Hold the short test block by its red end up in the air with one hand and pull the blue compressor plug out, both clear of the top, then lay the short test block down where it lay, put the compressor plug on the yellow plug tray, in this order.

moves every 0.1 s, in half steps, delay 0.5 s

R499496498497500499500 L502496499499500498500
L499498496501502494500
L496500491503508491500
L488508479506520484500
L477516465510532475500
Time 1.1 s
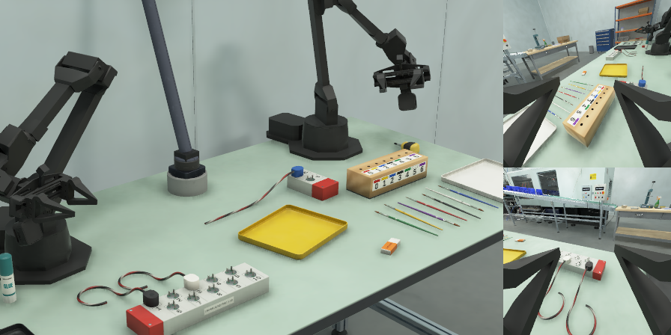C522 R418660596587508451452495413066 L594656772476508403405517525066

R503492498498500501500 L463524450512544468500
R512488497498496504500 L450528442516554463500
R531482499496492508500 L444530437517560460500
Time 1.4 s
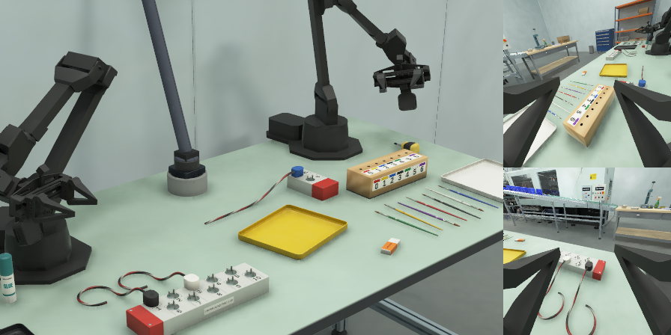C522 R418660596587508451452494413066 L594656772476508403405517525066

R550476503492484513500 L442530433517564457500
R570470516491476515500 L445530431516564456500
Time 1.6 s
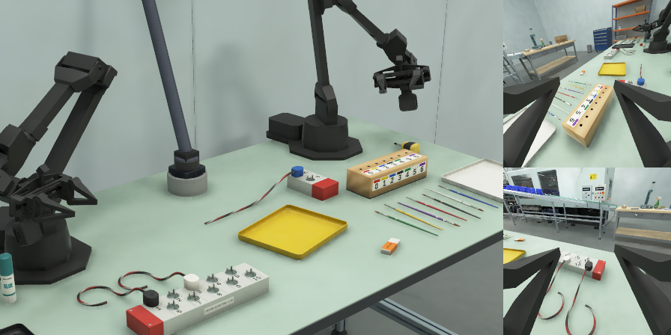C522 R418660596587508451452494413066 L593656771472510404406519529066

R586468529490470518500 L448532432516564456500
R597466546490466521500 L450532432516564456500
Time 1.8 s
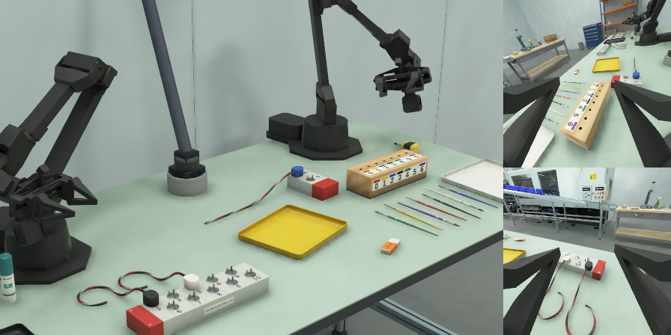C522 R418660596587508451452494413066 L590658767463515408412525540066

R603466559490464521500 L450534432516564456500
R603472573490462521500 L448532432515564457500
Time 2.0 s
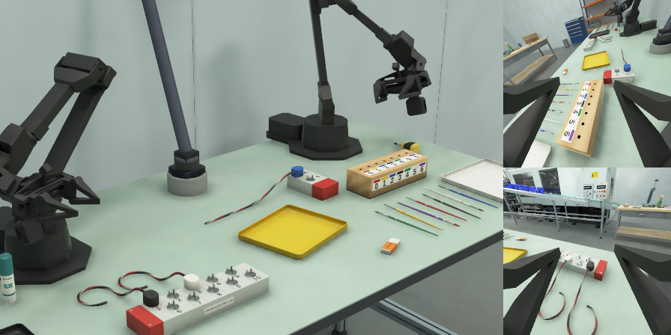C522 R420659597588510453454494412066 L585661762450523417423531555066

R600482583491460523500 L448532432516562458500
R594490591492460524500 L446532433515562457500
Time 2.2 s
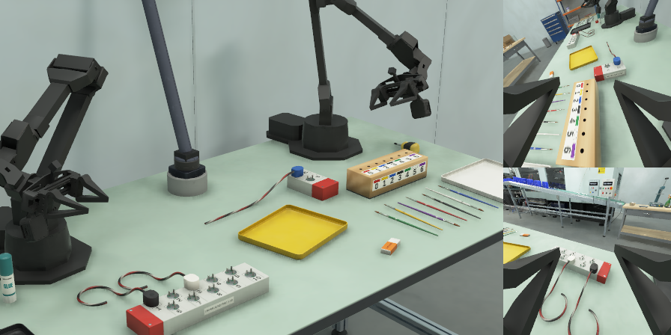C522 R426658598590513459460491409066 L580664757439534428438536570066

R585494600492462524500 L448532432515564457500
R575496611494462523500 L449534430515564457500
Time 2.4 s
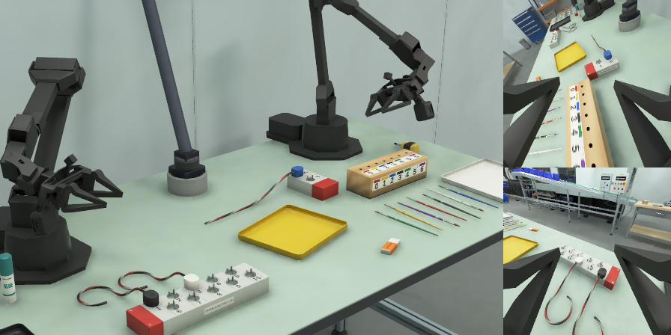C522 R434657602593518468470488405066 L575667752431544442456538581066

R565494620492462520500 L451536429513564458500
R559492626490462518500 L452538431512562461500
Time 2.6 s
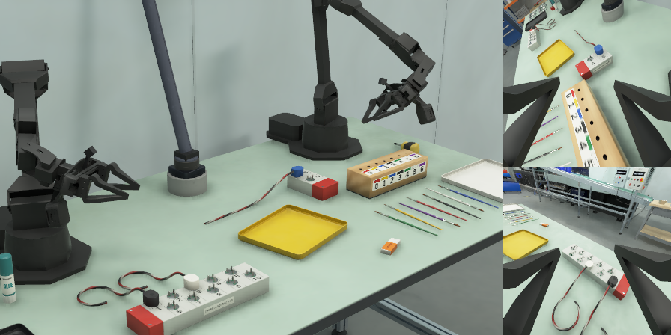C522 R442655608595524478481486403066 L570670746428555458476538590066

R557490630489462517500 L453542435511558462500
R557490633489462517500 L454546444510552465500
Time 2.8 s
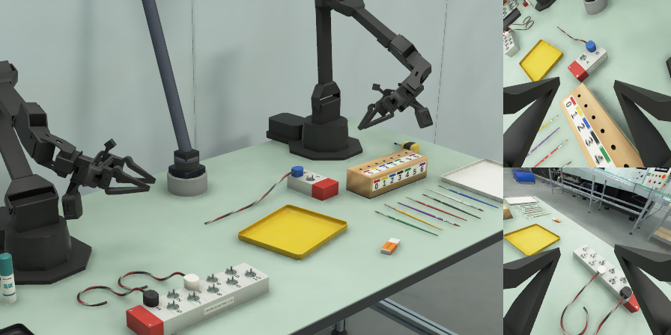C522 R450656616595531490494484401066 L565673741428565474497535594066

R557492633488460515500 L455548453508546468500
R554492625488462515500 L457548461507538474500
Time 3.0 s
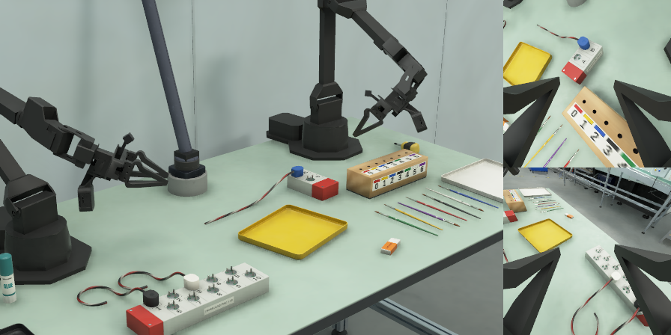C522 R456657625592538500506485401066 L561677736433573490518529594066

R547492615490464514500 L462546465505532478500
R537490596493472512500 L469538470503524483500
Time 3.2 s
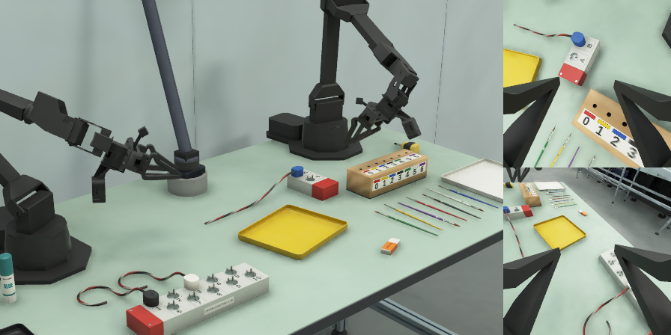C522 R461658635589544510518486403066 L556680731441580505537522590066

R526488572496480508500 L479528475499518488500
R517486544498488504500 L488514482497510492500
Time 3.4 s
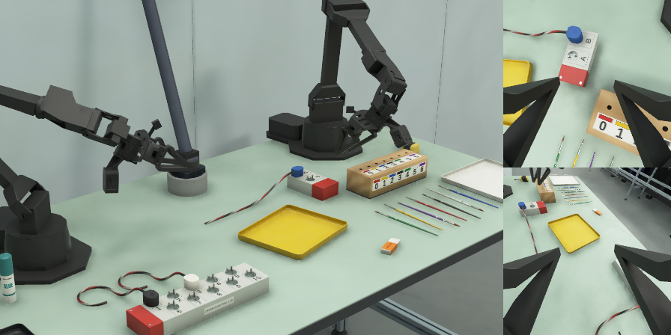C522 R465658646585550519529487405066 L552685727451585517553514584066

R511484524
hold
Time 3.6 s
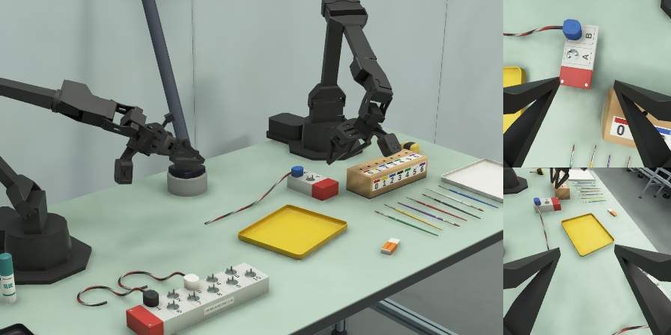C522 R469659657579555526540486409066 L548689725460588525563507577066

hold
hold
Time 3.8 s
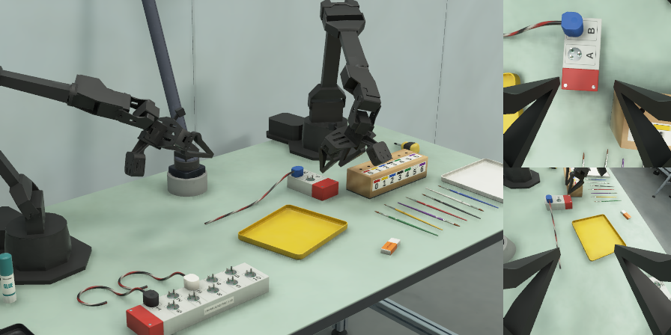C522 R472659666574560532548487413066 L545693723467589530570502572066

L497496492497500499500
L494502494500498500500
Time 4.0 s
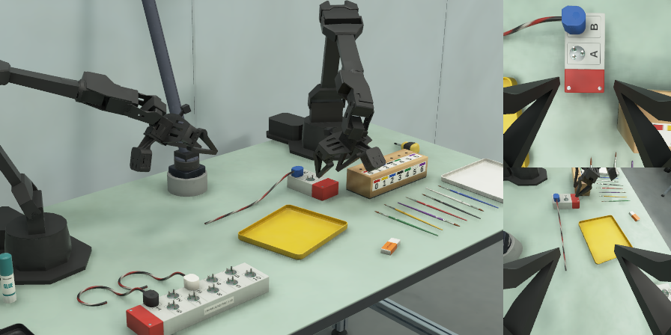C522 R473660670571562534552487416066 L544696722470590532572500569066

L492508498502496499500
L490516499502494499500
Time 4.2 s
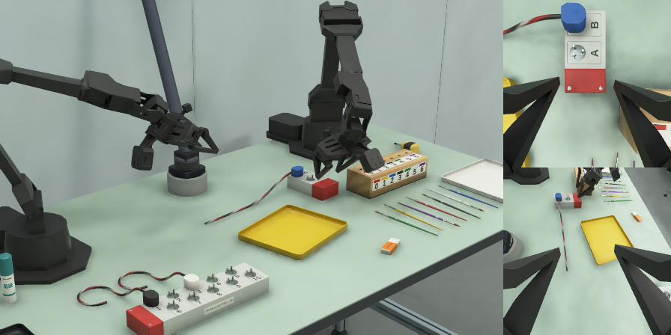C522 R473660671570563535553487416066 L544696722471590532573499569066

L488524501502494499500
R507484503 L488532503502494499500
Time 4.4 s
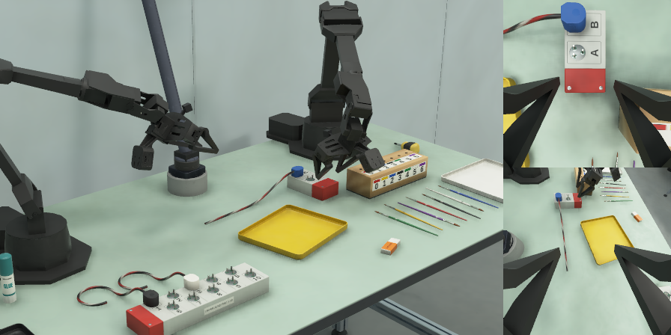C522 R473660671570563535553487416066 L544696722471590532573499569066

L486536504
L487536506
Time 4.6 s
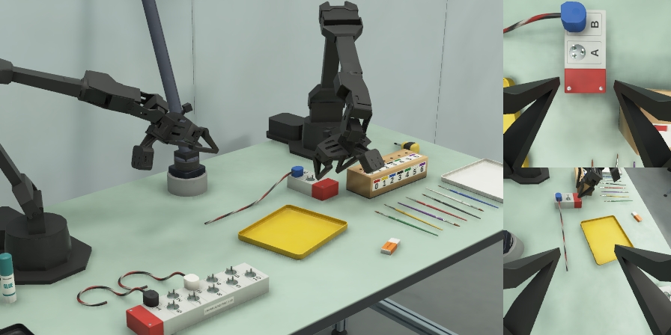C522 R473660671570563535553487416066 L544697722471590533572498569066

L491536504
L492532503
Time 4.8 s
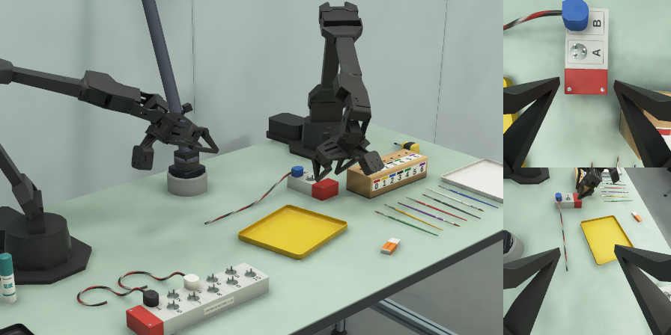C522 R473660671570563535553487416066 L543698722471590533572498570066

L494524502
L494516502
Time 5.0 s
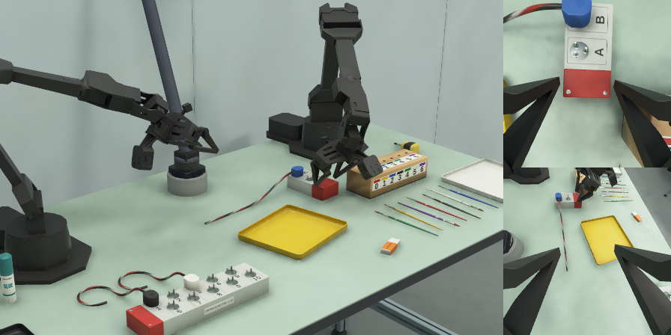C522 R473660671570563535553487416066 L542701722471589534570496571066

hold
hold
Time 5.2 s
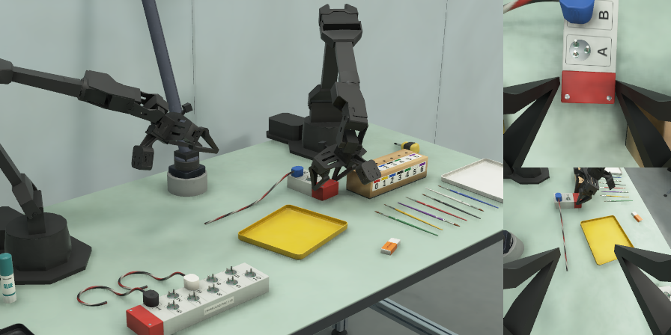C522 R473660671570563535553487416066 L542703723471589534570496571066

hold
L496500498498502501460
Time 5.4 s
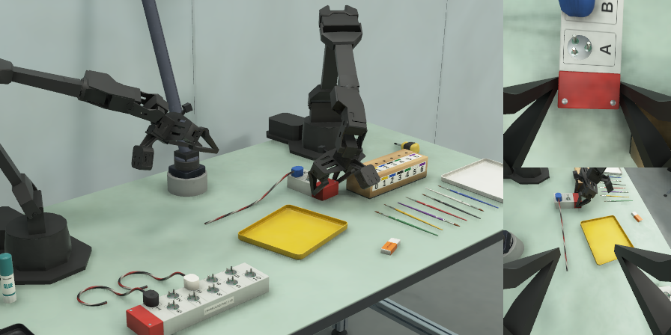C522 R473660671570563535553487416066 L541707723471589534570496572066

L494500499498502501460
L494500499498500501460
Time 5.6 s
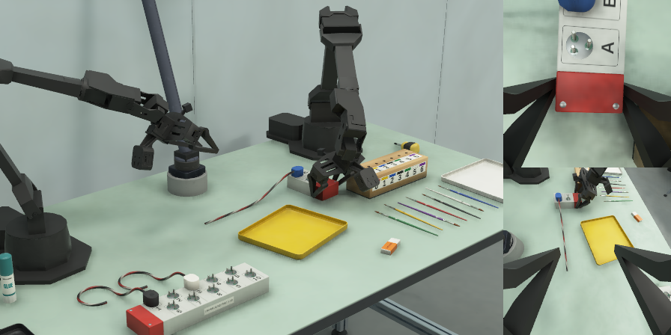C522 R473660671570563535553487416066 L541709724470589533570496572066

L496500501498502501490
L496500501498502501490
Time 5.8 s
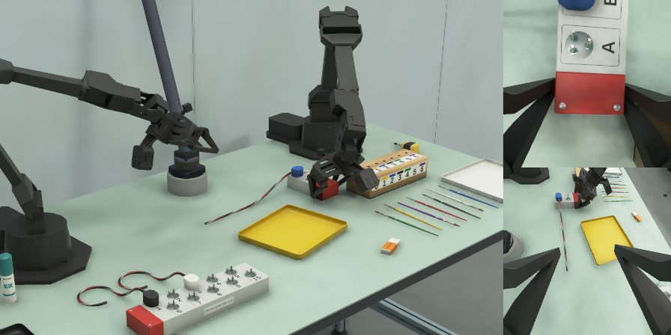C522 R473660671570563535553487416066 L541709724470589533570496572066

L496500501498502501490
hold
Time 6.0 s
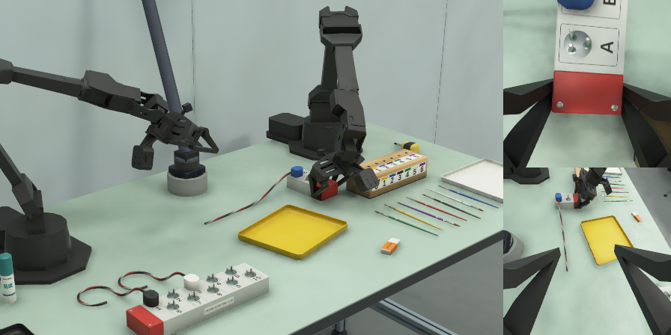C522 R473660671570563535553487416066 L541709724470589533570496572060

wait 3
R509486513502494499497 L492488496497500499500
R513486527501490502500 L491474489496498501500
R524484554500480507497 L486452483496494501500
R533484579501472512494 L482428476494492502500
R539486606499462517500 L476408468491490504500
R543488623500456522500 L469398463489486505500
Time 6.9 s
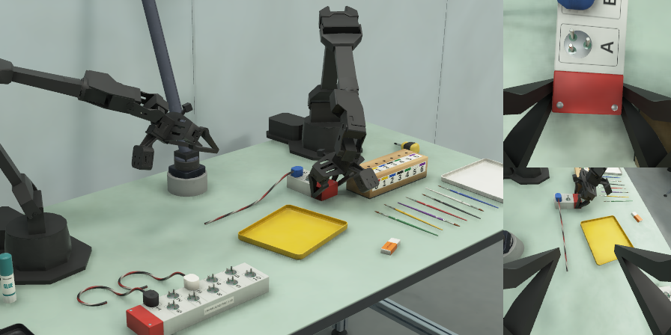C522 R473660671570563535553487416066 L541709724470589533570496572059

R548494624501456523500 L456404459491484504500
R554498618500460522495 L444416451493482504500
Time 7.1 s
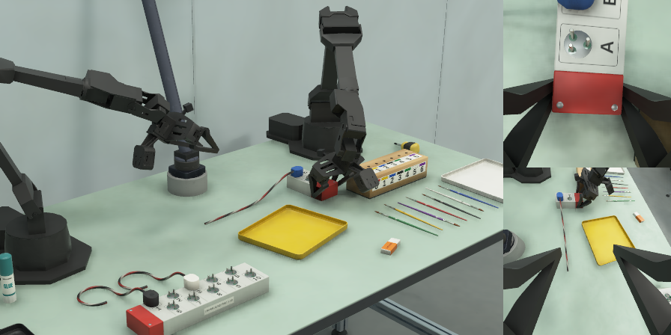C522 R474660672568563536555488418063 L541709724470589533569496572059

R558506598501468516500 L426428439494480506500
R560512583501476512497 L413438430496478508500
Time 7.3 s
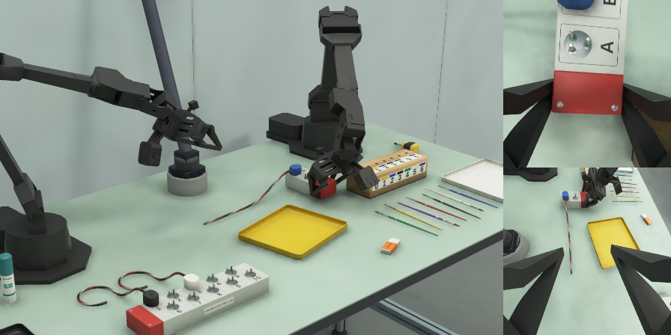C522 R476660677563566540561489422057 L540707723470589534568495573059

R556516566502482506500 L412452431497478507500
R550516553502488503497 L419458439497480507500
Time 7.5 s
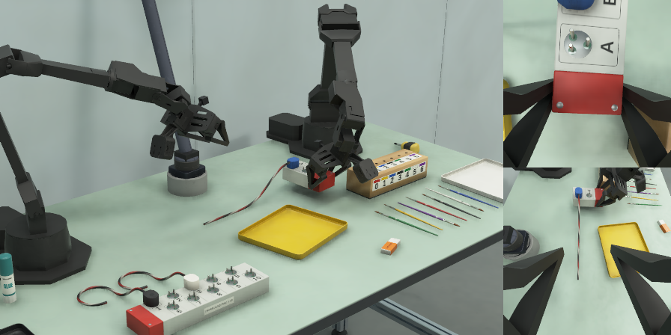C522 R479660686554570547570493429057 L538701721468589533565496576059

R540508538503492501500 L436464451496486505500
R530498528503494501500 L454468463494490506500
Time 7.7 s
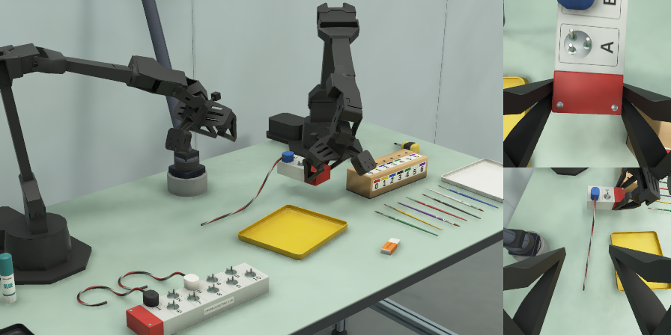C522 R483661696542574552579499439052 L535696719466589531561496579059

R519490518 L472474475
hold
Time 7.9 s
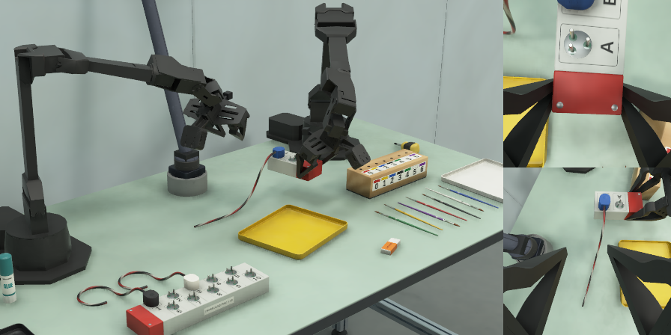C522 R488664703534576555583502445049 L528691714463588528555497583059

hold
hold
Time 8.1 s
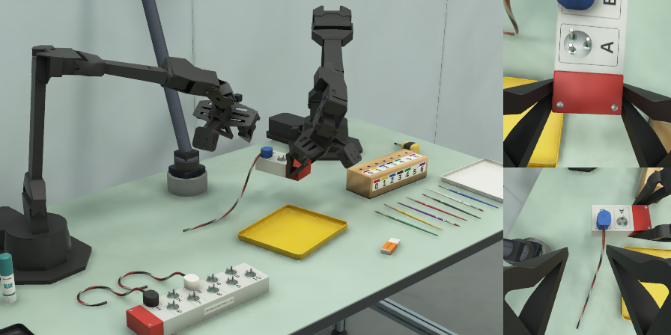C522 R492667707530577556585504448046 L522689709460588526550496587059

R512482507504500495497
R518484510506502494496
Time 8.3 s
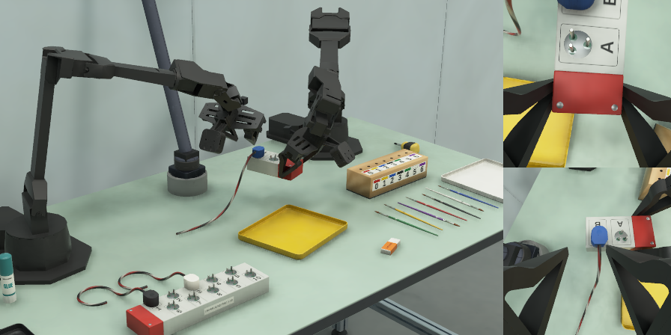C522 R494669709528578556586505449046 L518688706459588525547497588059

R529492512507504493500
R538498513507506493500
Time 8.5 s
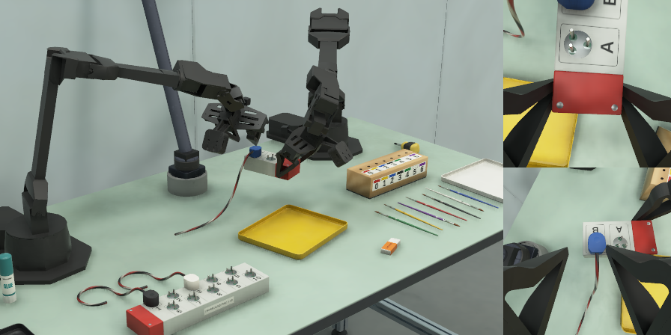C522 R495669710527578556586506450046 L517687706458588524546497589059

R540506514507506493500
R539512512506506494496
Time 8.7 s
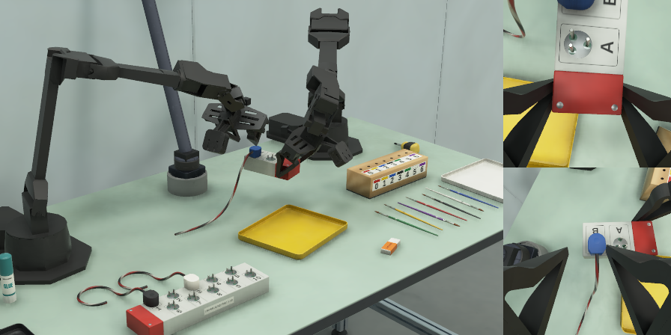C522 R495669710527578556586506450046 L517687705458588524546497589059

R530514509
R519514507504504495500
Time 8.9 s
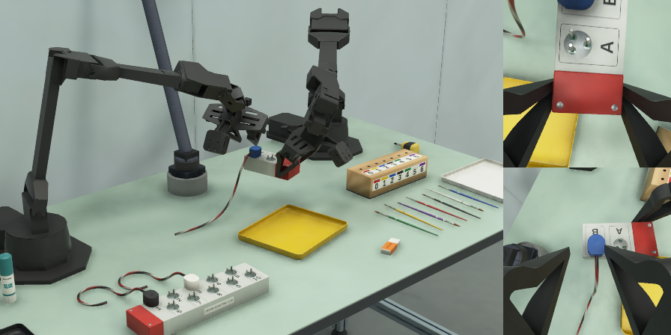C522 R496670710528578557586506450042 L517687705458588524546497589059

R512508504
R507506503502502499500
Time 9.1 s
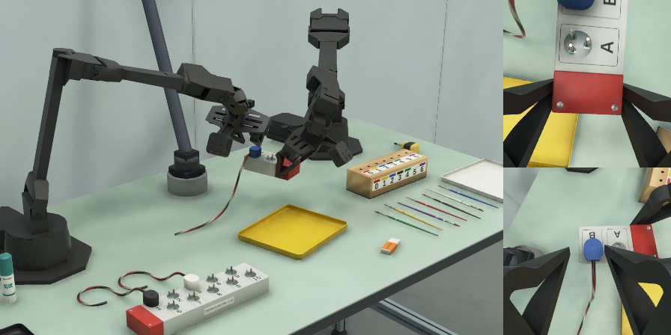C522 R497671711528577557586506449042 L517687705458588524546497589059

hold
R503498501502502499497
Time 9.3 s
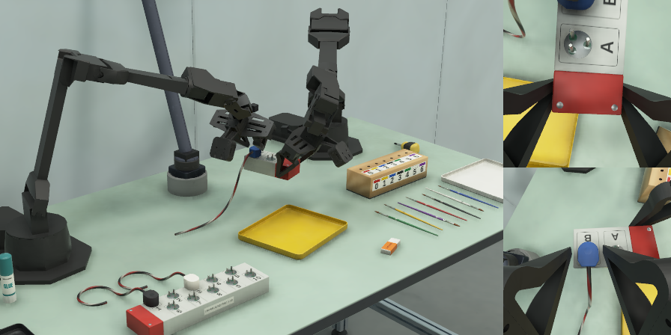C522 R500674712530576557585506448038 L517687705458588524546497589059

hold
R501494502502500499465
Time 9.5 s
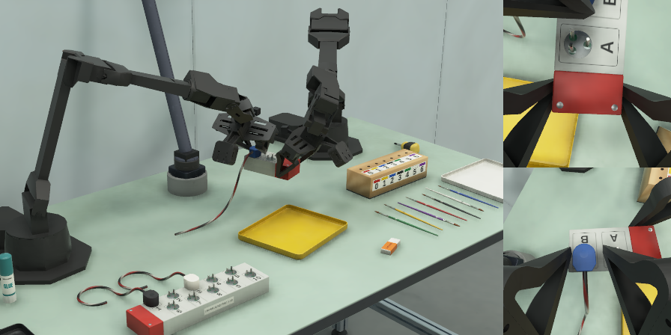C522 R502676713531576558585506447038 L517687705458588524546497589059

R501494502
R504494499
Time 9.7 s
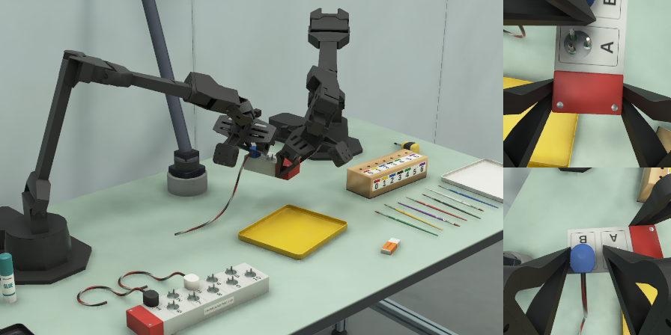C522 R502677713531576558585506447038 L517687705458588524546497589060

hold
hold
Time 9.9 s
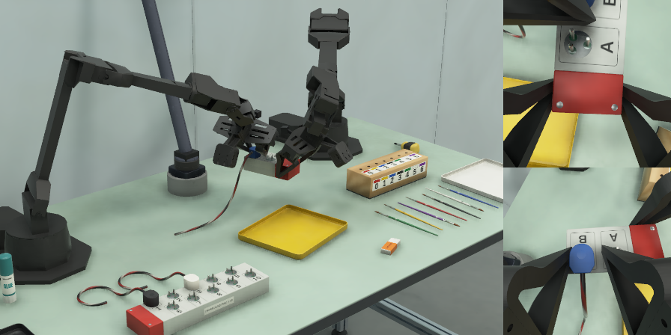C522 R502677713531576557584506447035 L517687705458588524546497589060

hold
R504494499502502499510
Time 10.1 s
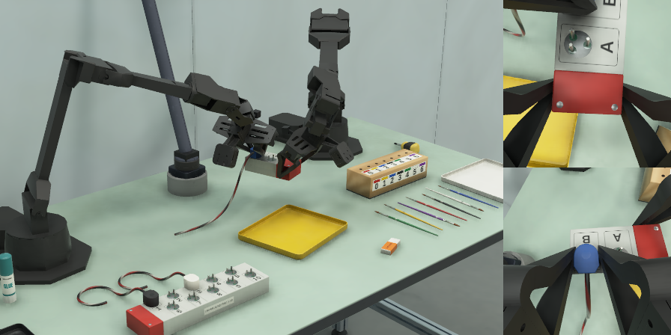C522 R501677713531576558585506447025 L517687705458588524546497589060

hold
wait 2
R506490491
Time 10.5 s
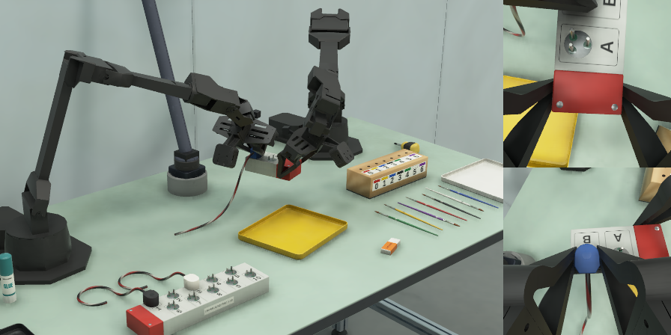C522 R501677713531576558585506447024 L517688705458588524546497589059

R506484484502504496500
R506478480
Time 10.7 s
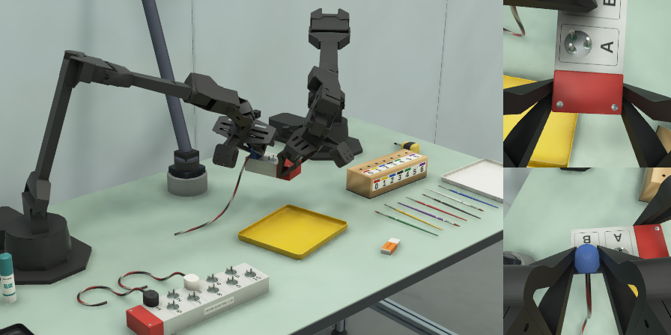C522 R501677713531576558585506447024 L517688705458588524546497589059

R501470476503504493500
R502464474
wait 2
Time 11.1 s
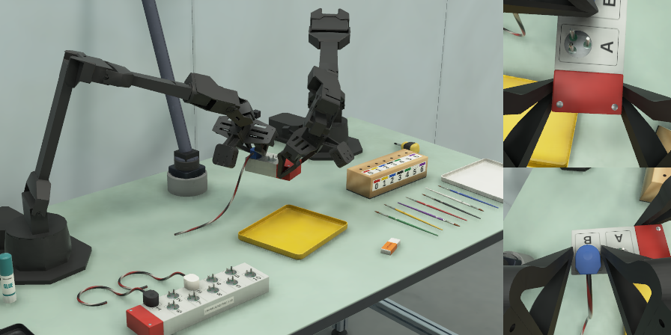C522 R501677713530576558585506447034 L517688705458588524546497589059

hold
hold
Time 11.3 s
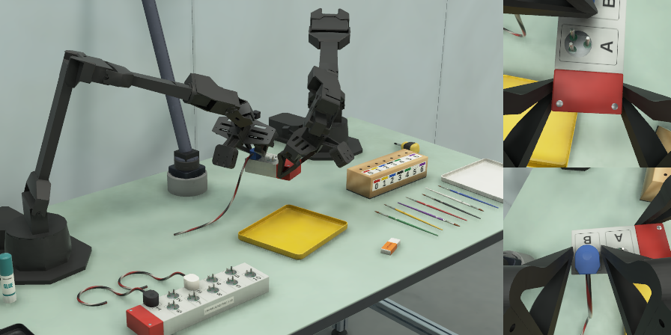C522 R501678713530576558585506447034 L517688705458588524545497589060

R502464489
R500464486503502493466
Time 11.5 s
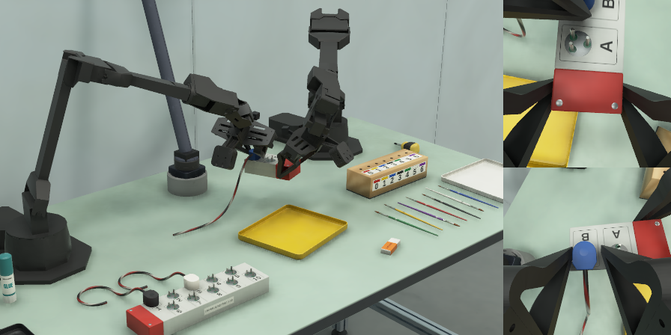C522 R501678712530576558585506447034 L517688705458588524545497589060

R500464486 L491480494495502503500
hold
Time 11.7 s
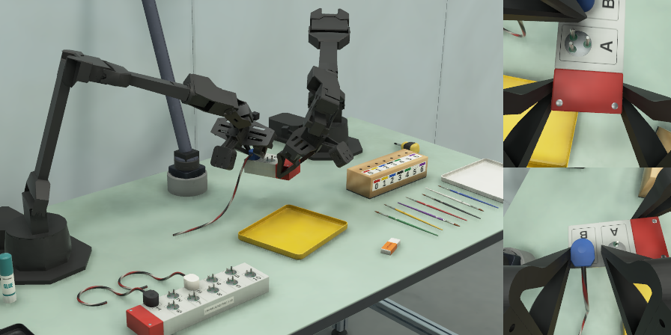C522 R501678711531576557584506447034 L517687705458588524545497589059

hold
R507466486
hold
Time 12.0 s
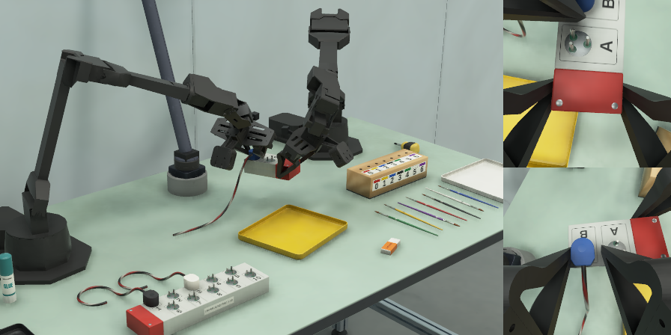C522 R500678711531576557584506447034 L517687705458588524545497589059

hold
R498452504512500497500 L507486493491502501500
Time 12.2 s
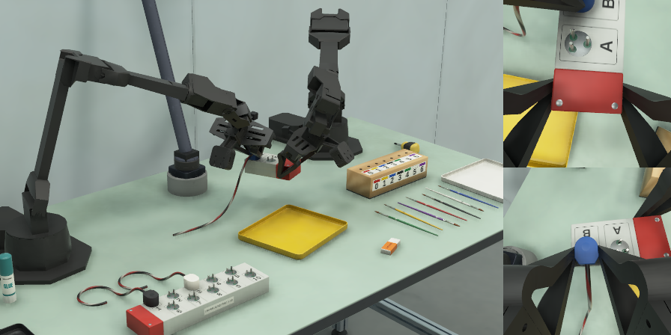C522 R500678711530576558585506447025 L517687705458587524544497590059

R488438522519498497500 L525494491488500501500
R485424536515496490500 L537506490496498505500
R481416548507496486500 L548514492507496507500
R480420547502494496500 L554504491510494493500
R483428543505494511500 L557490489504494473500
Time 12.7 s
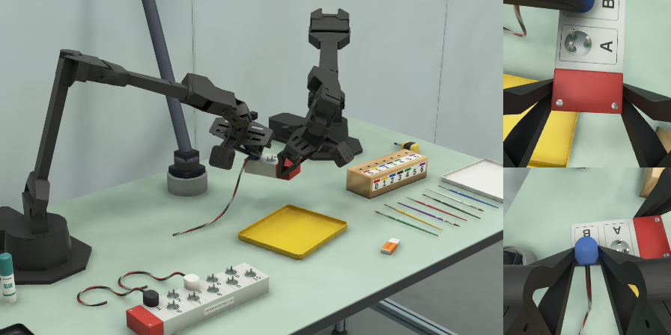C522 R499678711530576558585506447024 L517687705458587524544497590059

R483440540517492522500 L563480483488490460500
R480458542530490523500 L566482480475488462500
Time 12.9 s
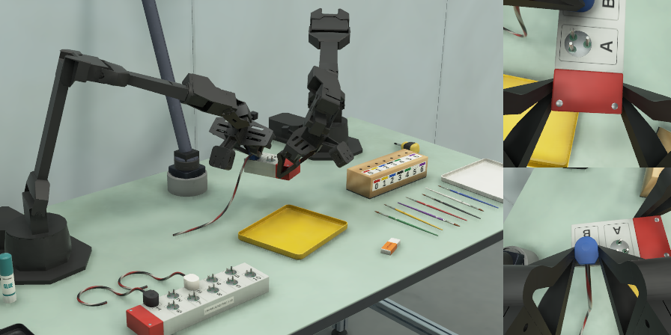C522 R499677711530575559585508447024 L517687705458587524545497590060

R478462546531492503500 L564494477473488484500
R475456550523494480500 L557510481483488511500
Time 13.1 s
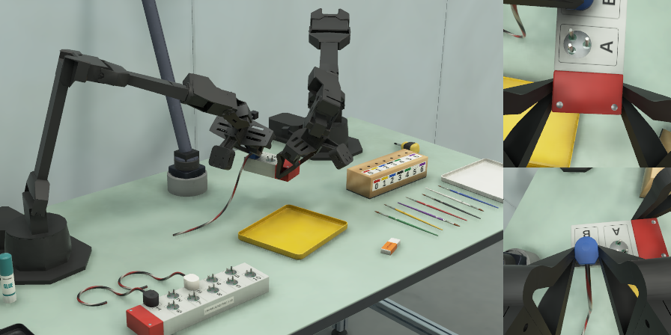C522 R499677711530575560584509446024 L516688705455586525546498589060

R473452554504494466500 L551520486504490524500
R474436551489492464500 L548516490518490524500
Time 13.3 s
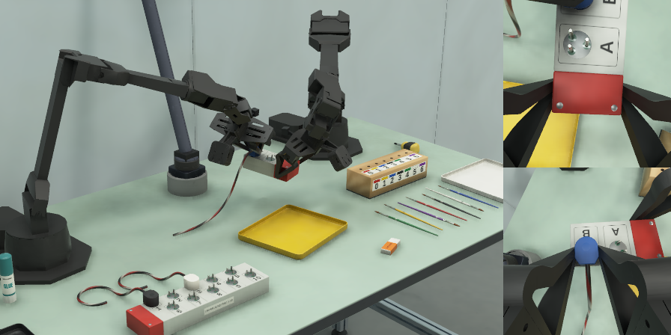C522 R499675711528576558583511445025 L516687705456586528548496588060

R471436548487490484500 L549502491521490503500
R473438542494488506500 L553480489509488477500
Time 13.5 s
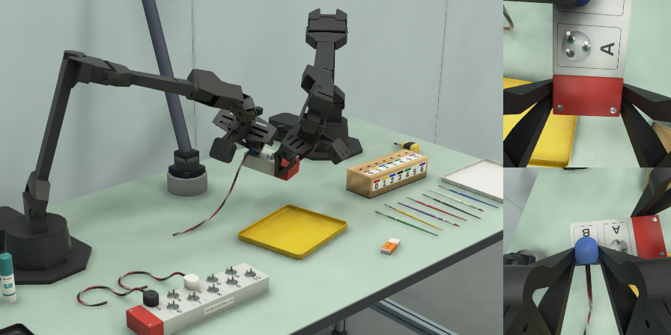C522 R500674711522576561582519447024 L516687705465591524547494588060

R474442541512488518500 L557466481489488464500
R475456543527490523500 L559470478473488463500
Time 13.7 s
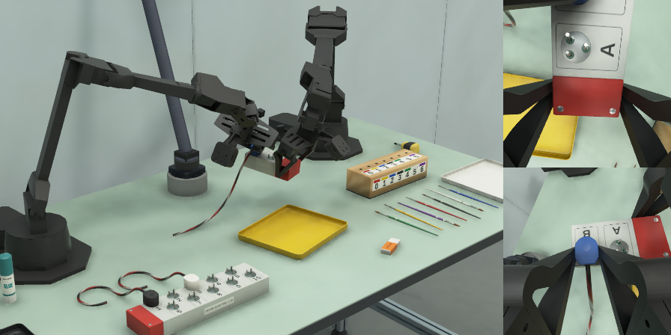C522 R500674710522573565582522448024 L517687705466592520547498589060

R478462546530492502500 L560490475471490485500
R475458550523494480500 L558512479483490511500
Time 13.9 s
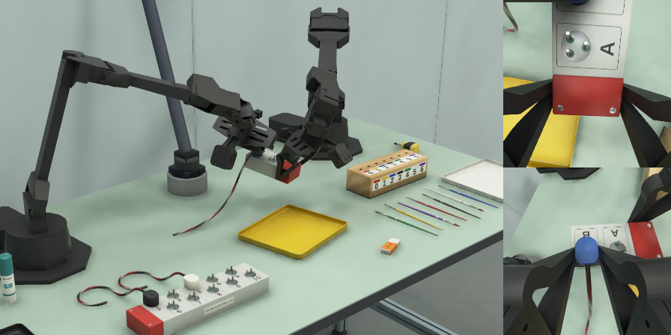C522 R501675711529572564582516446024 L517689705459588522547500588060

R473454554504494466500 L551524486504490524500
R472438552489492464500 L547522488518490527500
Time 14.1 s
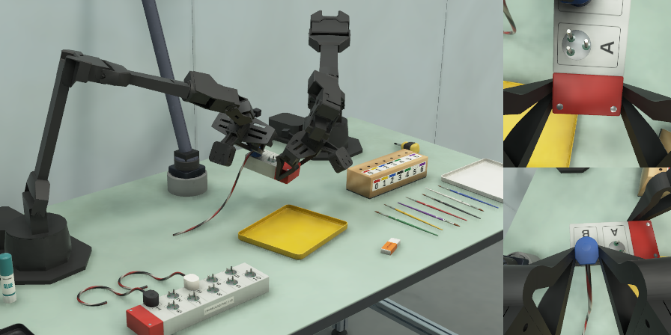C522 R500675711528576559582512445024 L516688706457586528548495588060

R471438550486488486500 L548504490519490504500
R471438543494486506500 L554480484509488477500
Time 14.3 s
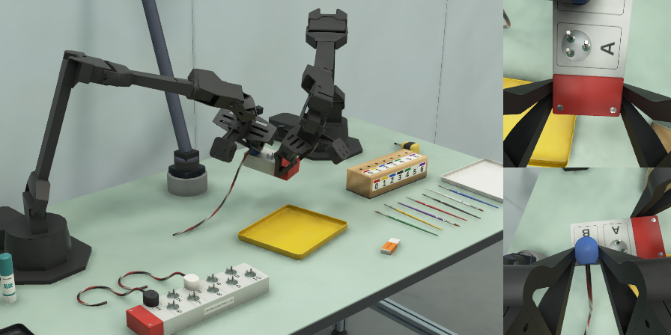C522 R500674711522576562582520447024 L517687705466591524547494588060

R474442541512486518500 L559468480489488464500
R473460546528488520500 L562474478475488462500
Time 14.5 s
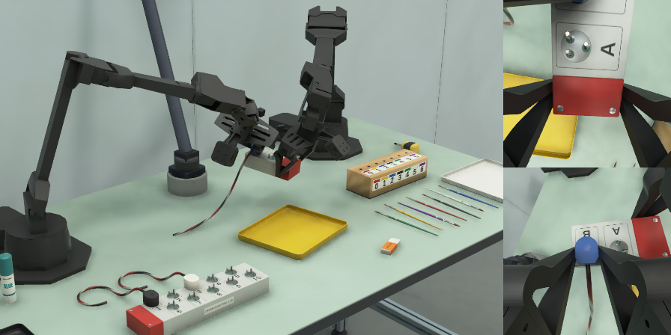C522 R501674711524572566582522447024 L517688705465592520547499588060

R475462550530492502500 L558490476471488485500
R476456554522494478500 L553508479483488511500
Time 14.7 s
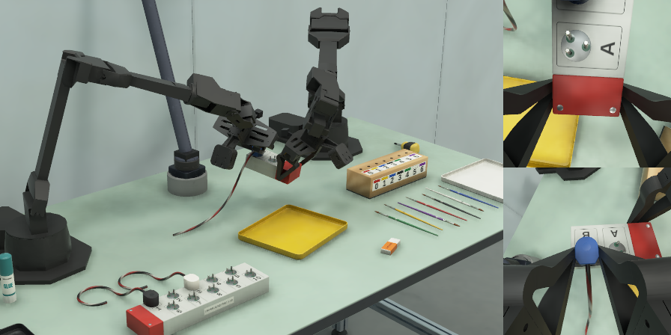C522 R501675711530572562582514445024 L517690705457587524547499588060

R473450556504494466500 L546520486504490524500
R470434553487490463500 L542516491519488526500
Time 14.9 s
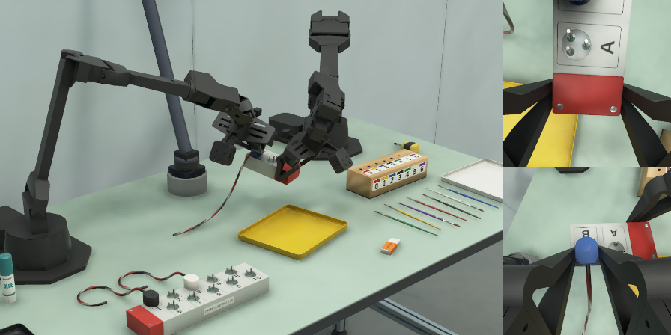C522 R500674711528576559582513444024 L517689705457586528548495588060

R466436554486488486500 L542502491521488503500
R467440548496488508500 L548480485507490478500
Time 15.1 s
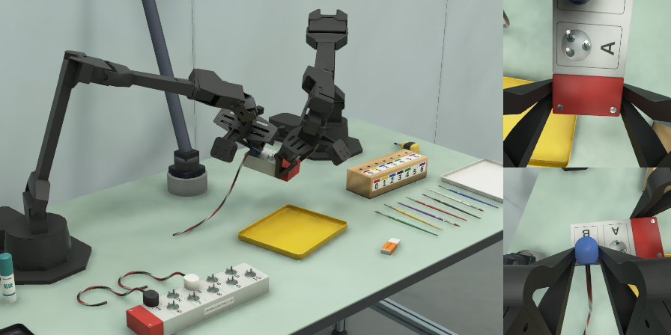C522 R500674710522576562582520447024 L517687705465591524547494588060

R468448545514488522500 L555464478487490466500
R469464547527488526500 L558468476473488463500
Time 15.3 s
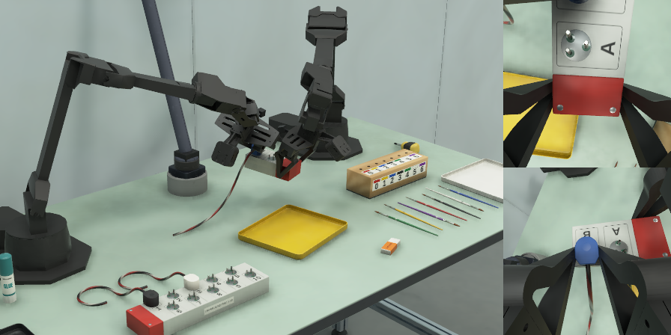C522 R501674711524572565582522447024 L517688705465592520547499588060

R474464548523490506500 L560480475477488484500
R479470540507492486500 L543484481491490508500
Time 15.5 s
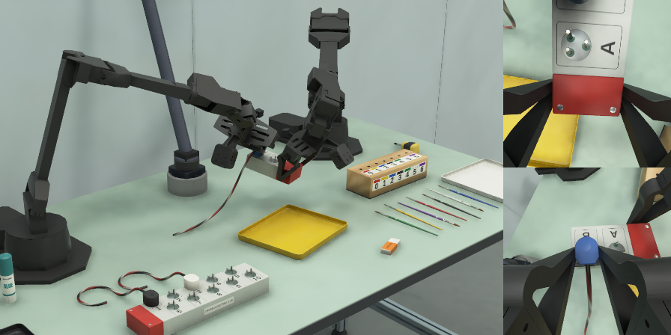C522 R502674711530572562582513445024 L517690705457587524547499588059

R495474518500498478500 L512482492497496517500
hold
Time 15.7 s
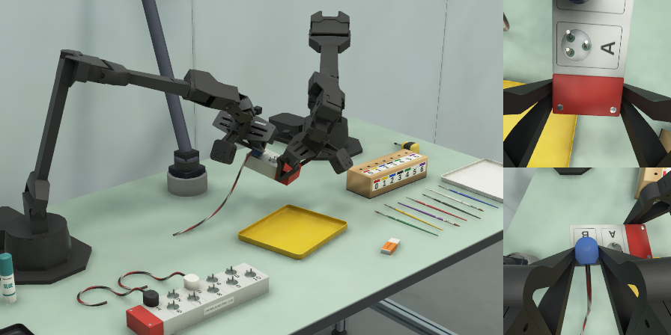C522 R501673710529576558582511445024 L517689705458586528548495588059

R501464502501500487500 L493486497498500508500
R500464500
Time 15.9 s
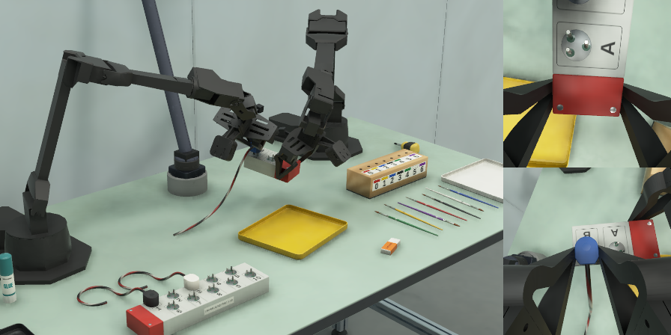C522 R499672712522575563582521447024 L518689705467591525546492588059

hold
hold
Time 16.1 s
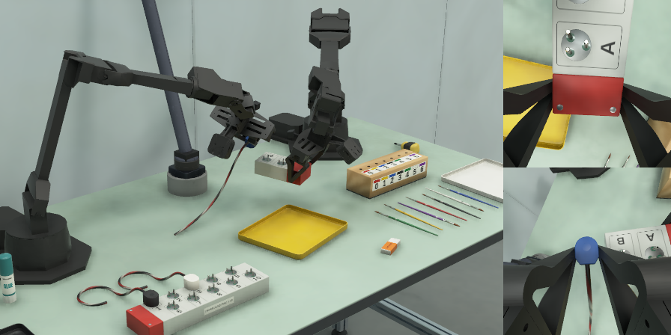C522 R497672716519573566584523451024 L524689703468592521543495590059

hold
R509472492503506493500 L507492507496502501500
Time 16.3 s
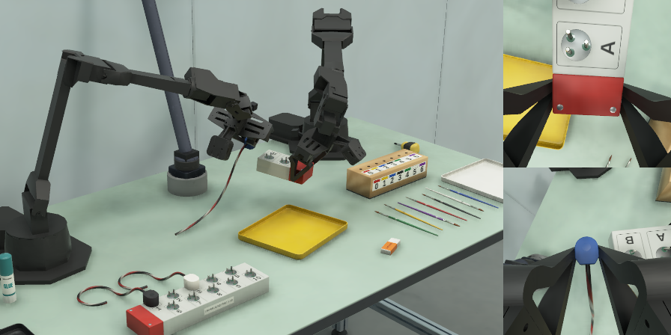C522 R497672717522573565585519450024 L524688703464591520542497591059

R519480478503512493500 L517496518494506499500
R539494457499522491500 L534502537492514496500
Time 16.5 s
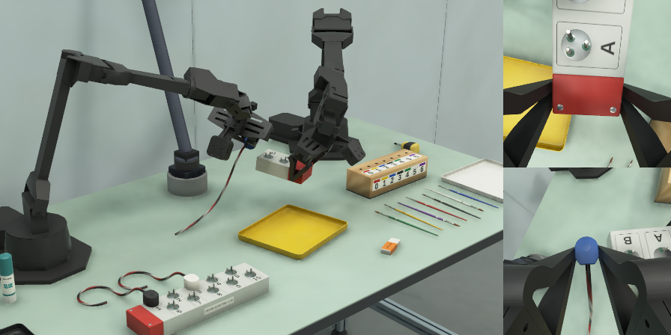C522 R497672717522573564585518450024 L524688703463590521543497590059

R556508436496530491500 L551502552488522493500
R573522418493536490500 L563508566485528491500
R580536407492542488500 L567520576485530491500
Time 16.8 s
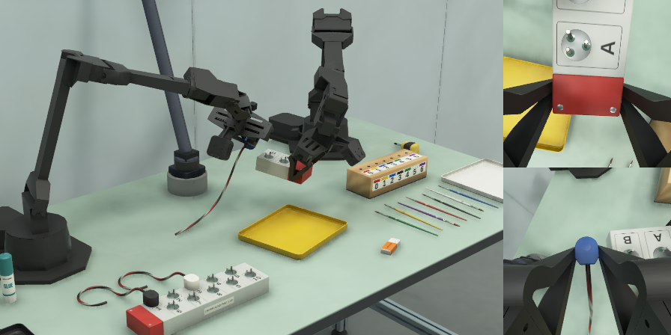C522 R497672717522573564585518450024 L524688703463590521543497590059

R583548397491544489500 L562528569485528491500
R583552393490546488500 L555534557486524493500
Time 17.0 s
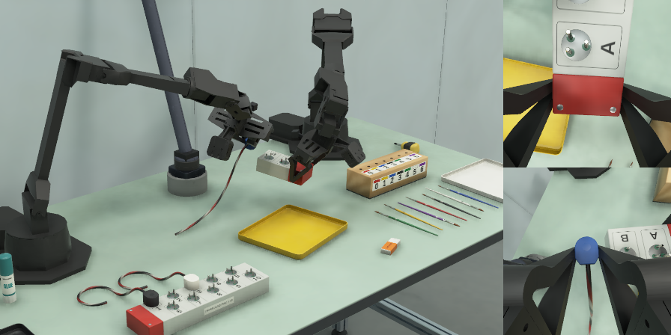C522 R497672717523573564585518450024 L524689704463590522543496590059

R584548394490544488500 L540540538488520493500
R585542396490544488500 L525544524491514494500
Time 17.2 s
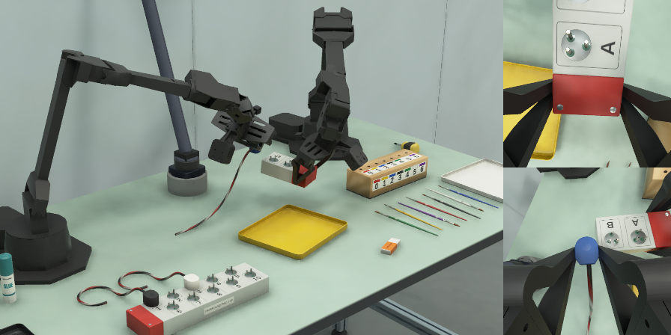C522 R501674712529574561580516443024 L528693709466591524549495587059

R581538401491542487500 L513542513493510497500
R579532409491538487500 L506538506496506498500
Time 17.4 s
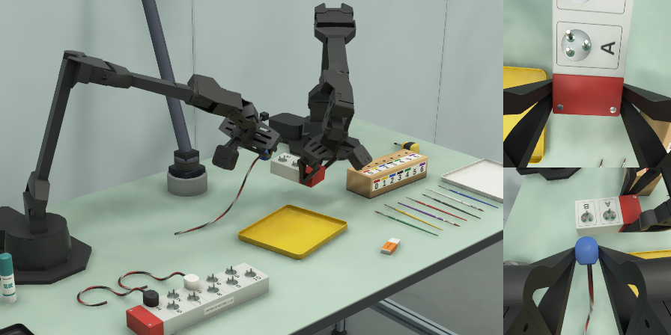C522 R505676707535574558576513436024 L532695713469592525555496583059

R571524427493532486500 L501528502
R561520443494526487500 L499516498
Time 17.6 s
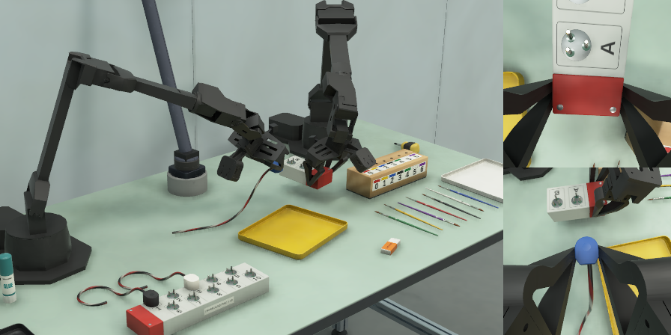C522 R514682696546575548565509425024 L538700721474593525563497577059

R546512460495516489500 L499510498500500500500
R534504475496510491500
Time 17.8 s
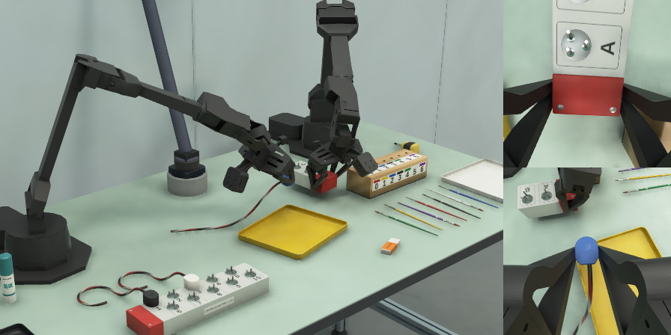C522 R520687688553575540555505417024 L541705723477594524567497574059

R526492485
R521484491
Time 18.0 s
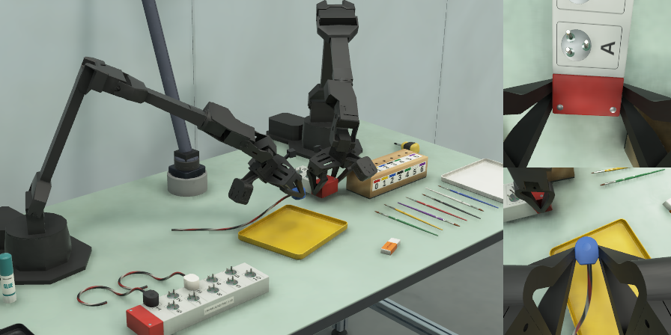C522 R524691682557575533547503412024 L541707724478595524568498573059

hold
hold
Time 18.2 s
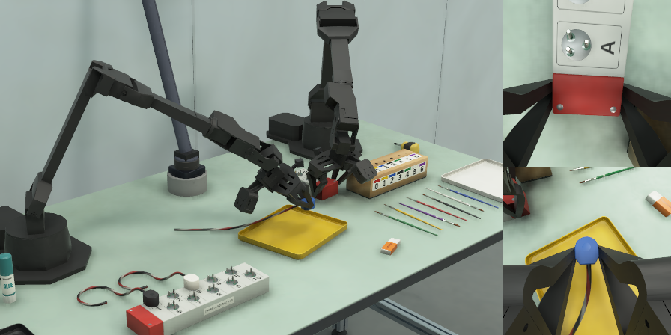C522 R529696675562574525537500407024 L542709724478595524569498572059

L499508498502498499510
hold
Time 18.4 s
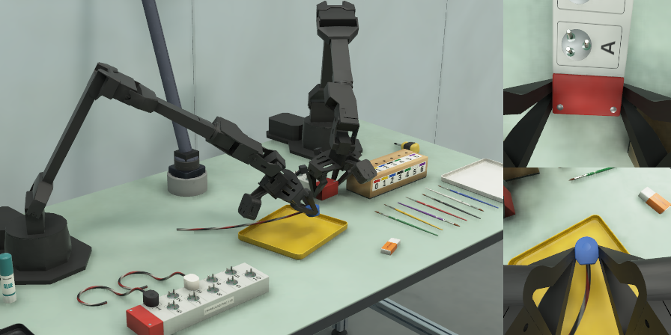C522 R531698672563574522534498406024 L542709724478595524569498572060

hold
L495508496
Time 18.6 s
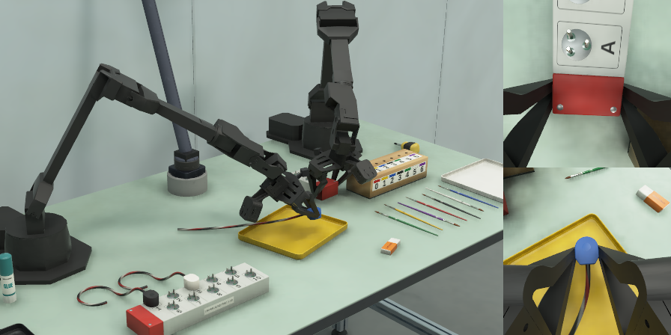C522 R532699671564574521533498406024 L542709724478595524569498572059

R513478498 L495506496
R514482503500500493500 L496496493499496498500
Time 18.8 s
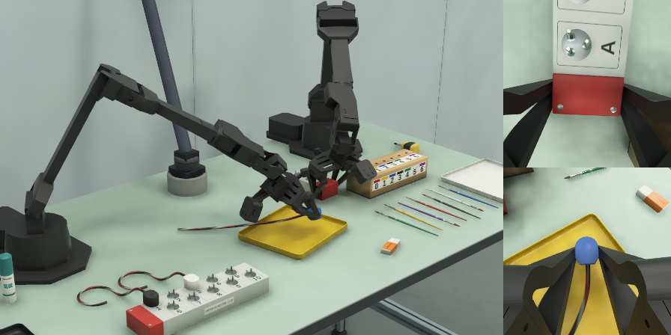C522 R532699671564574521533498406024 L542709724478595524570498572059

R515488505 L496484491498496497500
R515500509499498496500 L497464488496496498500
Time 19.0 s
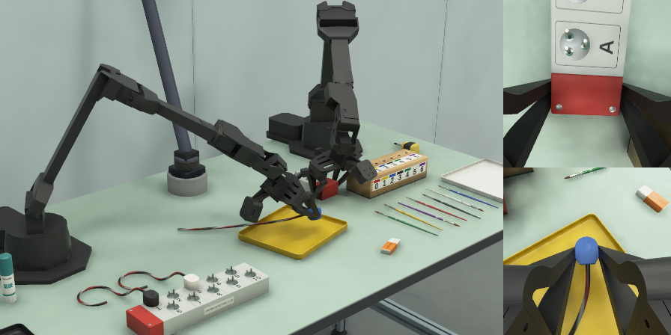C522 R532699671564574521533498406024 L542709724478594524570498571065

R516510513 L497442485493498497500
R514514514 L501420480
R515512512501498494500 L503402476
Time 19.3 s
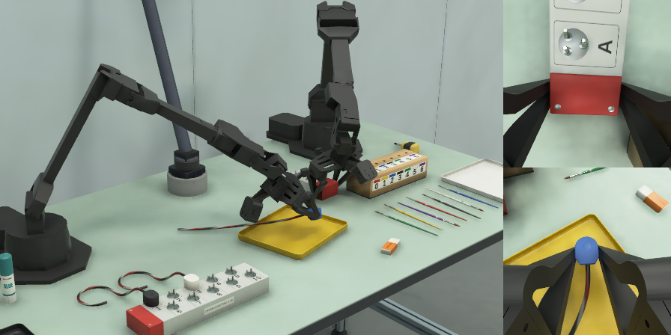C522 R532699671564574521533498406024 L542709724478594524570498571065

R513504508 L507390478
R512498504 L511382481
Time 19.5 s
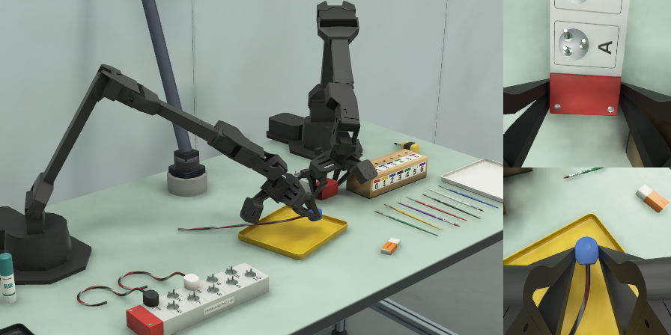C522 R532700671564574520533497406024 L542709724478594525569497573066

R511490502 L512380482
L512388482
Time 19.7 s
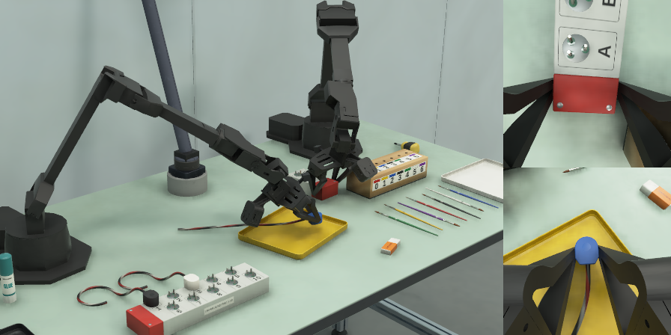C522 R533703672563575521534497406024 L542706724478594525569496573066

L512406485
L510428486
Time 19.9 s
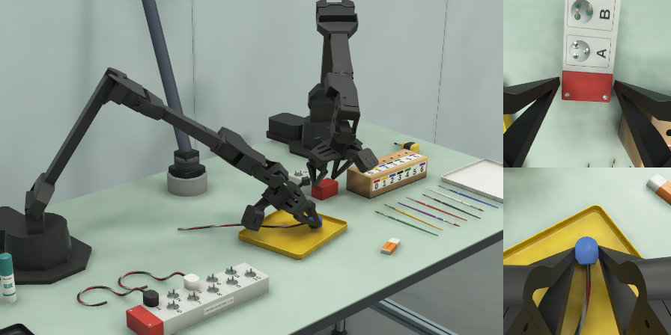C522 R533705673563575521534497406024 L542702724479594525569497573066

L508448490
hold
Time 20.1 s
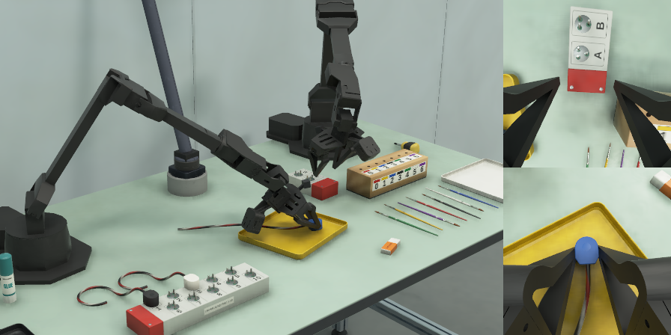C522 R533706673563574521535497406024 L542692722479595525569497572066

hold
hold
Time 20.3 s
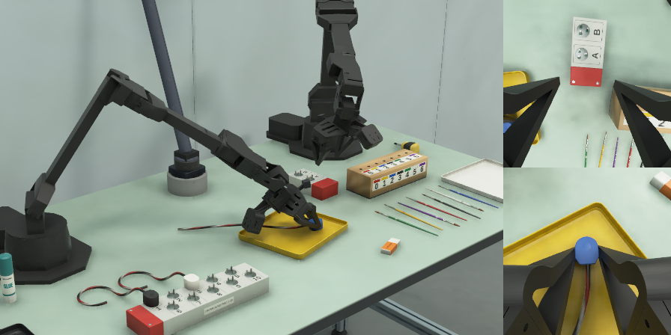C522 R533706673564574521535497406024 L543687722479595525569497572066

R506490501501500497500
R506492501501500497513
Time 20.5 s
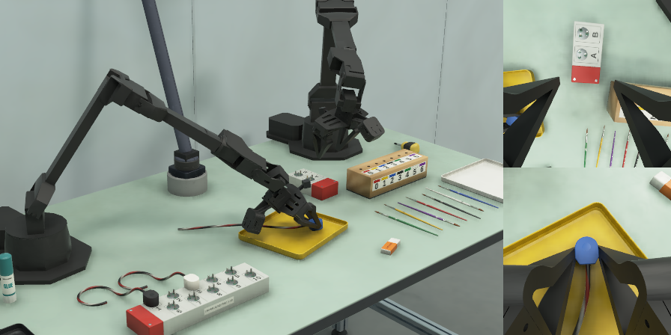C522 R533706673564574521535497406024 L544681721479594525569497572066

R506494501
hold
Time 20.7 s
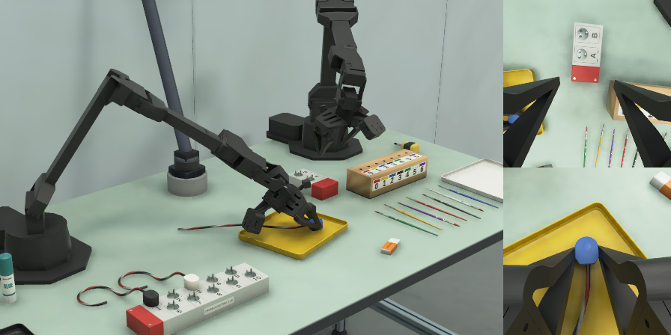C522 R533706673564574521535497406024 L544680721479594525569496572066

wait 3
R504488502
R500482500
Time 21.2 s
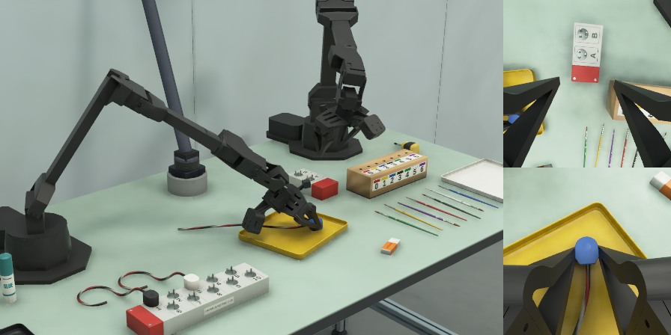C522 R533707673564574521535497406024 L544680721479594525569496572066

R496472498499500498507
R490450492501500497500
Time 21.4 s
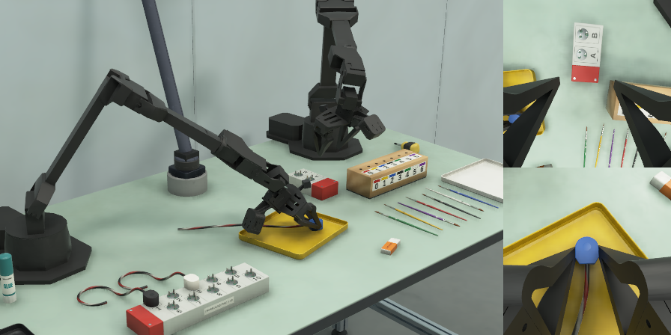C522 R533707673564574521534497406025 L544680721479594525569497572066

R485422491501500497507
R481390489
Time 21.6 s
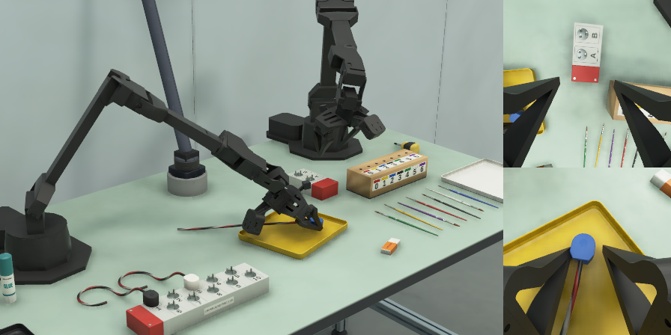C522 R533707673564574521534497406037 L544680721479594525569497572066

R480366484502502492507
R475364483
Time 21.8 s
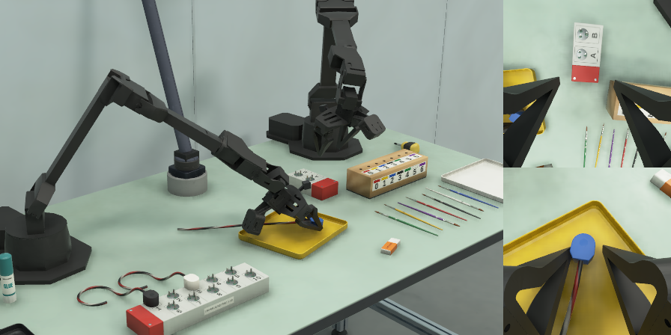C522 R533707672564574521534498406042 L544680721479594525569497572066

R475372483500500493508
R477394487
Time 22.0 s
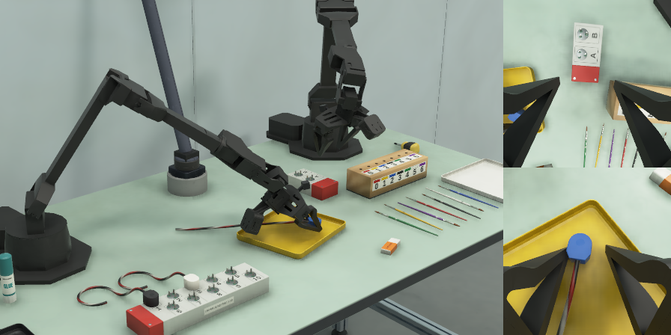C522 R532707672562576521534498406049 L544680721479594525569497572066

R483418489
R490442492
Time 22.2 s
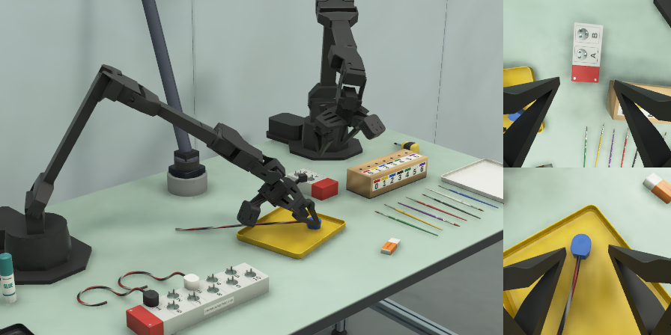C522 R530700671562576521534498406056 L544680721479594525569497572066

hold
R498462497
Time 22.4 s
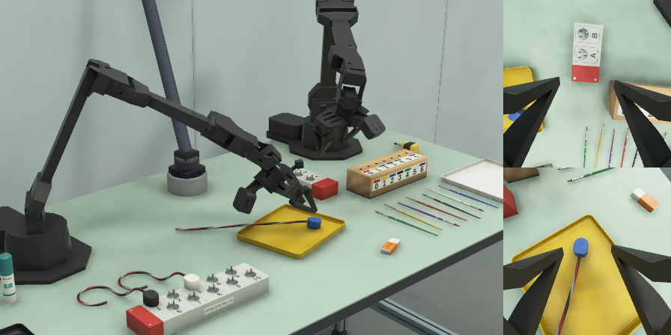C522 R528692670563575521533498406063 L544680721479594525569497572066

hold
hold
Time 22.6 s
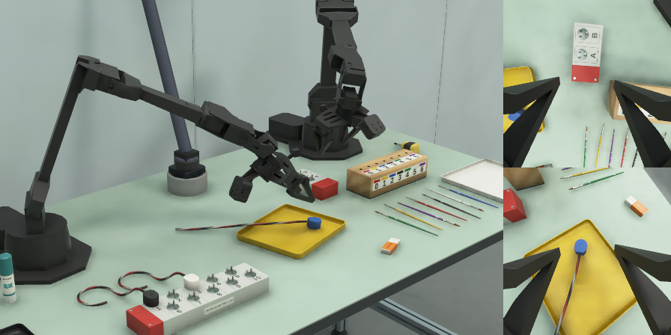C522 R526686669563575521534498406066 L544680721479594525569497572066

hold
hold
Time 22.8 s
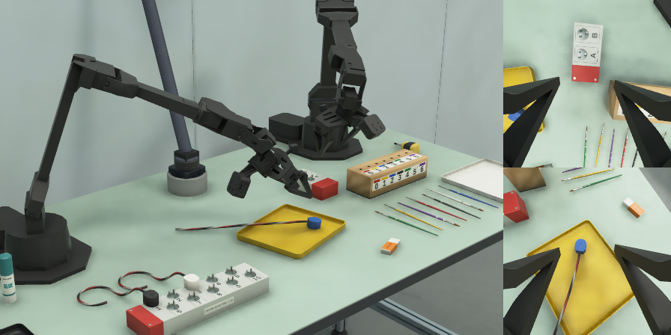C522 R525684669562575521534498406066 L544680721479594525569497572066

hold
hold
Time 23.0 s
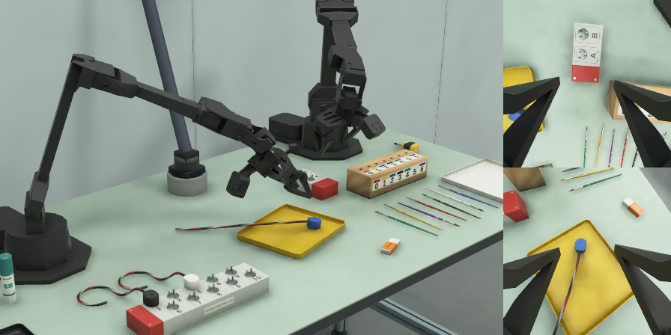C522 R525684669562576521534498406066 L544680721479594525569497572066

hold
hold
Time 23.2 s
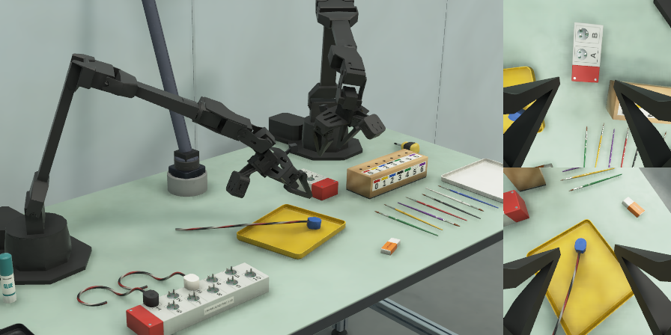C522 R525684669562576521534498406066 L544680721479594525569497572066

hold
hold
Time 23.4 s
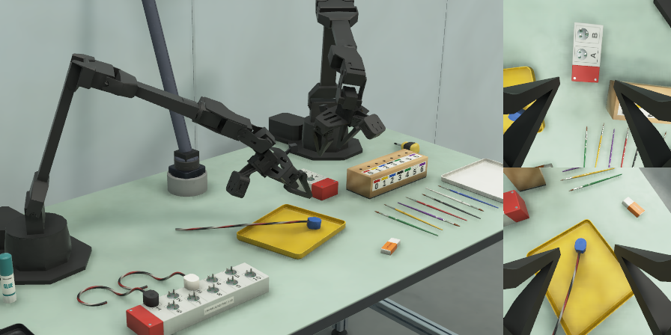C522 R525684669562576521534498406066 L544680721479594525569497572066

hold
hold
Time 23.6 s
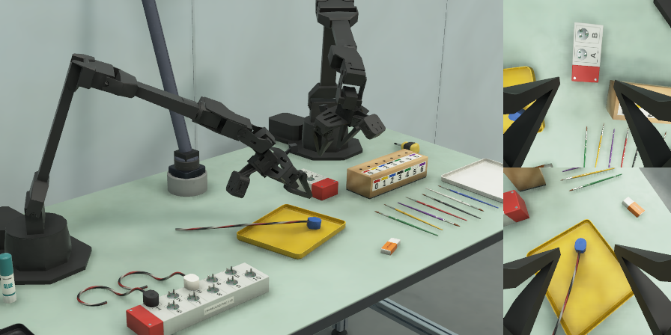C522 R525684669562576521534498406066 L544680721479594525569497572066

done
